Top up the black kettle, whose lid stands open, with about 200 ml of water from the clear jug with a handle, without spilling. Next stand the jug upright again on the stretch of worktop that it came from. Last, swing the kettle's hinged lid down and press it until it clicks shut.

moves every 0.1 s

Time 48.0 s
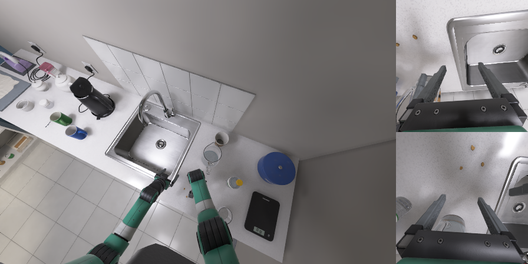C569 R500717255500600500408500540080e513613213 L460717264519588544408500540080e428627191

hold
B500505500
B501517500
B502533500
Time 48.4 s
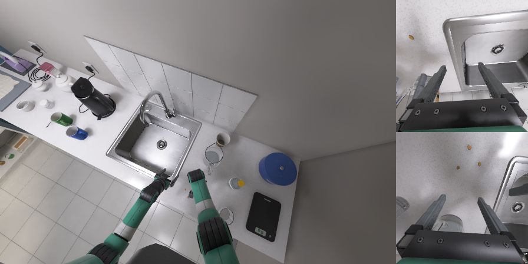C569 R496718258500600500409500540080e510614216 L457717267520588544409500540080e425628194

B503546500
B504552501
B504550501
B503541500
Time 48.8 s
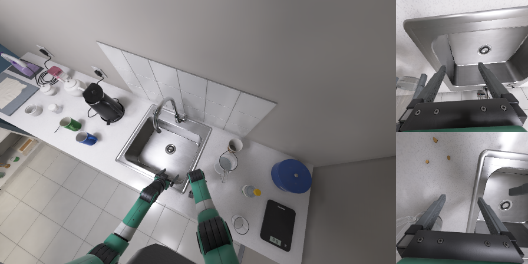C569 R498718253500600500408500540080e511614211 L458717262519588544408500540080e426628190

B501527500
B500511500
hold
hold
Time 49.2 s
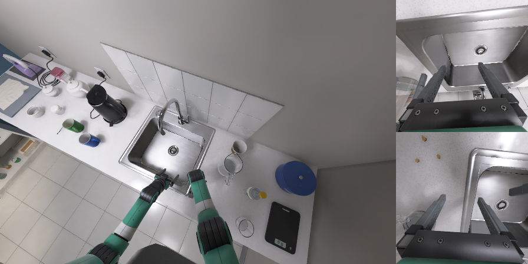C569 R501717253500600500408500539080e514612212 L461716262519588544408500539080e430626189

hold
hold
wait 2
R499503500502500501500
R499506499504501503500
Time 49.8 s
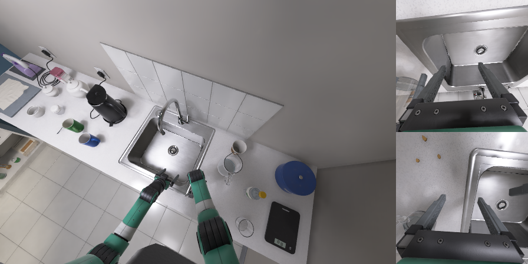C569 R501717253500600501408500539080e514613211 L461716262519588544408500539080e429626189

R498511495508501506500
R499513490510502509500
R500512481512502510500
R502507472512503511500
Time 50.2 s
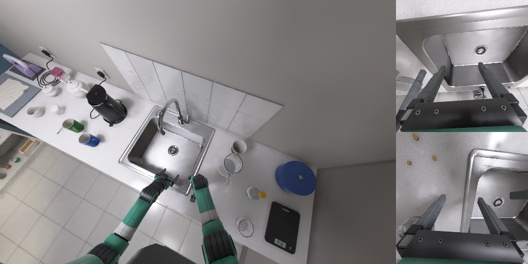C569 R500720251493599508409490540080e519621199 L461716262519588544408500539080e430626189

R505501461511503512500
R507495453510503512500
R508490446508504512500
R509486442506505511500
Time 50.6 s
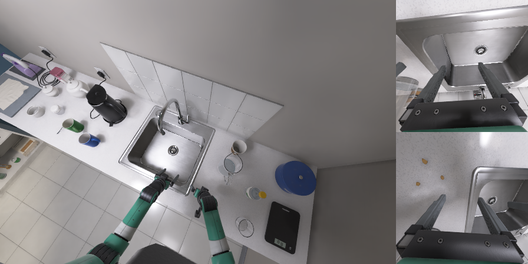C569 R502721239481596520413474541080e527629173 L461716262519588544408500539080e430626189

R510486438503505510500
R511489436501506509500
R512494434498507508500
R512500434495508507500
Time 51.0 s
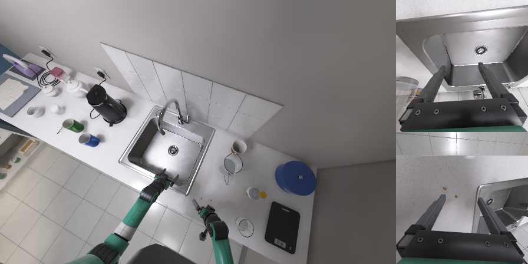C569 R506716216471593525420463546080e531627150 L461716262519588544408500539080e430626189

R511506434493509505500 L501499501502503501500
R511511434491510504500 L503497502505506502500
R510518434490510501500 L506494502510513504500
R508523435489509499500 L509491503514519506497
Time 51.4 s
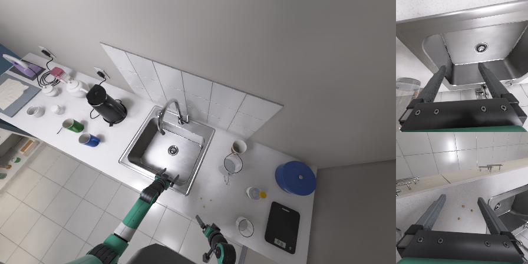C569 R510719194469593520427463558080e526622136 L462715262520586547411497545080e429626188

R508528437489508496500 L512488503517523508500
R510530440489506494500 L513487503519524508495
R511526452492504493500e477497499 L512488502516520506500
R510520466494503493500e462499509 L509491501512515505500
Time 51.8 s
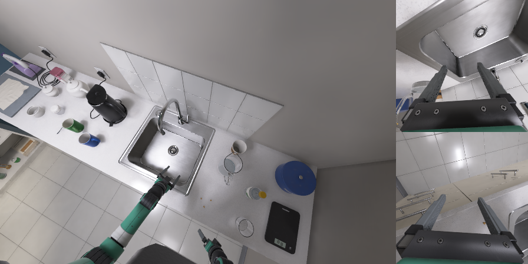C569 R513728175475596511430474567080e523620132 L466711263526578557425479563075e426625186

R508515477496502493500e459500514 L506493501509511503500
R507513482497501494500e472501512 L506495501507509503500
R508513483497500494500 L506495501506509502500
R509513484497500493500 L506495500506508503500
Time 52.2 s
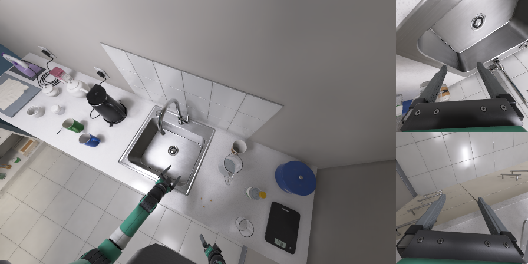C569 R515733169481598508430481569080e513620135 L467710263529574560433471569075e425625186

R511516479497499491500 L508492500509511504500
R511521472495498487500 L511489500514516506500
R510521468494496487500 L515485500518521507497
R505517473495495489500 L517483499521524508500
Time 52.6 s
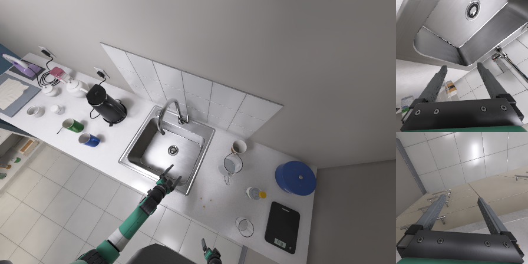C569 R519739160494600503427493568080e510621139 L471706264535568564448457574073e423625185

R501510481496495493500 L518482499522525509500
L518481499523525510500
L518481498523524510497
L518482497523523511500
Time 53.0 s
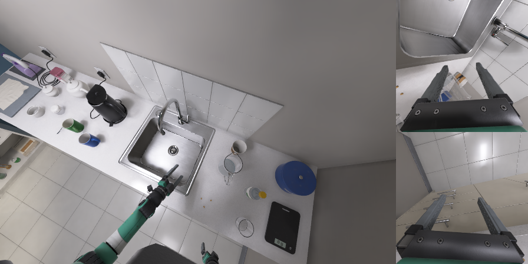C569 R519742156500600500424500565080e507622142 L476701264546557568471437572069e422624184

L518482497524522511500
L518482498525522511500
L518482498525521511497
L518482498526520511500
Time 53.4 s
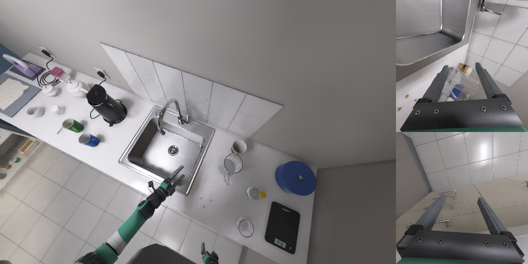C569 R519742156500600500424500565080e507622142 L481695263557545569497418557066e423624184

L519482498526520511500
L519481498527519511500
L520481498527519511496
L520481498527519510500
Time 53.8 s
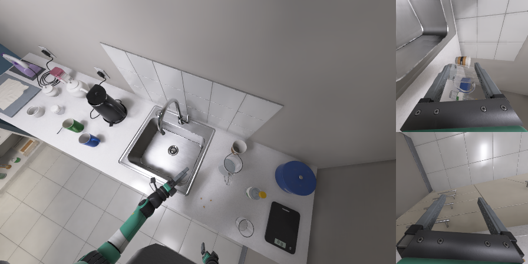C569 R519742156500600500424500565080e507622142 L487689263567533567519406528062e425625185

L519481497527519510500
L520481497528519510500
L519482496528518510497
L519483496528518509500
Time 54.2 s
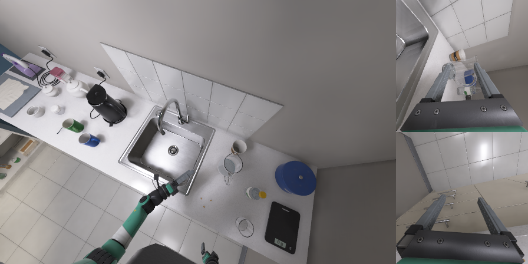C569 R519742156500600500424500565080e507622142 L494683262577522560532406493059e428626186

L519483496528518509500
L520483496528519508500
L520483496527519508497
L521482496527520507500
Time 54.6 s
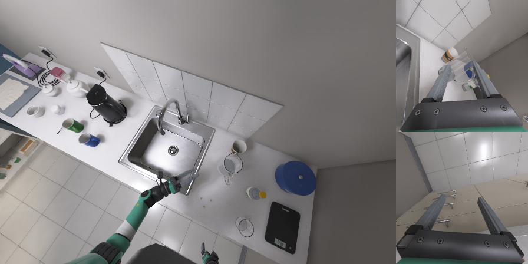C569 R519742156500600500424500565080e507621142 L501676261587512547537419454056e432627190

L521482496527520506500
L520482495528521506500
L516486496523517504500
L510491497515511503500
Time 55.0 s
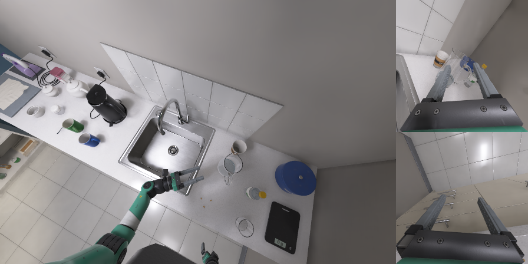C569 R519742156500600500424500565080e507622142 L507671259595507530528440425056e434628196

L504496498507506501497
hold
L500500500
hold
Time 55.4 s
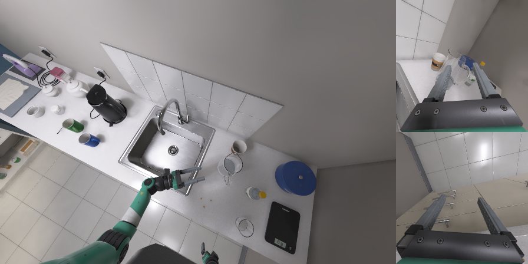C569 R519742156500600500424500565080e507622142 L508670259597507525525445420053e435628198

hold
hold
L506495498508506502500
L512490496516513503497
L515486495523519504500
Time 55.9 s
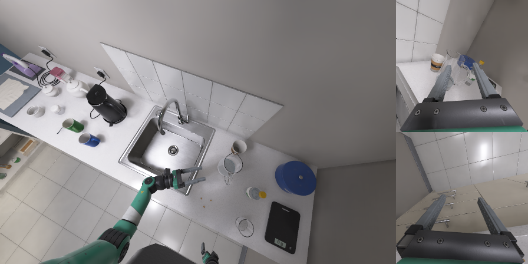C569 R519742156500600500424500565080e507621142 L510669258598507521521451415053e435628200

L515486494525522504500
R500500499 L514487493526523504500
L512488493525523504500
L510489494524522503500
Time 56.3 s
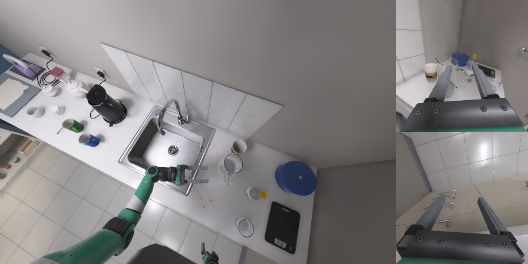C569 R519742156500600500424500565080e508621142 L514664256600508498500478402050e437629208

L508491495521520503500
L506493496516515502500
L504495497511511501500
hold
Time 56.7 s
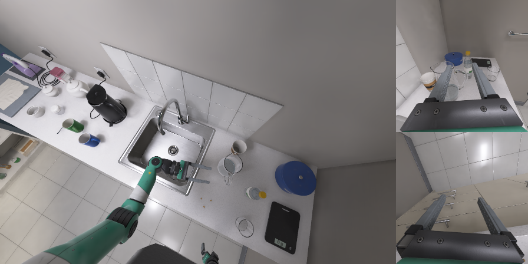C569 R519742155500600500424500565080e508621142 L517662255598513483483496401050e439628215

hold
hold
hold
R500501500 L500501500
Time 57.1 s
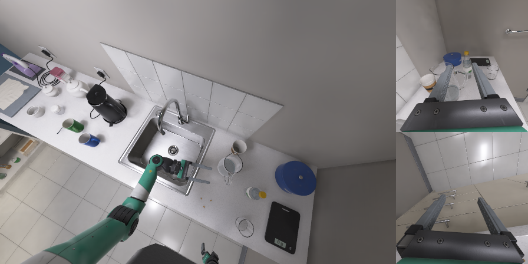C569 R519742155500600500424500565080e508621142 L517661255597514480480500402050e440628216

R500506500e500506500 L500506500e500506500
R500514500e500514500 L500514501e500514500
R500523500e501523501 L500523500e500522501
R500530500e504529504 L500530500e501526502
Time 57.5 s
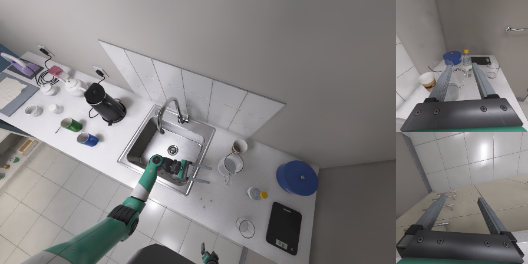C569 R511743160500600500424500565080e499622147 L509663260597514479479500402050e432628221

R500532500e504530505 L500532500e501527502
R501531500e503529503 L500531500e500527502
R500530500e502529503 L500530500e500527501
R500529500e501528501 L500529500e500527501
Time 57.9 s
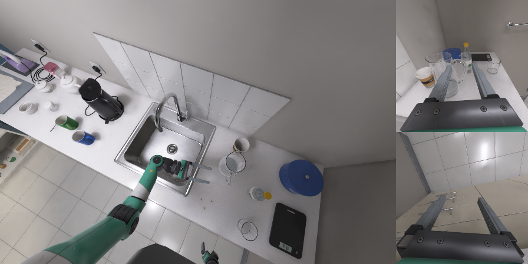C569 R516747159500600500424500565080e506626147 L514667258597514480480500402050e437632220

R500528500e500528500 L500528500e500528500
R500526500e498527498 L500526500e500528499
R500526500e498527499 L500526500e500528499
R500527500e499527500 L500527500e500528500
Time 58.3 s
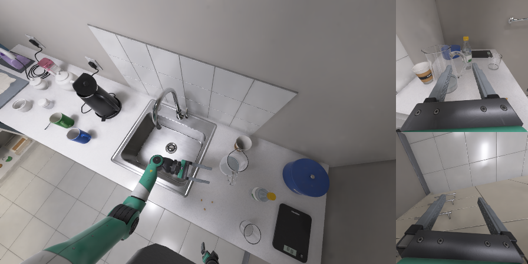C570 R513743155500600500424500565080e503623143 L512663255597514479479500402050e435628217

R500528500e500528500 L500528500e500528500
R500526500e498527498 L500526500e500528499
R500520500e494523493 L500520500e499528497
R500512500e494515494 L499513500e499519497
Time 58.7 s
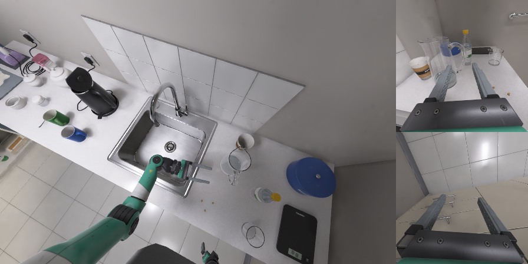C569 R519742157500600500424500566080e508622144 L517662256597514479479500402050e440628218

hold
L500502500
hold
R500501500
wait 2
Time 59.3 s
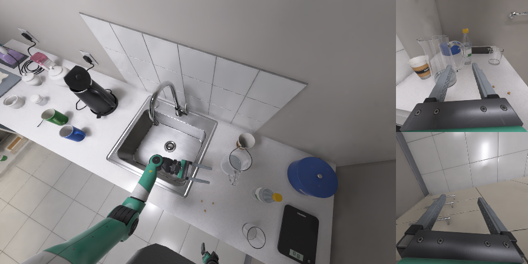C569 R520741159500600500424500565080e509621145 L519660258597514479479500402050e441627220

L505500498
L513501495
L526501490
L537502485
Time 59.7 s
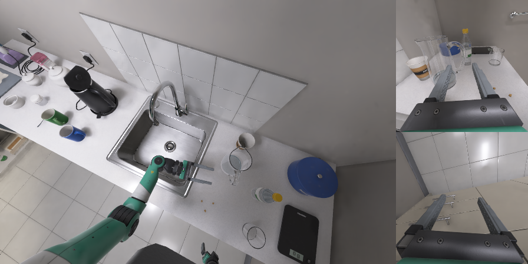C569 R520741159500600500424500565080e509621145 L521661257597514479479500402050e442627220

L546502482
L550503482
L550504483
L548505486
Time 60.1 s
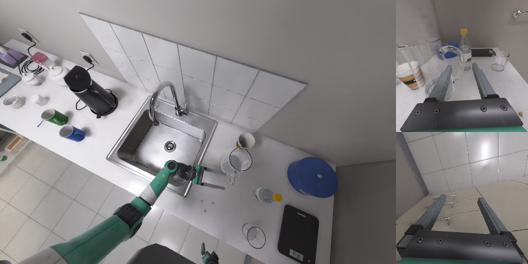C569 R520741159500600500424500565080e509621145 L537661251597514479479500402050e446627221

L542505489
L535505492
L525504494
L516503496
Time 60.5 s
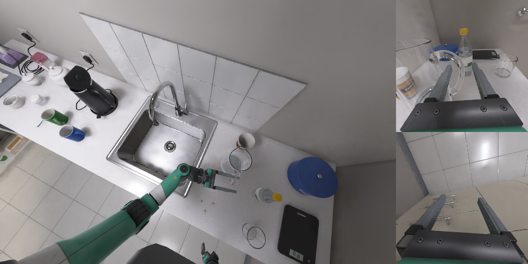C569 R520741159500600500424500565080e509621145 L550663248597514479479500402050e452625224

L509501498
hold
hold
hold
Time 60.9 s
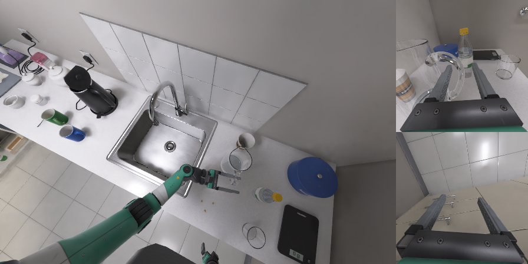C569 R520741159500600500424500565080e509621145 L552663248597514479479500402050e454625225

hold
L500500500500500500460
L500500500500500500460
L500500500500500500460
L500500500500500500460
L500500500500500500470
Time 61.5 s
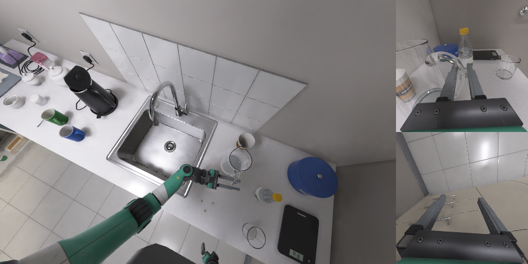C569 R520741159500600500424500565080e509621145 L552663248597514479479500402016e454625225

hold
hold
hold
hold
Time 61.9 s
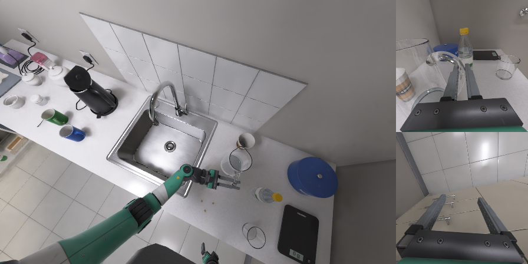C569 R520741159500600500424500565080e509621145 L552663248597514479479499402015e454625225

hold
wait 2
L500499500502500500500
L500498500504500499500
L500495500507500499500
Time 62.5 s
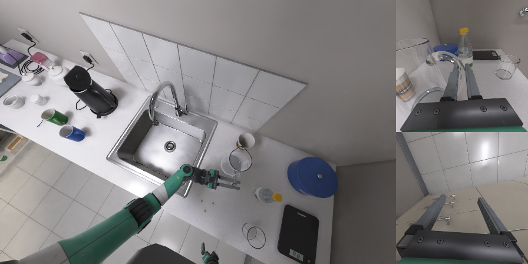C569 R520741159500600500424500565080e509621145 L552663248597514479479499402015e454625225

L500491501511500498500
L500478502514500497500
L501461502514501496500
L497444502513502496500
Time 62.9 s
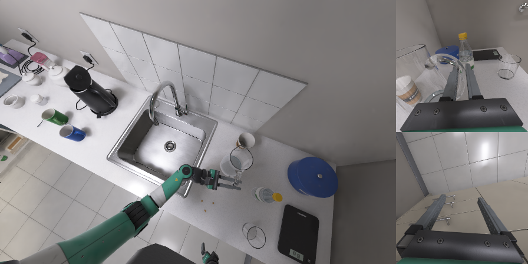C569 R520741159500600500424500565080e509621145 L552659248597515480479508403017e451626223

L492433503509503497500
L482431502
L471434501503502498500
L461439501502502498500
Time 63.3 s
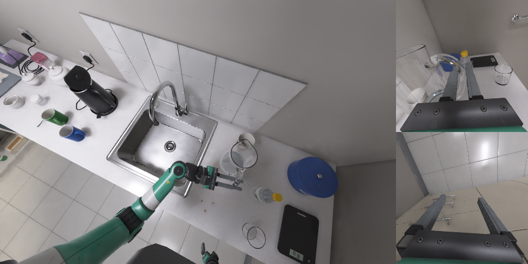C569 R520741159500600500424500565080e509621145 L547638248596515478476512404017e446627218

L454442500502502498500
L451445500502503498500
L450447499502504498500
L450448499502505498500
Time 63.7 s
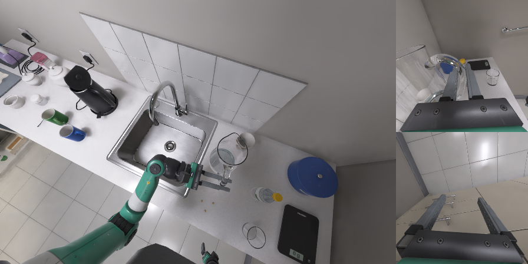C569 R520741159500600500424500565080e509621145 L530619248596515474473510404017e441628215

L452450498503505498500
L458456498503504498500
L467465499504504498500
L478476499
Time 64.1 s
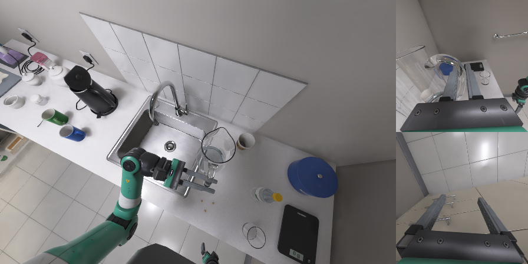C569 R520741159500600500424500565080e509621145 L517607247595515471469509405017e441627217

hold
L496492500503501498500
hold
hold
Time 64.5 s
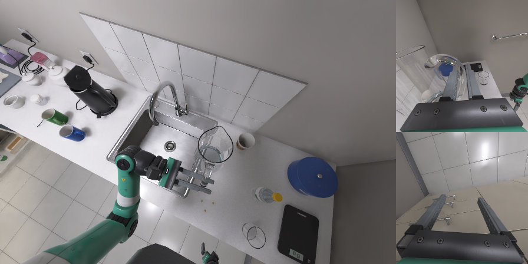C569 R520741159500600500424500565080e509621145 L514604247594514469468509406017e441627219

hold
hold
B500502500
B499507500
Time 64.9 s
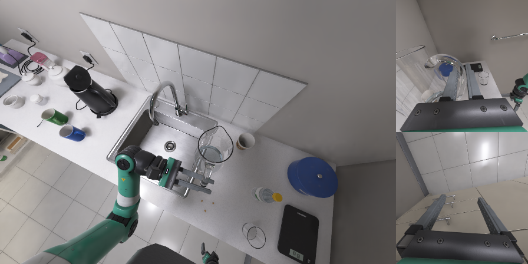C569 R520741159500600500424500565080e509621145 L515604247594514469468509406017e441627219

B499514500
B498520500
B497526500
L499499501504500499500 B497531500
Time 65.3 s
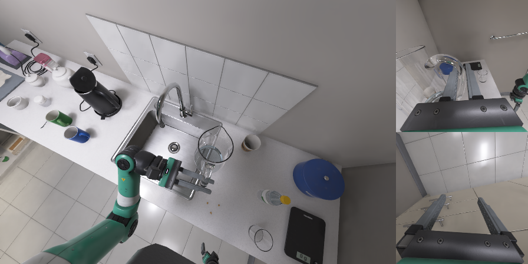C568 R513740160500600500424500565080e502619146 L507603248594514470468509406017e433626219

B497536499
L499499501505500499500 B496541499
B496545500
L499498500 B495550500
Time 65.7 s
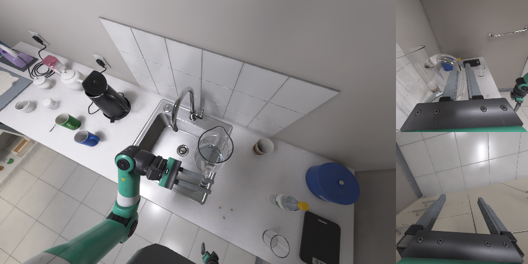C569 R515742159500600500424500565080e506622145 L509606248594514470468511406017e438628218

B495554500
B494558499
B494561499
B494565500
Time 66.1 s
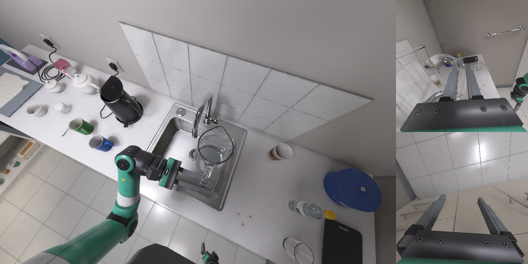C569 R520743154500600500425500566080e508623141 L514607243594514469467511406017e440630215

B494568500
B494570499
B493571499
B493572500
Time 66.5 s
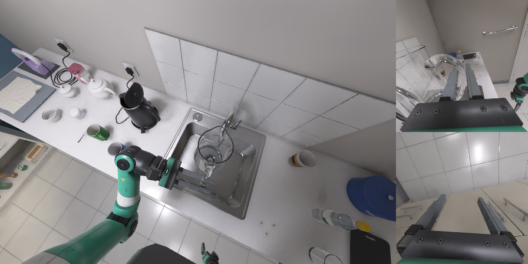C568 R514742163500600500425500566080e506622149 L509606252594514469467511406017e438629222

B493574500
B493575499
L500498501504500499500 B493575499
B493574500
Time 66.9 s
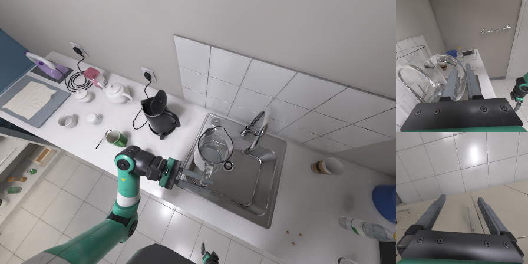C569 R520743157500600500424500565080e509623143 L513607245594514470469511406017e440629216

B493573500
B493572499
B493570499
B494568500
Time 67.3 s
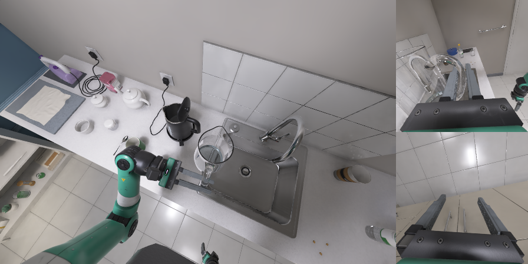C569 R518743158500600500425500566080e507622144 L513606246594514469467511406017e439629218

B494566500
B494563499
B494559499
B495556500
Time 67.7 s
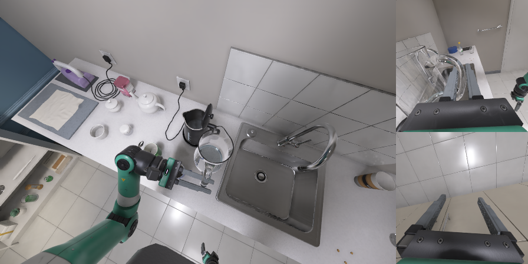C569 R514743160500600500424500565080e506623146 L508607249594514470468511406017e438630219

B495552500
B496547500
B496542499
B496538499
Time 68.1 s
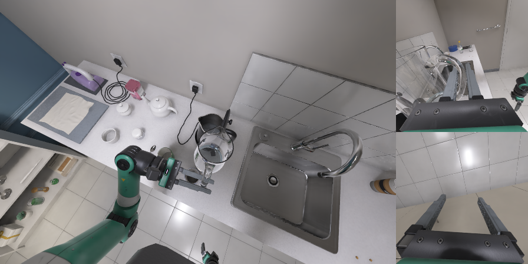C569 R515745162500600500424500565080e506625148 L510609251594514469468511406017e438632221

B497533500
B498528500
B498522500
B498516500
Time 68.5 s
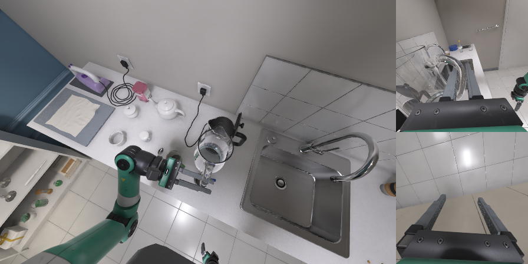C569 R515744161500600500426500567080e503624148 L511607250594514468466511407017e437630223

B499510500
hold
hold
L501498500503500498500
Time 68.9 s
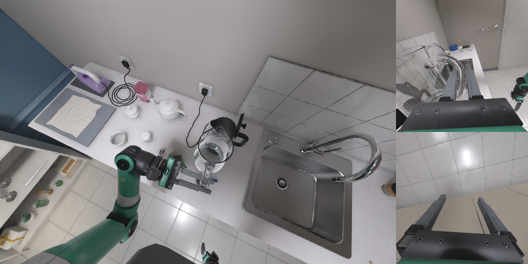C569 R513744160500600500425500566080e501624147 L508608249594514469467511406017e434631221

hold
hold
hold
L501498502501500500500
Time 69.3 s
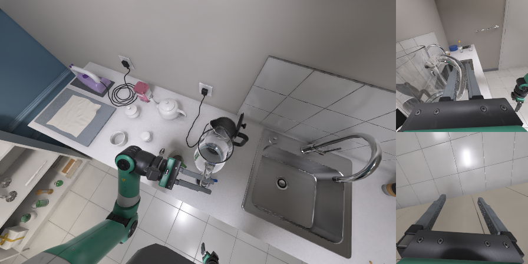C569 R513744160500600500425500566080e501624147 L508608249594514469467511406017e434631221

L502499505498500501500
L504499509493500503500
L505500514488500504500
L506500517484500505500
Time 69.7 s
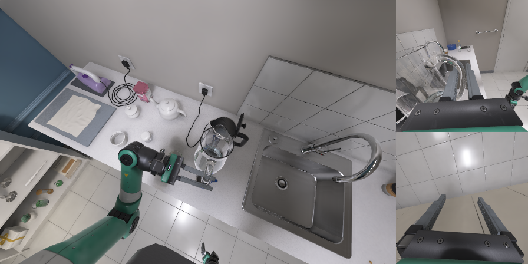C569 R513744160500600500425500566080e501624147 L509608252593514467467498406017e435630224

L507500518483499506500
L507500519482499507500
L507500519482499507500
L507500519481499507500
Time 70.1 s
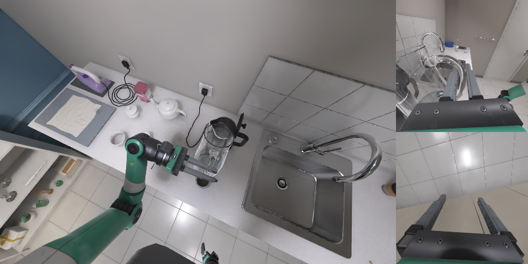C569 R513744160500600500425500566080e501624147 L511609257592514464468473409017e437629230

L507500519481499506500
L507500519480499506500
L508499519480499507500
L508500519479499507500
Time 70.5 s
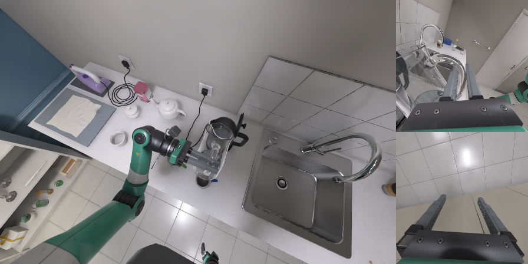C569 R513744160500600500425500566080e501624147 L513610263592512461471452417017e439627236

L508500519479500508500
L507500519479500507500
L507500519479500507500
L507500518480499507500
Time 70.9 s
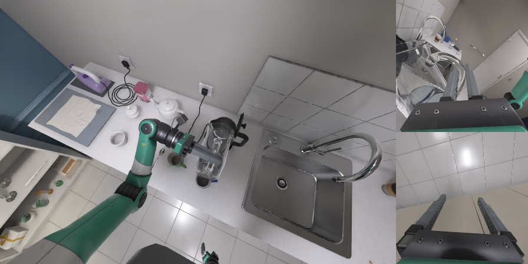C569 R513744160500600500425500566080e501624147 L516610269590509458477428435015e441624242

L507499517481499507500
L506499514484499506500
L505499512487500504500
L503499509491500503500
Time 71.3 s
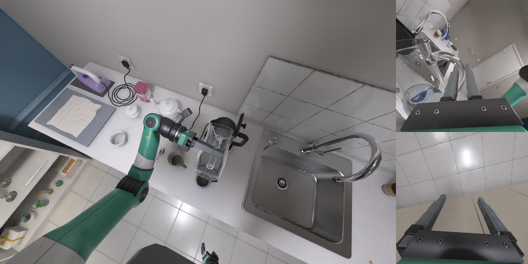C569 R513744160500600500425500566080e501624147 L518611274590507457482416449015e443622247

L502499507494500502500
L501498504496500502500
hold
L500498501498500500500
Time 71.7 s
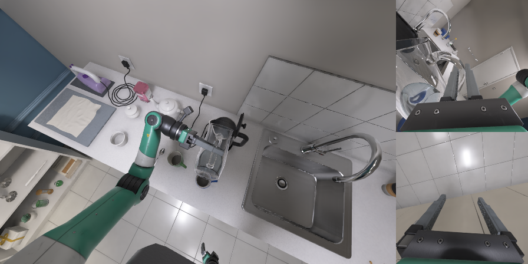C569 R513744160500600500425500566080e501624147 L518611275590507457484413453015e443621248

L500499500498500500500
hold
hold
hold
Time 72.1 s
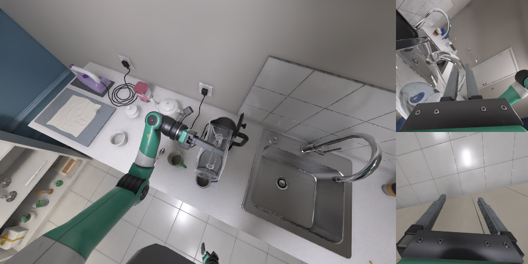C569 R513744160500600500425500566080e501624147 L518611275590507457484413454015e443621248

L500496505497500501500
L500493509494500502500
L501492512491500503500
L503491512490500503500
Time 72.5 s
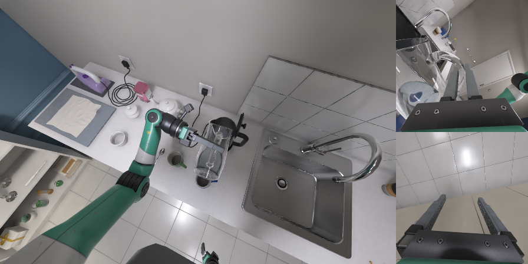C569 R513744160500600500425500566080e501624147 L518609277590506456486409460015e443620250

L504490512490500503500
L504489512489500503500
L504488513489500504500
L504487513489500504500
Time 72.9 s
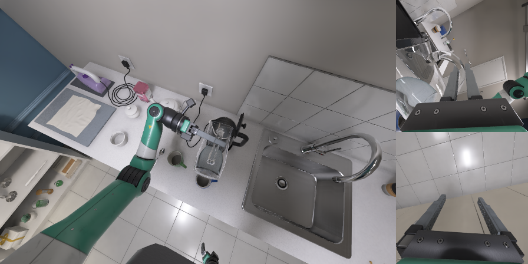C569 R513744160500600500425500566080e501624147 L520607281589504455490405471015e445617254

L504488512489499504500
L504488512490499503500
L504490510491499503500
L504491509492500502500
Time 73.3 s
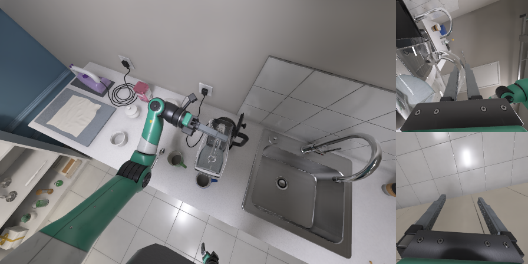C569 R513744160500600500425500566080e501624147 L521604284589503455493402480015e446614258

L503493508493500502500
L502494507494500502500
L502494507494500502500
L502494506494500502500
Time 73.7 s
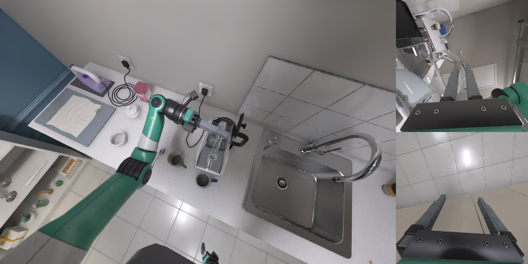C569 R513744160500600500425500566080e501624147 L521602287589502455495401487015e447612260

L502494506494500502500
L502494506494500502500
L502495506494500502500
L502495506494500502500
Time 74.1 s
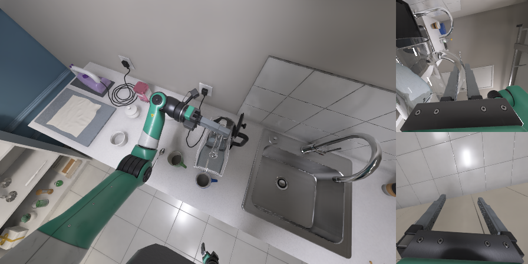C569 R513744160500600500425500566080e501624147 L522601289589501455497400492015e447611262

L503495507494500502500
L503494507495500502500
L502495507494500502500
L502495506494500502500
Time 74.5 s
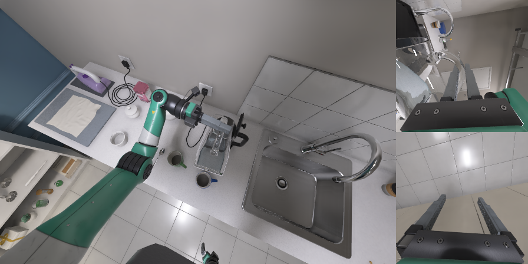C569 R513744160500600500425500566080e501624147 L523600290589501455499400496015e448608264

L502495506494500502500
L502495506494500502500
L502495507494500502500
L502495507494500502500
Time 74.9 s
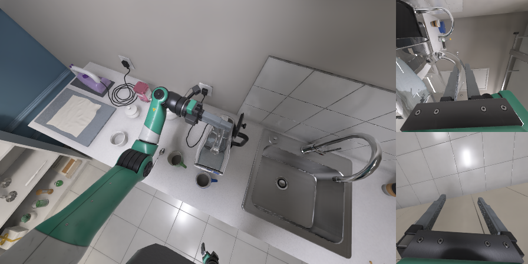C569 R513744160500600500425500566080e501624147 L523599293589500455501400502015e448607265

L503495507494499502500
L503496507494499502500
L503496506494500502500
L502496507494500502500
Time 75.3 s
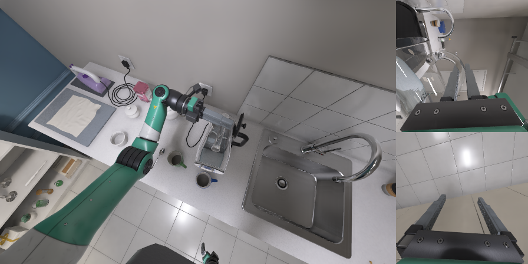C569 R513744160500600500425500566080e501624147 L524598295589499455502400506015e449605267

L502496507494500502500
L502496507494500502500
hold
hold
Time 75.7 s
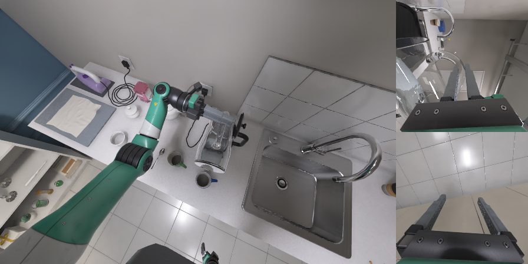C569 R513744160500600500425500566080e501624147 L525597296589499455504401510015e450602269

hold
hold
hold
hold
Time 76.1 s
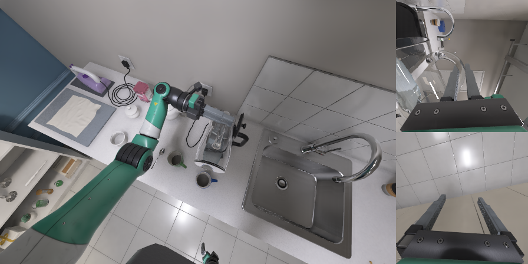C569 R513744160500600500425500566080e501624147 L525597296589499455504401511014e450602269

hold
hold
hold
hold
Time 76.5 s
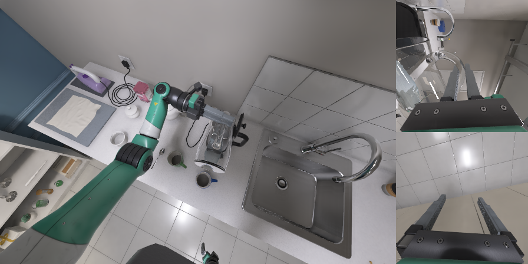C569 R513744160500600500425500566080e501624147 L525597296589499455504401511014e450602269

hold
hold
L499500498500500500500
L498502493503500499500
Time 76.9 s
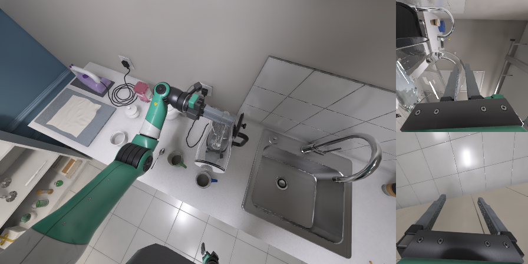C569 R513744160500600500425500566080e501624147 L525597296589499455504401510014e450602269

L495506485509500497500
L493509477514500495500
L491513472518500493500
L490516470520500492500
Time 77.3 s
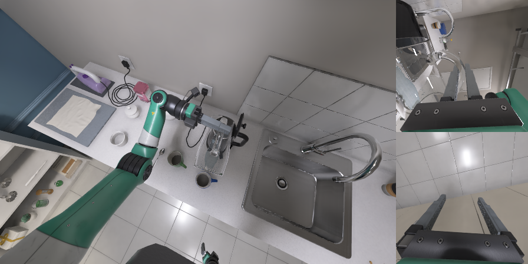C569 R513744160500600500425500566080e501624147 L522601289590501456498400492014e448609263

L490519470522501492500
L490520471522501492500
L490520472522501493500
L491517474522501493500
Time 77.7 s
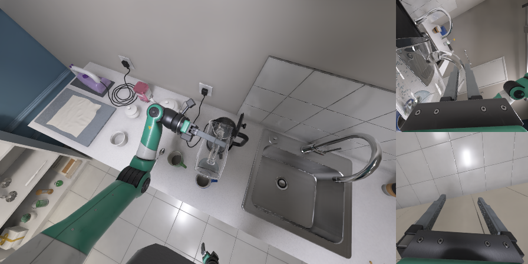C569 R513744160500600500425500566080e501624147 L520607281590504456490405469015e445617254

L491511476523501492500
L492506477523501492500
L492501478523501492500
L492499479523501492500
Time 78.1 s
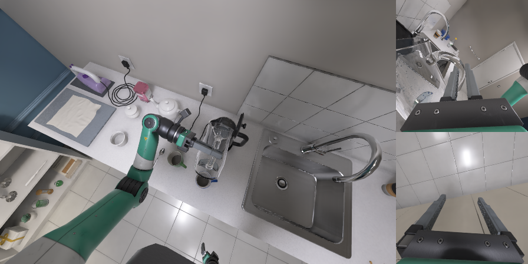C569 R513744160500600500425500566080e501624147 L516610272590509458481420443014e442622246

L492497479523501491500
L492496479524501491500
L492496479524500491500
L492496479524500492500
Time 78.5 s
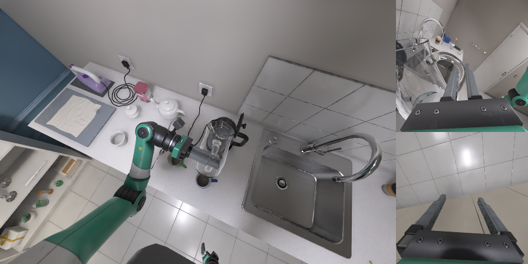C569 R513744160500600500425500566080e501624147 L514610265591511460474440424015e440626239

L492497480524500492500
L492496480524501492500
L492496480524501491500
L492496479525501491500
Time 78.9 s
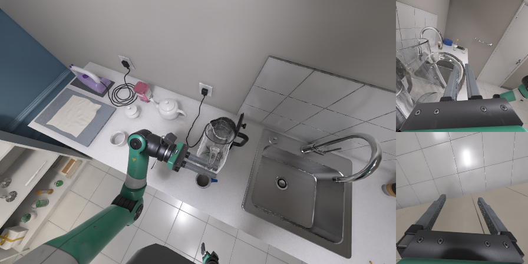C569 R513744160500600500425500566080e501624147 L511609258592513463470464412015e438628233

L492496479525501491500
L493496479525501491500
L493496481523501491500
L494496483521501492500
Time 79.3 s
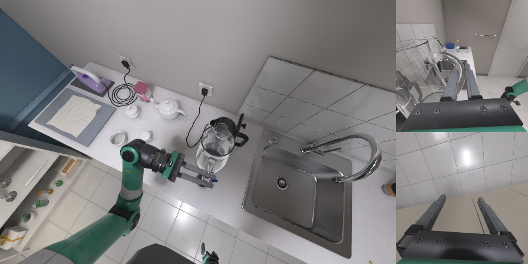C569 R513744160500600500425500566080e501624147 L509608252593514466467490406015e435630225

L495497488517500494500
L497498492514500495500
L498498496
L499498498507501498500
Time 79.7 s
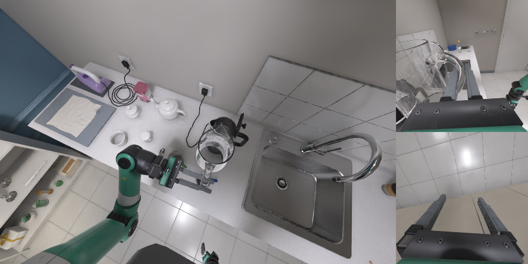C569 R513744160500600500425500566080e501624147 L508608249594513468467503406015e434631221

hold
L500498500504500499500
hold
hold
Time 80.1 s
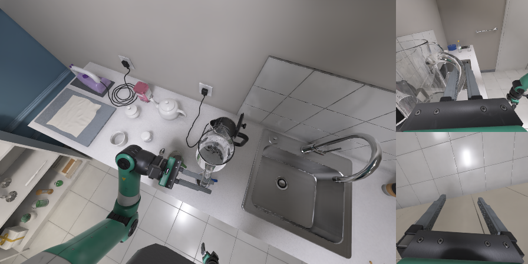C569 R513744160500600500425500566080e501624147 L508608249594514468467505406015e434631221

L500499500503500498500
hold
hold
L500498501503500499500
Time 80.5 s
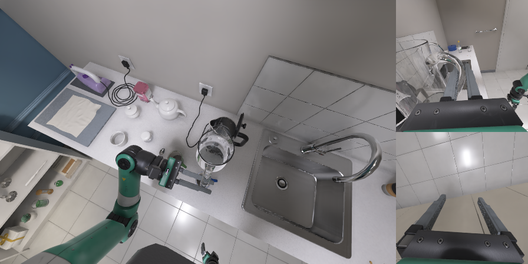C569 R513744160500600500425500566080e501624147 L508608249594513468467505406015e434631221

hold
hold
hold
hold
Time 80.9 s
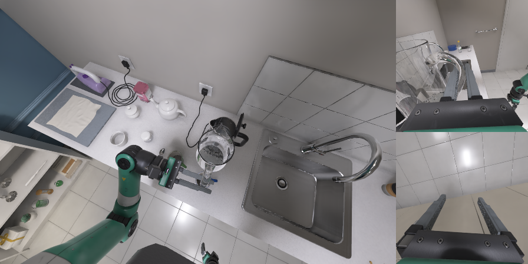C569 R513744160500600500425500566080e501624147 L508608249594514468467506406015e434631221

hold
hold
hold
hold
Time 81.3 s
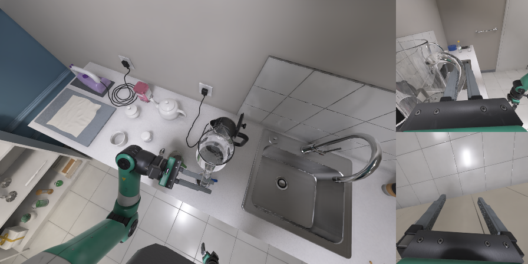C569 R513744160500600500425500566080e501624147 L508608249594514468467506406015e434631221

hold
hold
hold
hold
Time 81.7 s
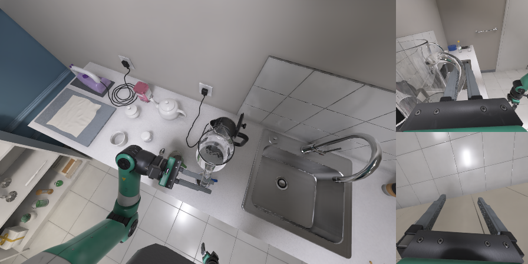C569 R513744160500600500425500566080e501624147 L508608249594514468467506406015e434631221

hold
hold
hold
hold
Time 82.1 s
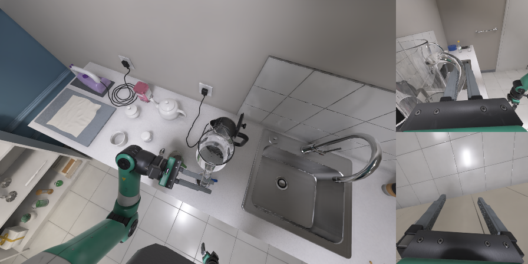C569 R513744160500600500425500566080e501624147 L508608249594514468467506406015e434631221

hold
hold
hold
hold
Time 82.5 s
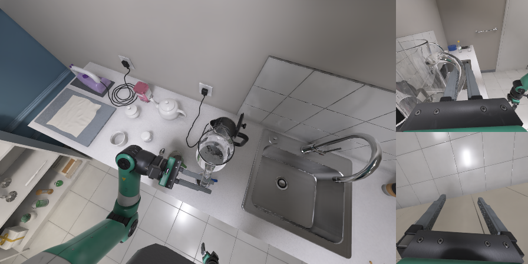C569 R513744160500600500425500566080e501624147 L508608249594514468467506406015e434631221

hold
hold
hold
hold
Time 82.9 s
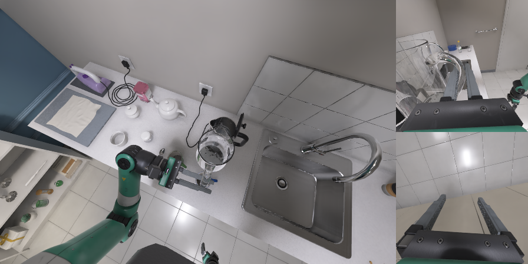C569 R513744160500600500425500566080e501624147 L508608249594514468467506406015e434631221

hold
hold
hold
hold
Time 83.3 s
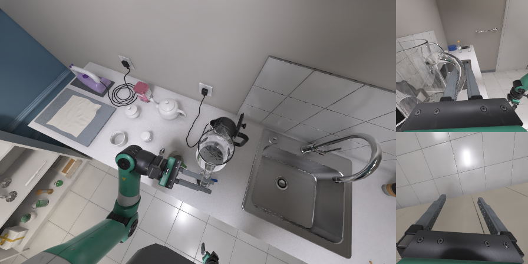C569 R513744160500600500425500566080e501624147 L508608249594514468467506406015e434631221

hold
hold
hold
hold
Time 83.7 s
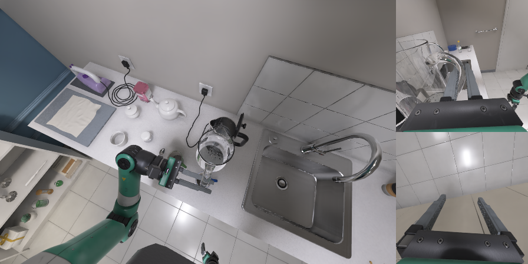C569 R513744160500600500425500566080e501624147 L508608249594514468467506406015e434631221

hold
hold
hold
hold
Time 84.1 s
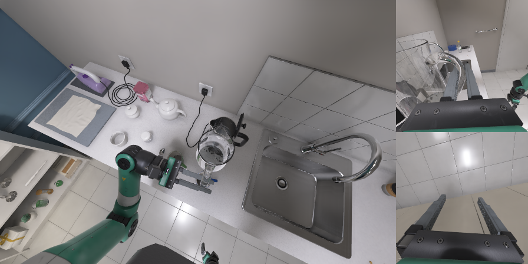C569 R513744160500600500425500566080e501624147 L508608249594514468467506406015e434631221

hold
hold
hold
hold
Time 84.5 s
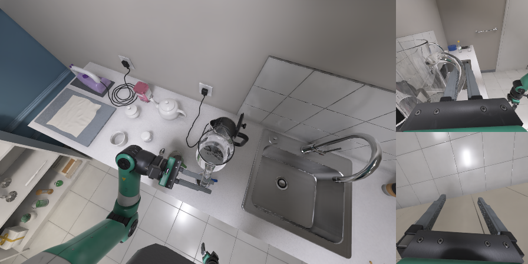C569 R513744160500600500425500566080e501624147 L508608249594514468467506406015e434631221

hold
hold
hold
hold
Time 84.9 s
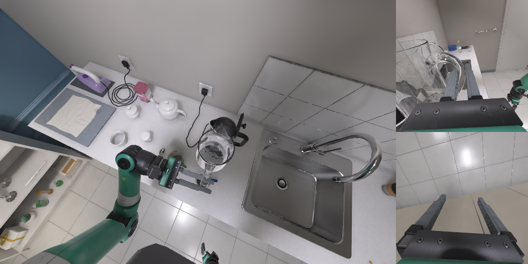C569 R513744160500600500425500566080e501624147 L508608249594514468467506406015e434631221

hold
hold
hold
hold
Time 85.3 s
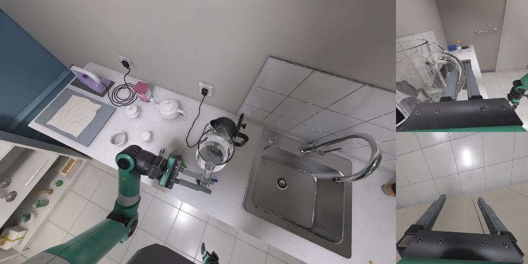C569 R513744160500600500425500566080e501624147 L508608249594514468467506406015e434631221

hold
hold
hold
B500498500
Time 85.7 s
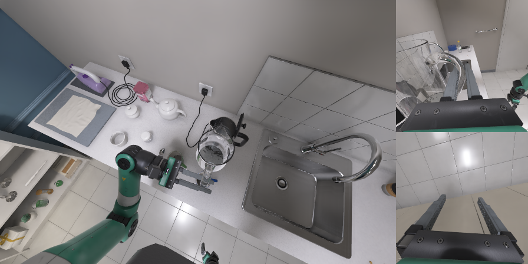C569 R513744160500600500425500566080e501624147 L508608249594514468467506406015e434631221

B501494500
B501488500
B502482500
B502476500
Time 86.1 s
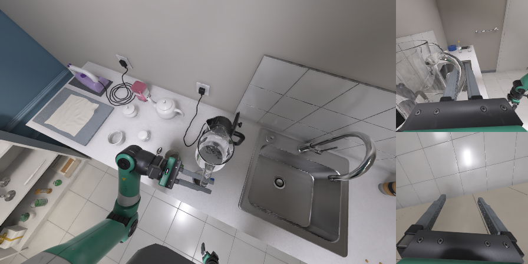C569 R513742159500600500425500566080e502622145 L508606247594514468467506406015e435629219

L501498500503500499500 B503471500
B504466500
B504461501
B504456501
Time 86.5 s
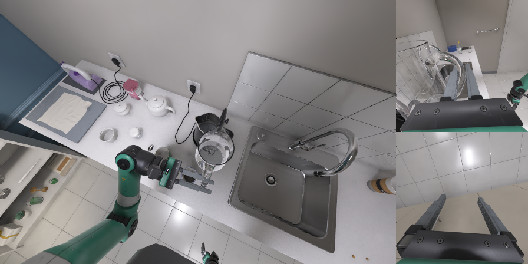C569 R517745158500600500425500566080e505624144 L511608246594514468467506406015e438631218

B505451500
B505447500
B506443501
B506440501
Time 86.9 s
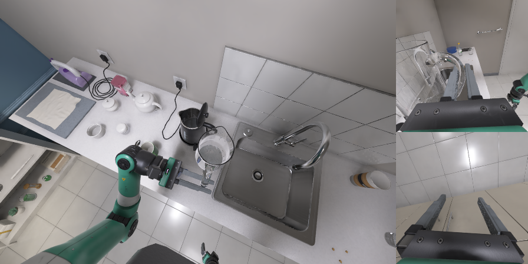C568 R520743160500600500424500566080e505622148 L514606248594514468467506406015e437629222

B507437500
B507434500
B507431501
B507429501
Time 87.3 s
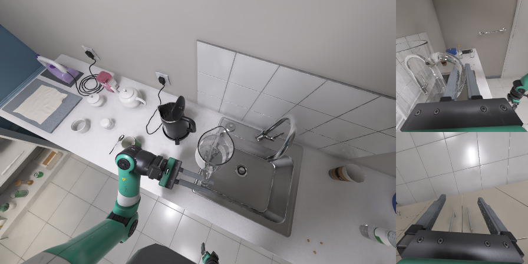C568 R515742159500600500425500566080e503622146 L510606248593514467466506406015e436629220

B507427500
B507426500
B507426501
B508426501
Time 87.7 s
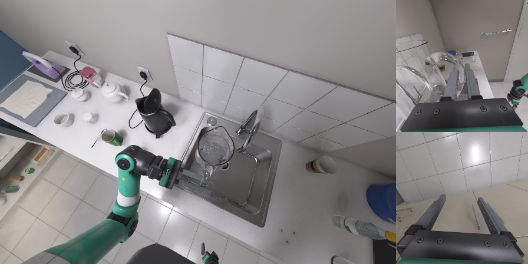C569 R523742158500600500424500565080e508621145 L516605246594514470469506405015e439628218

B508426501
B508426500
B507427500
B507429500
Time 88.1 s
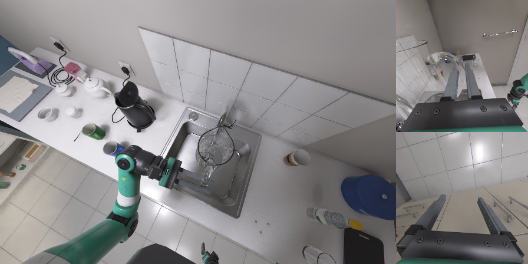C569 R519743158500600500425500566080e504622146 L514606246594514468467506406015e437629220

B507431501
B507433501
B506436501
B506439500
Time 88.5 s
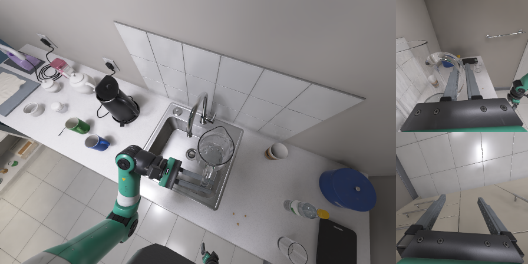C569 R515742159500600500425500566080e503622145 L509606247594514468467506406015e435629219

B506442500
B506446500
B505451501
B504456501
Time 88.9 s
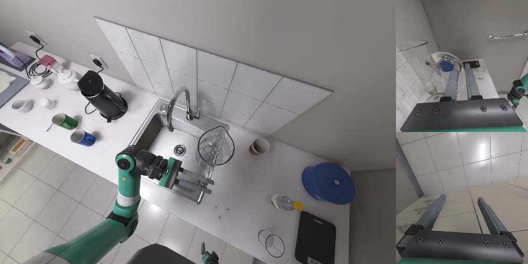C569 R520742159500600500424500565080e506622147 L514606247594514469468506405015e438629220

B504460500
B504465500
B503470500
B502475500
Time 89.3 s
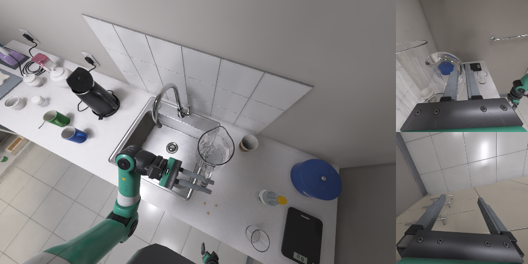C569 R517745161500600500425500566080e504625148 L512608249594514468467506406015e437631222

B502481500
B501487500
B501493500
hold
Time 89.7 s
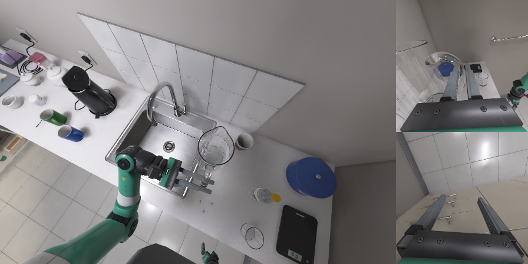C568 R516742160500600500424500565080e505622147 L511606248594514468467506406015e437629221

hold
hold
hold
hold
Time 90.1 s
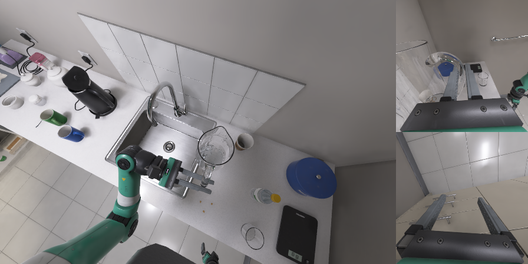C568 R516742160500600500424500565080e505622147 L510606248594514468467506406015e437629220

hold
hold
hold
L505503500
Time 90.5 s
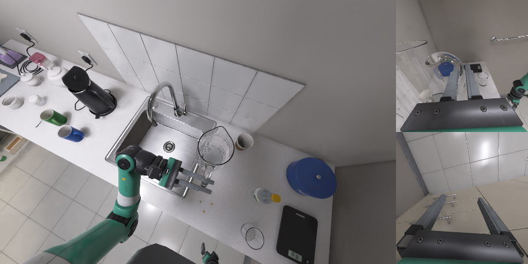C568 R516742160500600500424500565080e505622147 L510606248594514468467506406015e437629220

L511509500502499499500
L522520500502498499500
L531530501502497499500
L538538501502496500500
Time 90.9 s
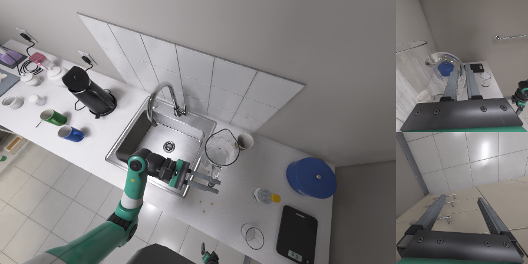C568 R516742160500600500424500565080e505622147 L518613249595513470469506405015e437629218

L542543501502496500500
L544545500501496500500
L545546500501496500500
L544546500
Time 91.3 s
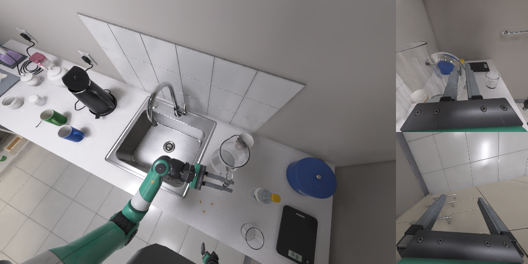C568 R516742160500600500424500565080e505622147 L532628249596512473473504404015e438629217

L542547500502497501500
L537549500503497501500
L531551499
L520552499504497500500
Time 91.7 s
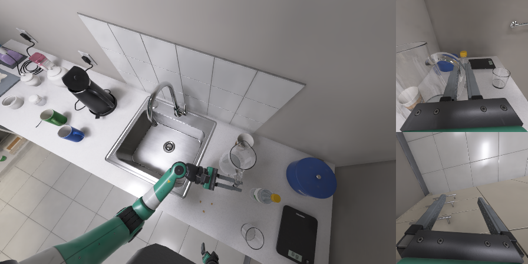C568 R516742160500600500424500565080e504622147 L544644248596513476475504403015e442628220

L511550499504497500500
L504545499503497500500
L501539500
L501531500500499501500
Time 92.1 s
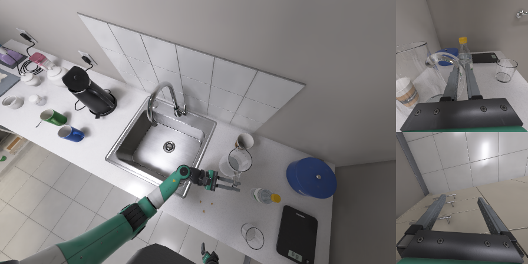C568 R516742160500600500424500565080e505622147 L546659248597513479478504403015e445628222

L501523501499500501500
L500515500499500501500
L500509501
hold
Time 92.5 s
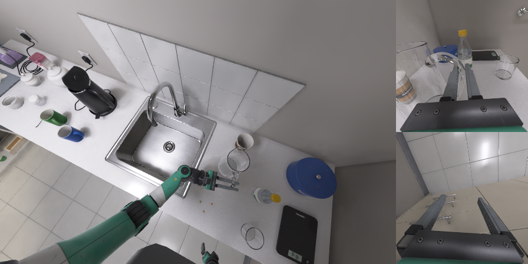C568 R516742160500600500424500565080e505622147 L546664248597513479478501402015e447627225

hold
hold
hold
hold
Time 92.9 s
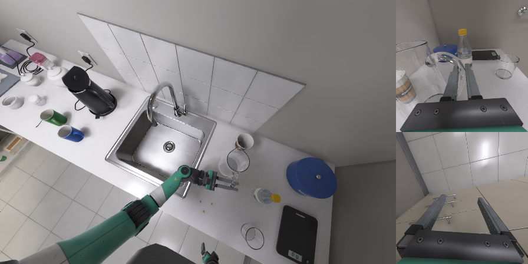C568 R516742160500600500424500565080e505622147 L546664248597513479478501402015e447627225

hold
hold
L501501500498500501533
hold
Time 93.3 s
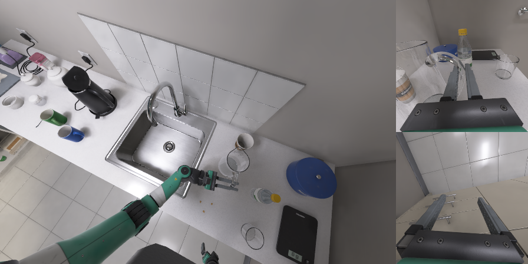C568 R516742160500600500424500565080e505622147 L546664248597513479478500402019e447627225

hold
hold
hold
hold
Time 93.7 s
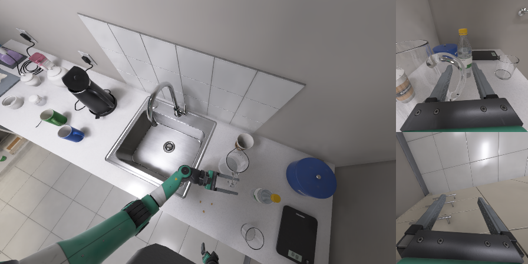C568 R516742160500600500424500565080e505622147 L546665248597514478478499402048e448627225

hold
hold
L497500501
L491499502
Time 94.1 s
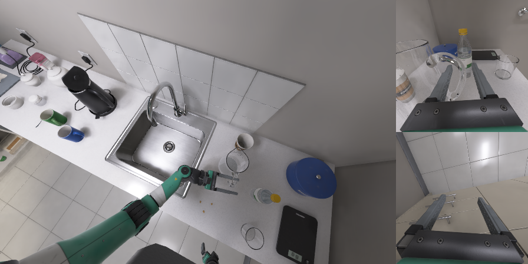C568 R516742160500600500424500565080e505622147 L545665248597514478478499402048e448627225

L480497505
L466495507
L454495510
L447495512
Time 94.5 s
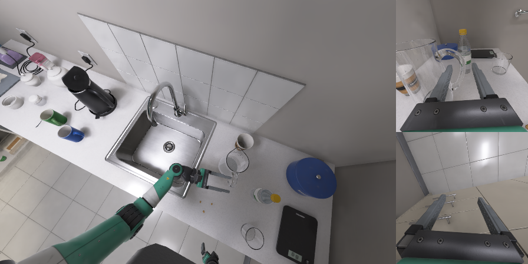C568 R516742160500600500424500565080e505622147 L537663250597514478478500402048e442628222

L445496512
L448497511
L455498509
L467498507
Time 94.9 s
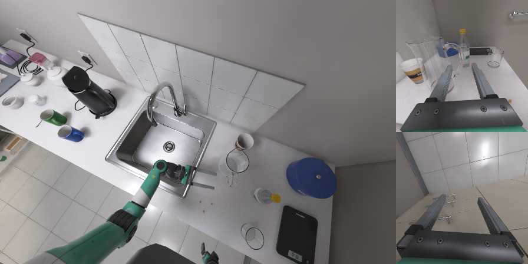C568 R516742160500600500424500565080e505622147 L518662254597514479478500402048e437629218

L479499504500500500500
hold
hold
L499500501
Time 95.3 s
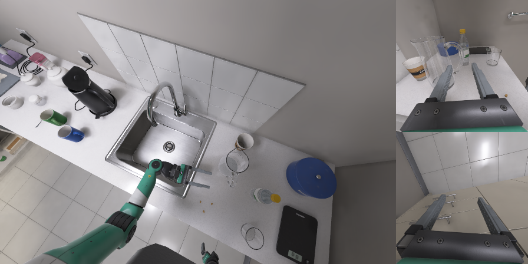C568 R516742160500600500424500565080e505622147 L514662255597514479479500402048e436629217

hold
hold
hold
L493497505499497500500
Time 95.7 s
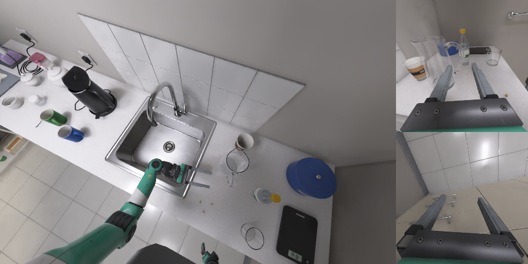C568 R516742160500600500424500565080e505622147 L514662255597514479479500402048e436629217

L485492511499494500493
L469485520499489500500
L455479529498485501487
L444474535498480502500
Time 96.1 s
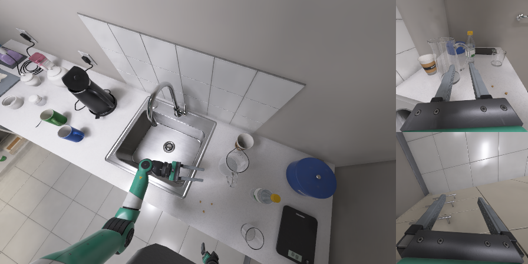C568 R516742160500600500424500565080e505622147 L504657262599514491491498400035e434629213

L438471539498477503494
L436470541499474505500
L435470543499473506494
L433470543499471507500
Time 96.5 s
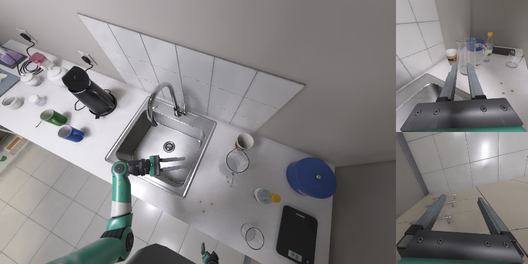C568 R516742160500600500424500565080e505622147 L483648275596520518519497402023e435629206

L432470543499470507495
L431470542499470507500
L431470543499469507494
L430470543499468507500
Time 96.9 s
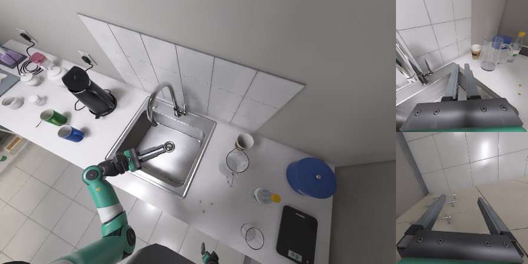C568 R516742160500600500424500565080e505622147 L461638288583528548550498414012e437629206

L429470543499467506496
L428469543499467504500
L428469542499467502494
L433470539500469501500
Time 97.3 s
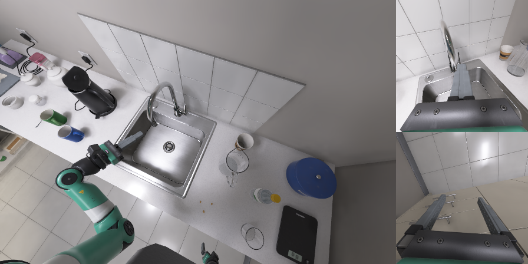C568 R516742160500600500424500565080e505622147 L441630300563532571575500434000e435629211

L440473534501472500500
L453478526501478499500
L467485518501484499500
L481491510
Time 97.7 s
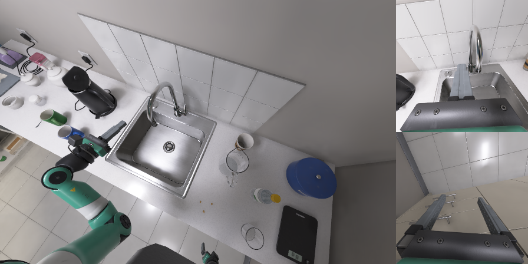C568 R516742160500600500424500565080e505622147 L424622310541532585590500457000e431629215

hold
hold
hold
hold
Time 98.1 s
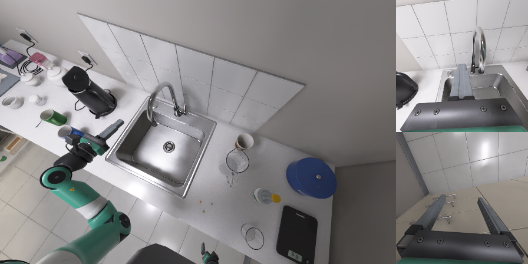C568 R516742160500600500424500565080e505622147 L422621311539532586591500459000e431629215

B500501500
B500506500
B500516500
B499529500
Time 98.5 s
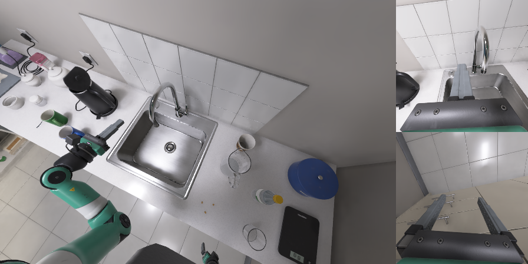C569 R518743158500600500425500566080e508623144 L425623309539531586591500459000e434630213

B499540499
B499550499
B499557499
B499562499
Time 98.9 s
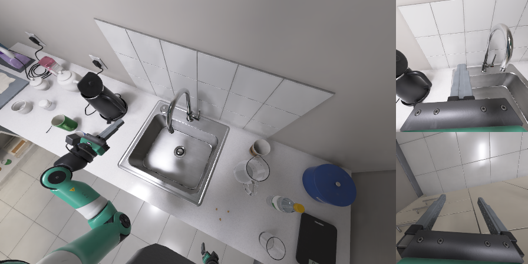C569 R517742162500600500424500565080e509621147 L424621313539531586591500459000e435628216

B499565499
B499566499
B499564499
B499560500
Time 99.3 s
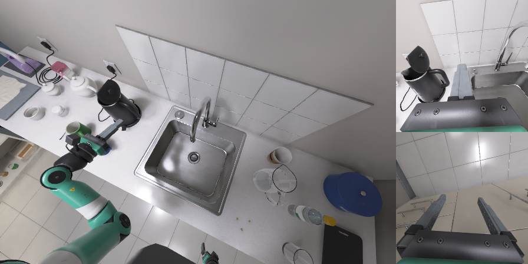C568 R515742160500600500425500566080e507621145 L422621311540531586591500458000e433629214

B499554500
B499546499
B500536499
B500525500
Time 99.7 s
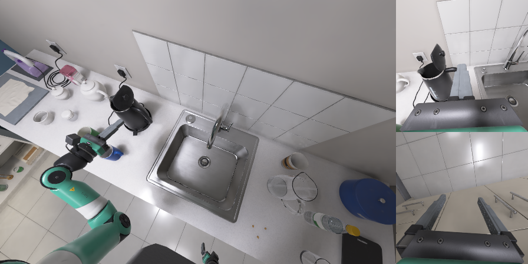C569 R514742160500600500425500567080e503622145 L422621311541531586590500457000e431629215

B500514500
hold
hold
hold
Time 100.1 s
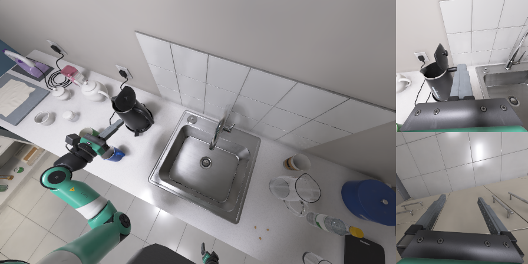C569 R518743160500600500425500566080e506623146 L424622310540532586591500458000e432630215

hold
hold
hold
L501501504
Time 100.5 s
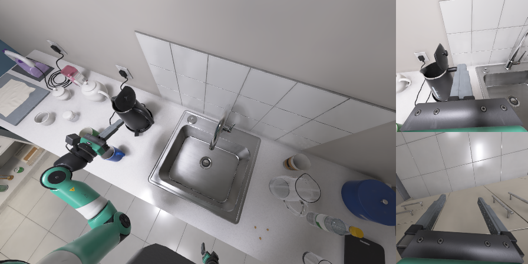C569 R517743160500600500425500566080e506623146 L424622310540532586591500458000e432630215

L502501510
L504503520499500501500
L506504529498500501500
L508506535
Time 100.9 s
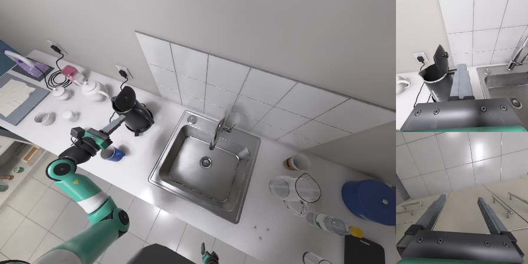C569 R517743160500600500425500566080e506623146 L426623317540533586591500458000e431629218

L509506539498500501500
L509506540497499501500
L509505541
L509505541497499501500
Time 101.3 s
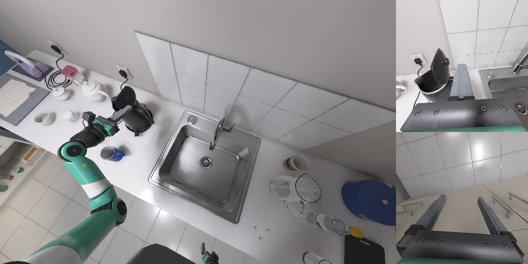C569 R517743160500600500425500566080e506623146 L428625328539535585591500458000e428628227

L507505540
L497503537498500501500
L486501533
L474499527499500501500
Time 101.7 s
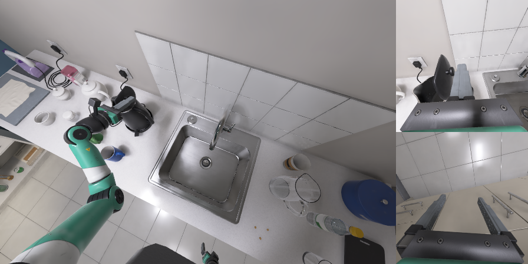C569 R517743160500600500425500566080e506623146 L428626341539537584591499458000e425625237

L466500521
L463503518
L462507516
L463512515
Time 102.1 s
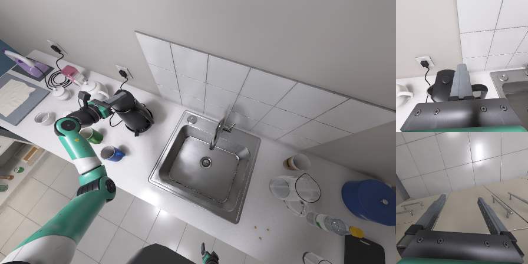C569 R517743160500600500425500566080e506623146 L416627348539538584591500458000e419620244

L465517514
L469520512
L474521510
L481517507
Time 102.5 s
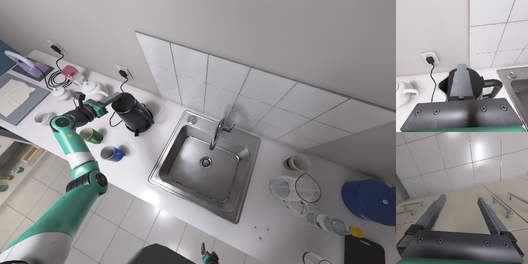C569 R517743160500600500425500566080e506623146 L406633352539538584591500458000e413616248

L486512505
hold
L496503502
L499501501
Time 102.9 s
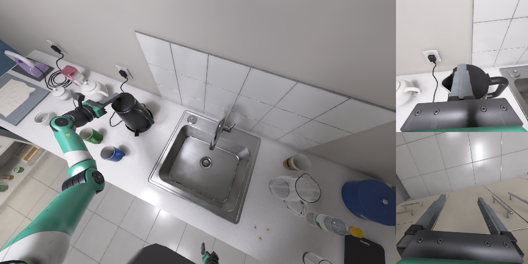C569 R517743160500600500425500566080e506623146 L403636353539538584591500458000e411615249

hold
hold
hold
hold
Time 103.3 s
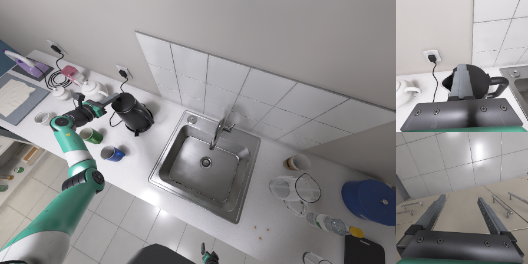C569 R517743160500600500425500566080e506623146 L403636353538538584591500459000e411615250

L500501500
L500504500
L500506500
L500507500
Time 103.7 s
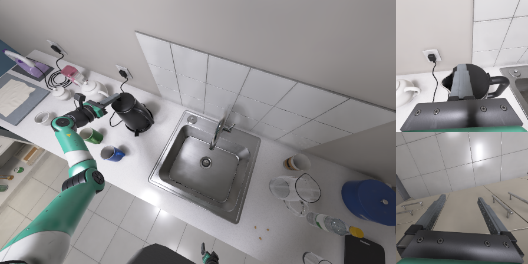C569 R517743160500600500425500566080e506623146 L403636353538538584591500459000e411615250

L500508500
L500508500
L500510499
L500511498
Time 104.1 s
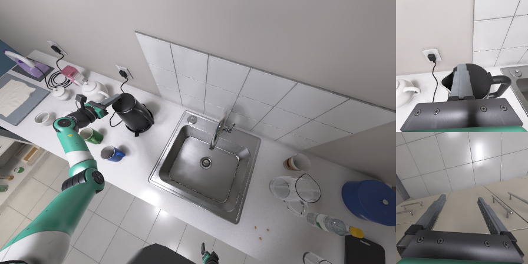C569 R517743160500600500425500566080e506623146 L403638353538537585591500459000e411615249

L501512498
L501514498
L501501499499500500500
L501501498
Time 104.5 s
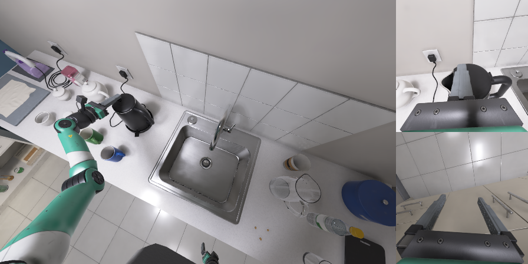C569 R517743160500600500425500566080e506623146 L403638354539536585591500459000e411615249

hold
hold
hold
hold
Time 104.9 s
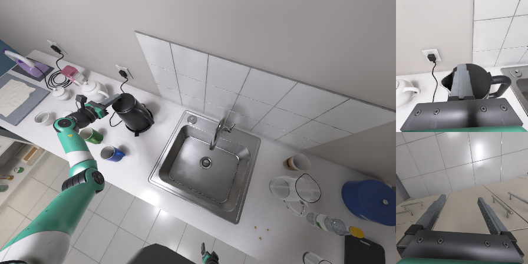C569 R517743160500600500425500566080e506623146 L403638353539537585591500459000e411615249

L500495496498500501510
L498489492498500501520
L493479482499500500500
L487472473501500499540
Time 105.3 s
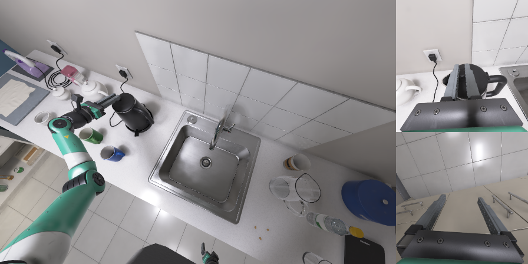C569 R517743160500600500425500566080e506623146 L402634350538538584591500459021e411616248

L482473461
L479478453502500499532
L478483449503500499500
L477485447503500499521
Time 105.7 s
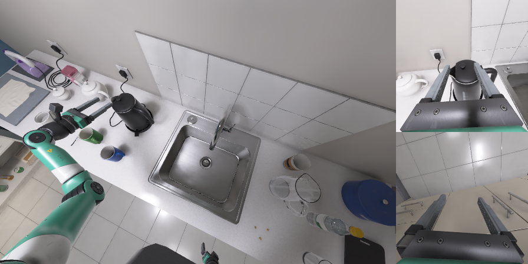C569 R517743160500600500425500566080e506623146 L395627335538536585591500459067e410619240

L479486450503500499500
L481487455503500499506
L485490466
L489494476
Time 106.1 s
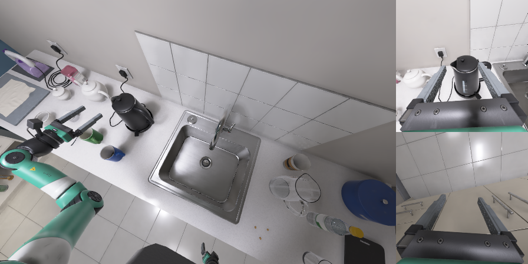C569 R517743160500600500425500566080e506623146 L389623321538533586592500460080e409622232

L494496487
hold
hold
hold
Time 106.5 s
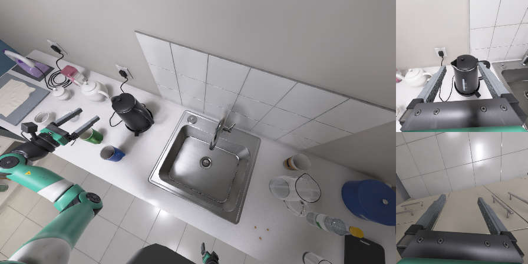C569 R517743160500600500425500566080e506623146 L388622319538533586591500459080e409622231

hold
hold
hold
hold
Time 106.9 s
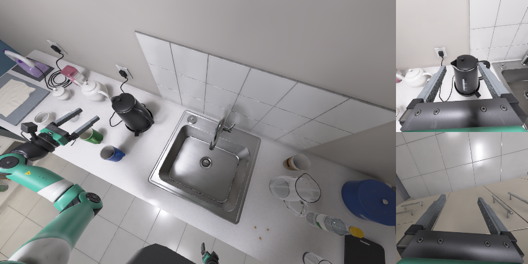C569 R517743160500600500425500566080e506623146 L388622319538533586591500459080e408622231

hold
hold
hold
hold
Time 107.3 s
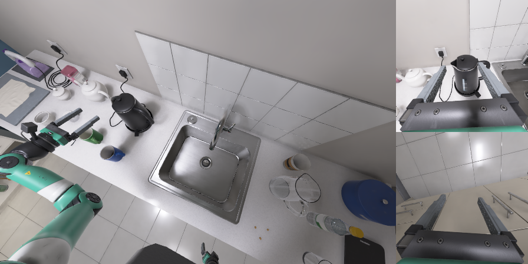C569 R517743160500600500425500566080e506623146 L388622319538533586591500459080e408622231

hold
hold
hold
hold
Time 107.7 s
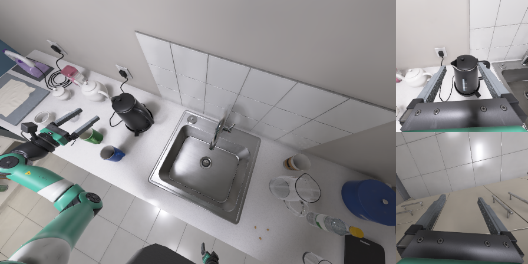C569 R517743160500600500425500566080e506623146 L388622319538533586591500459080e408622231

done
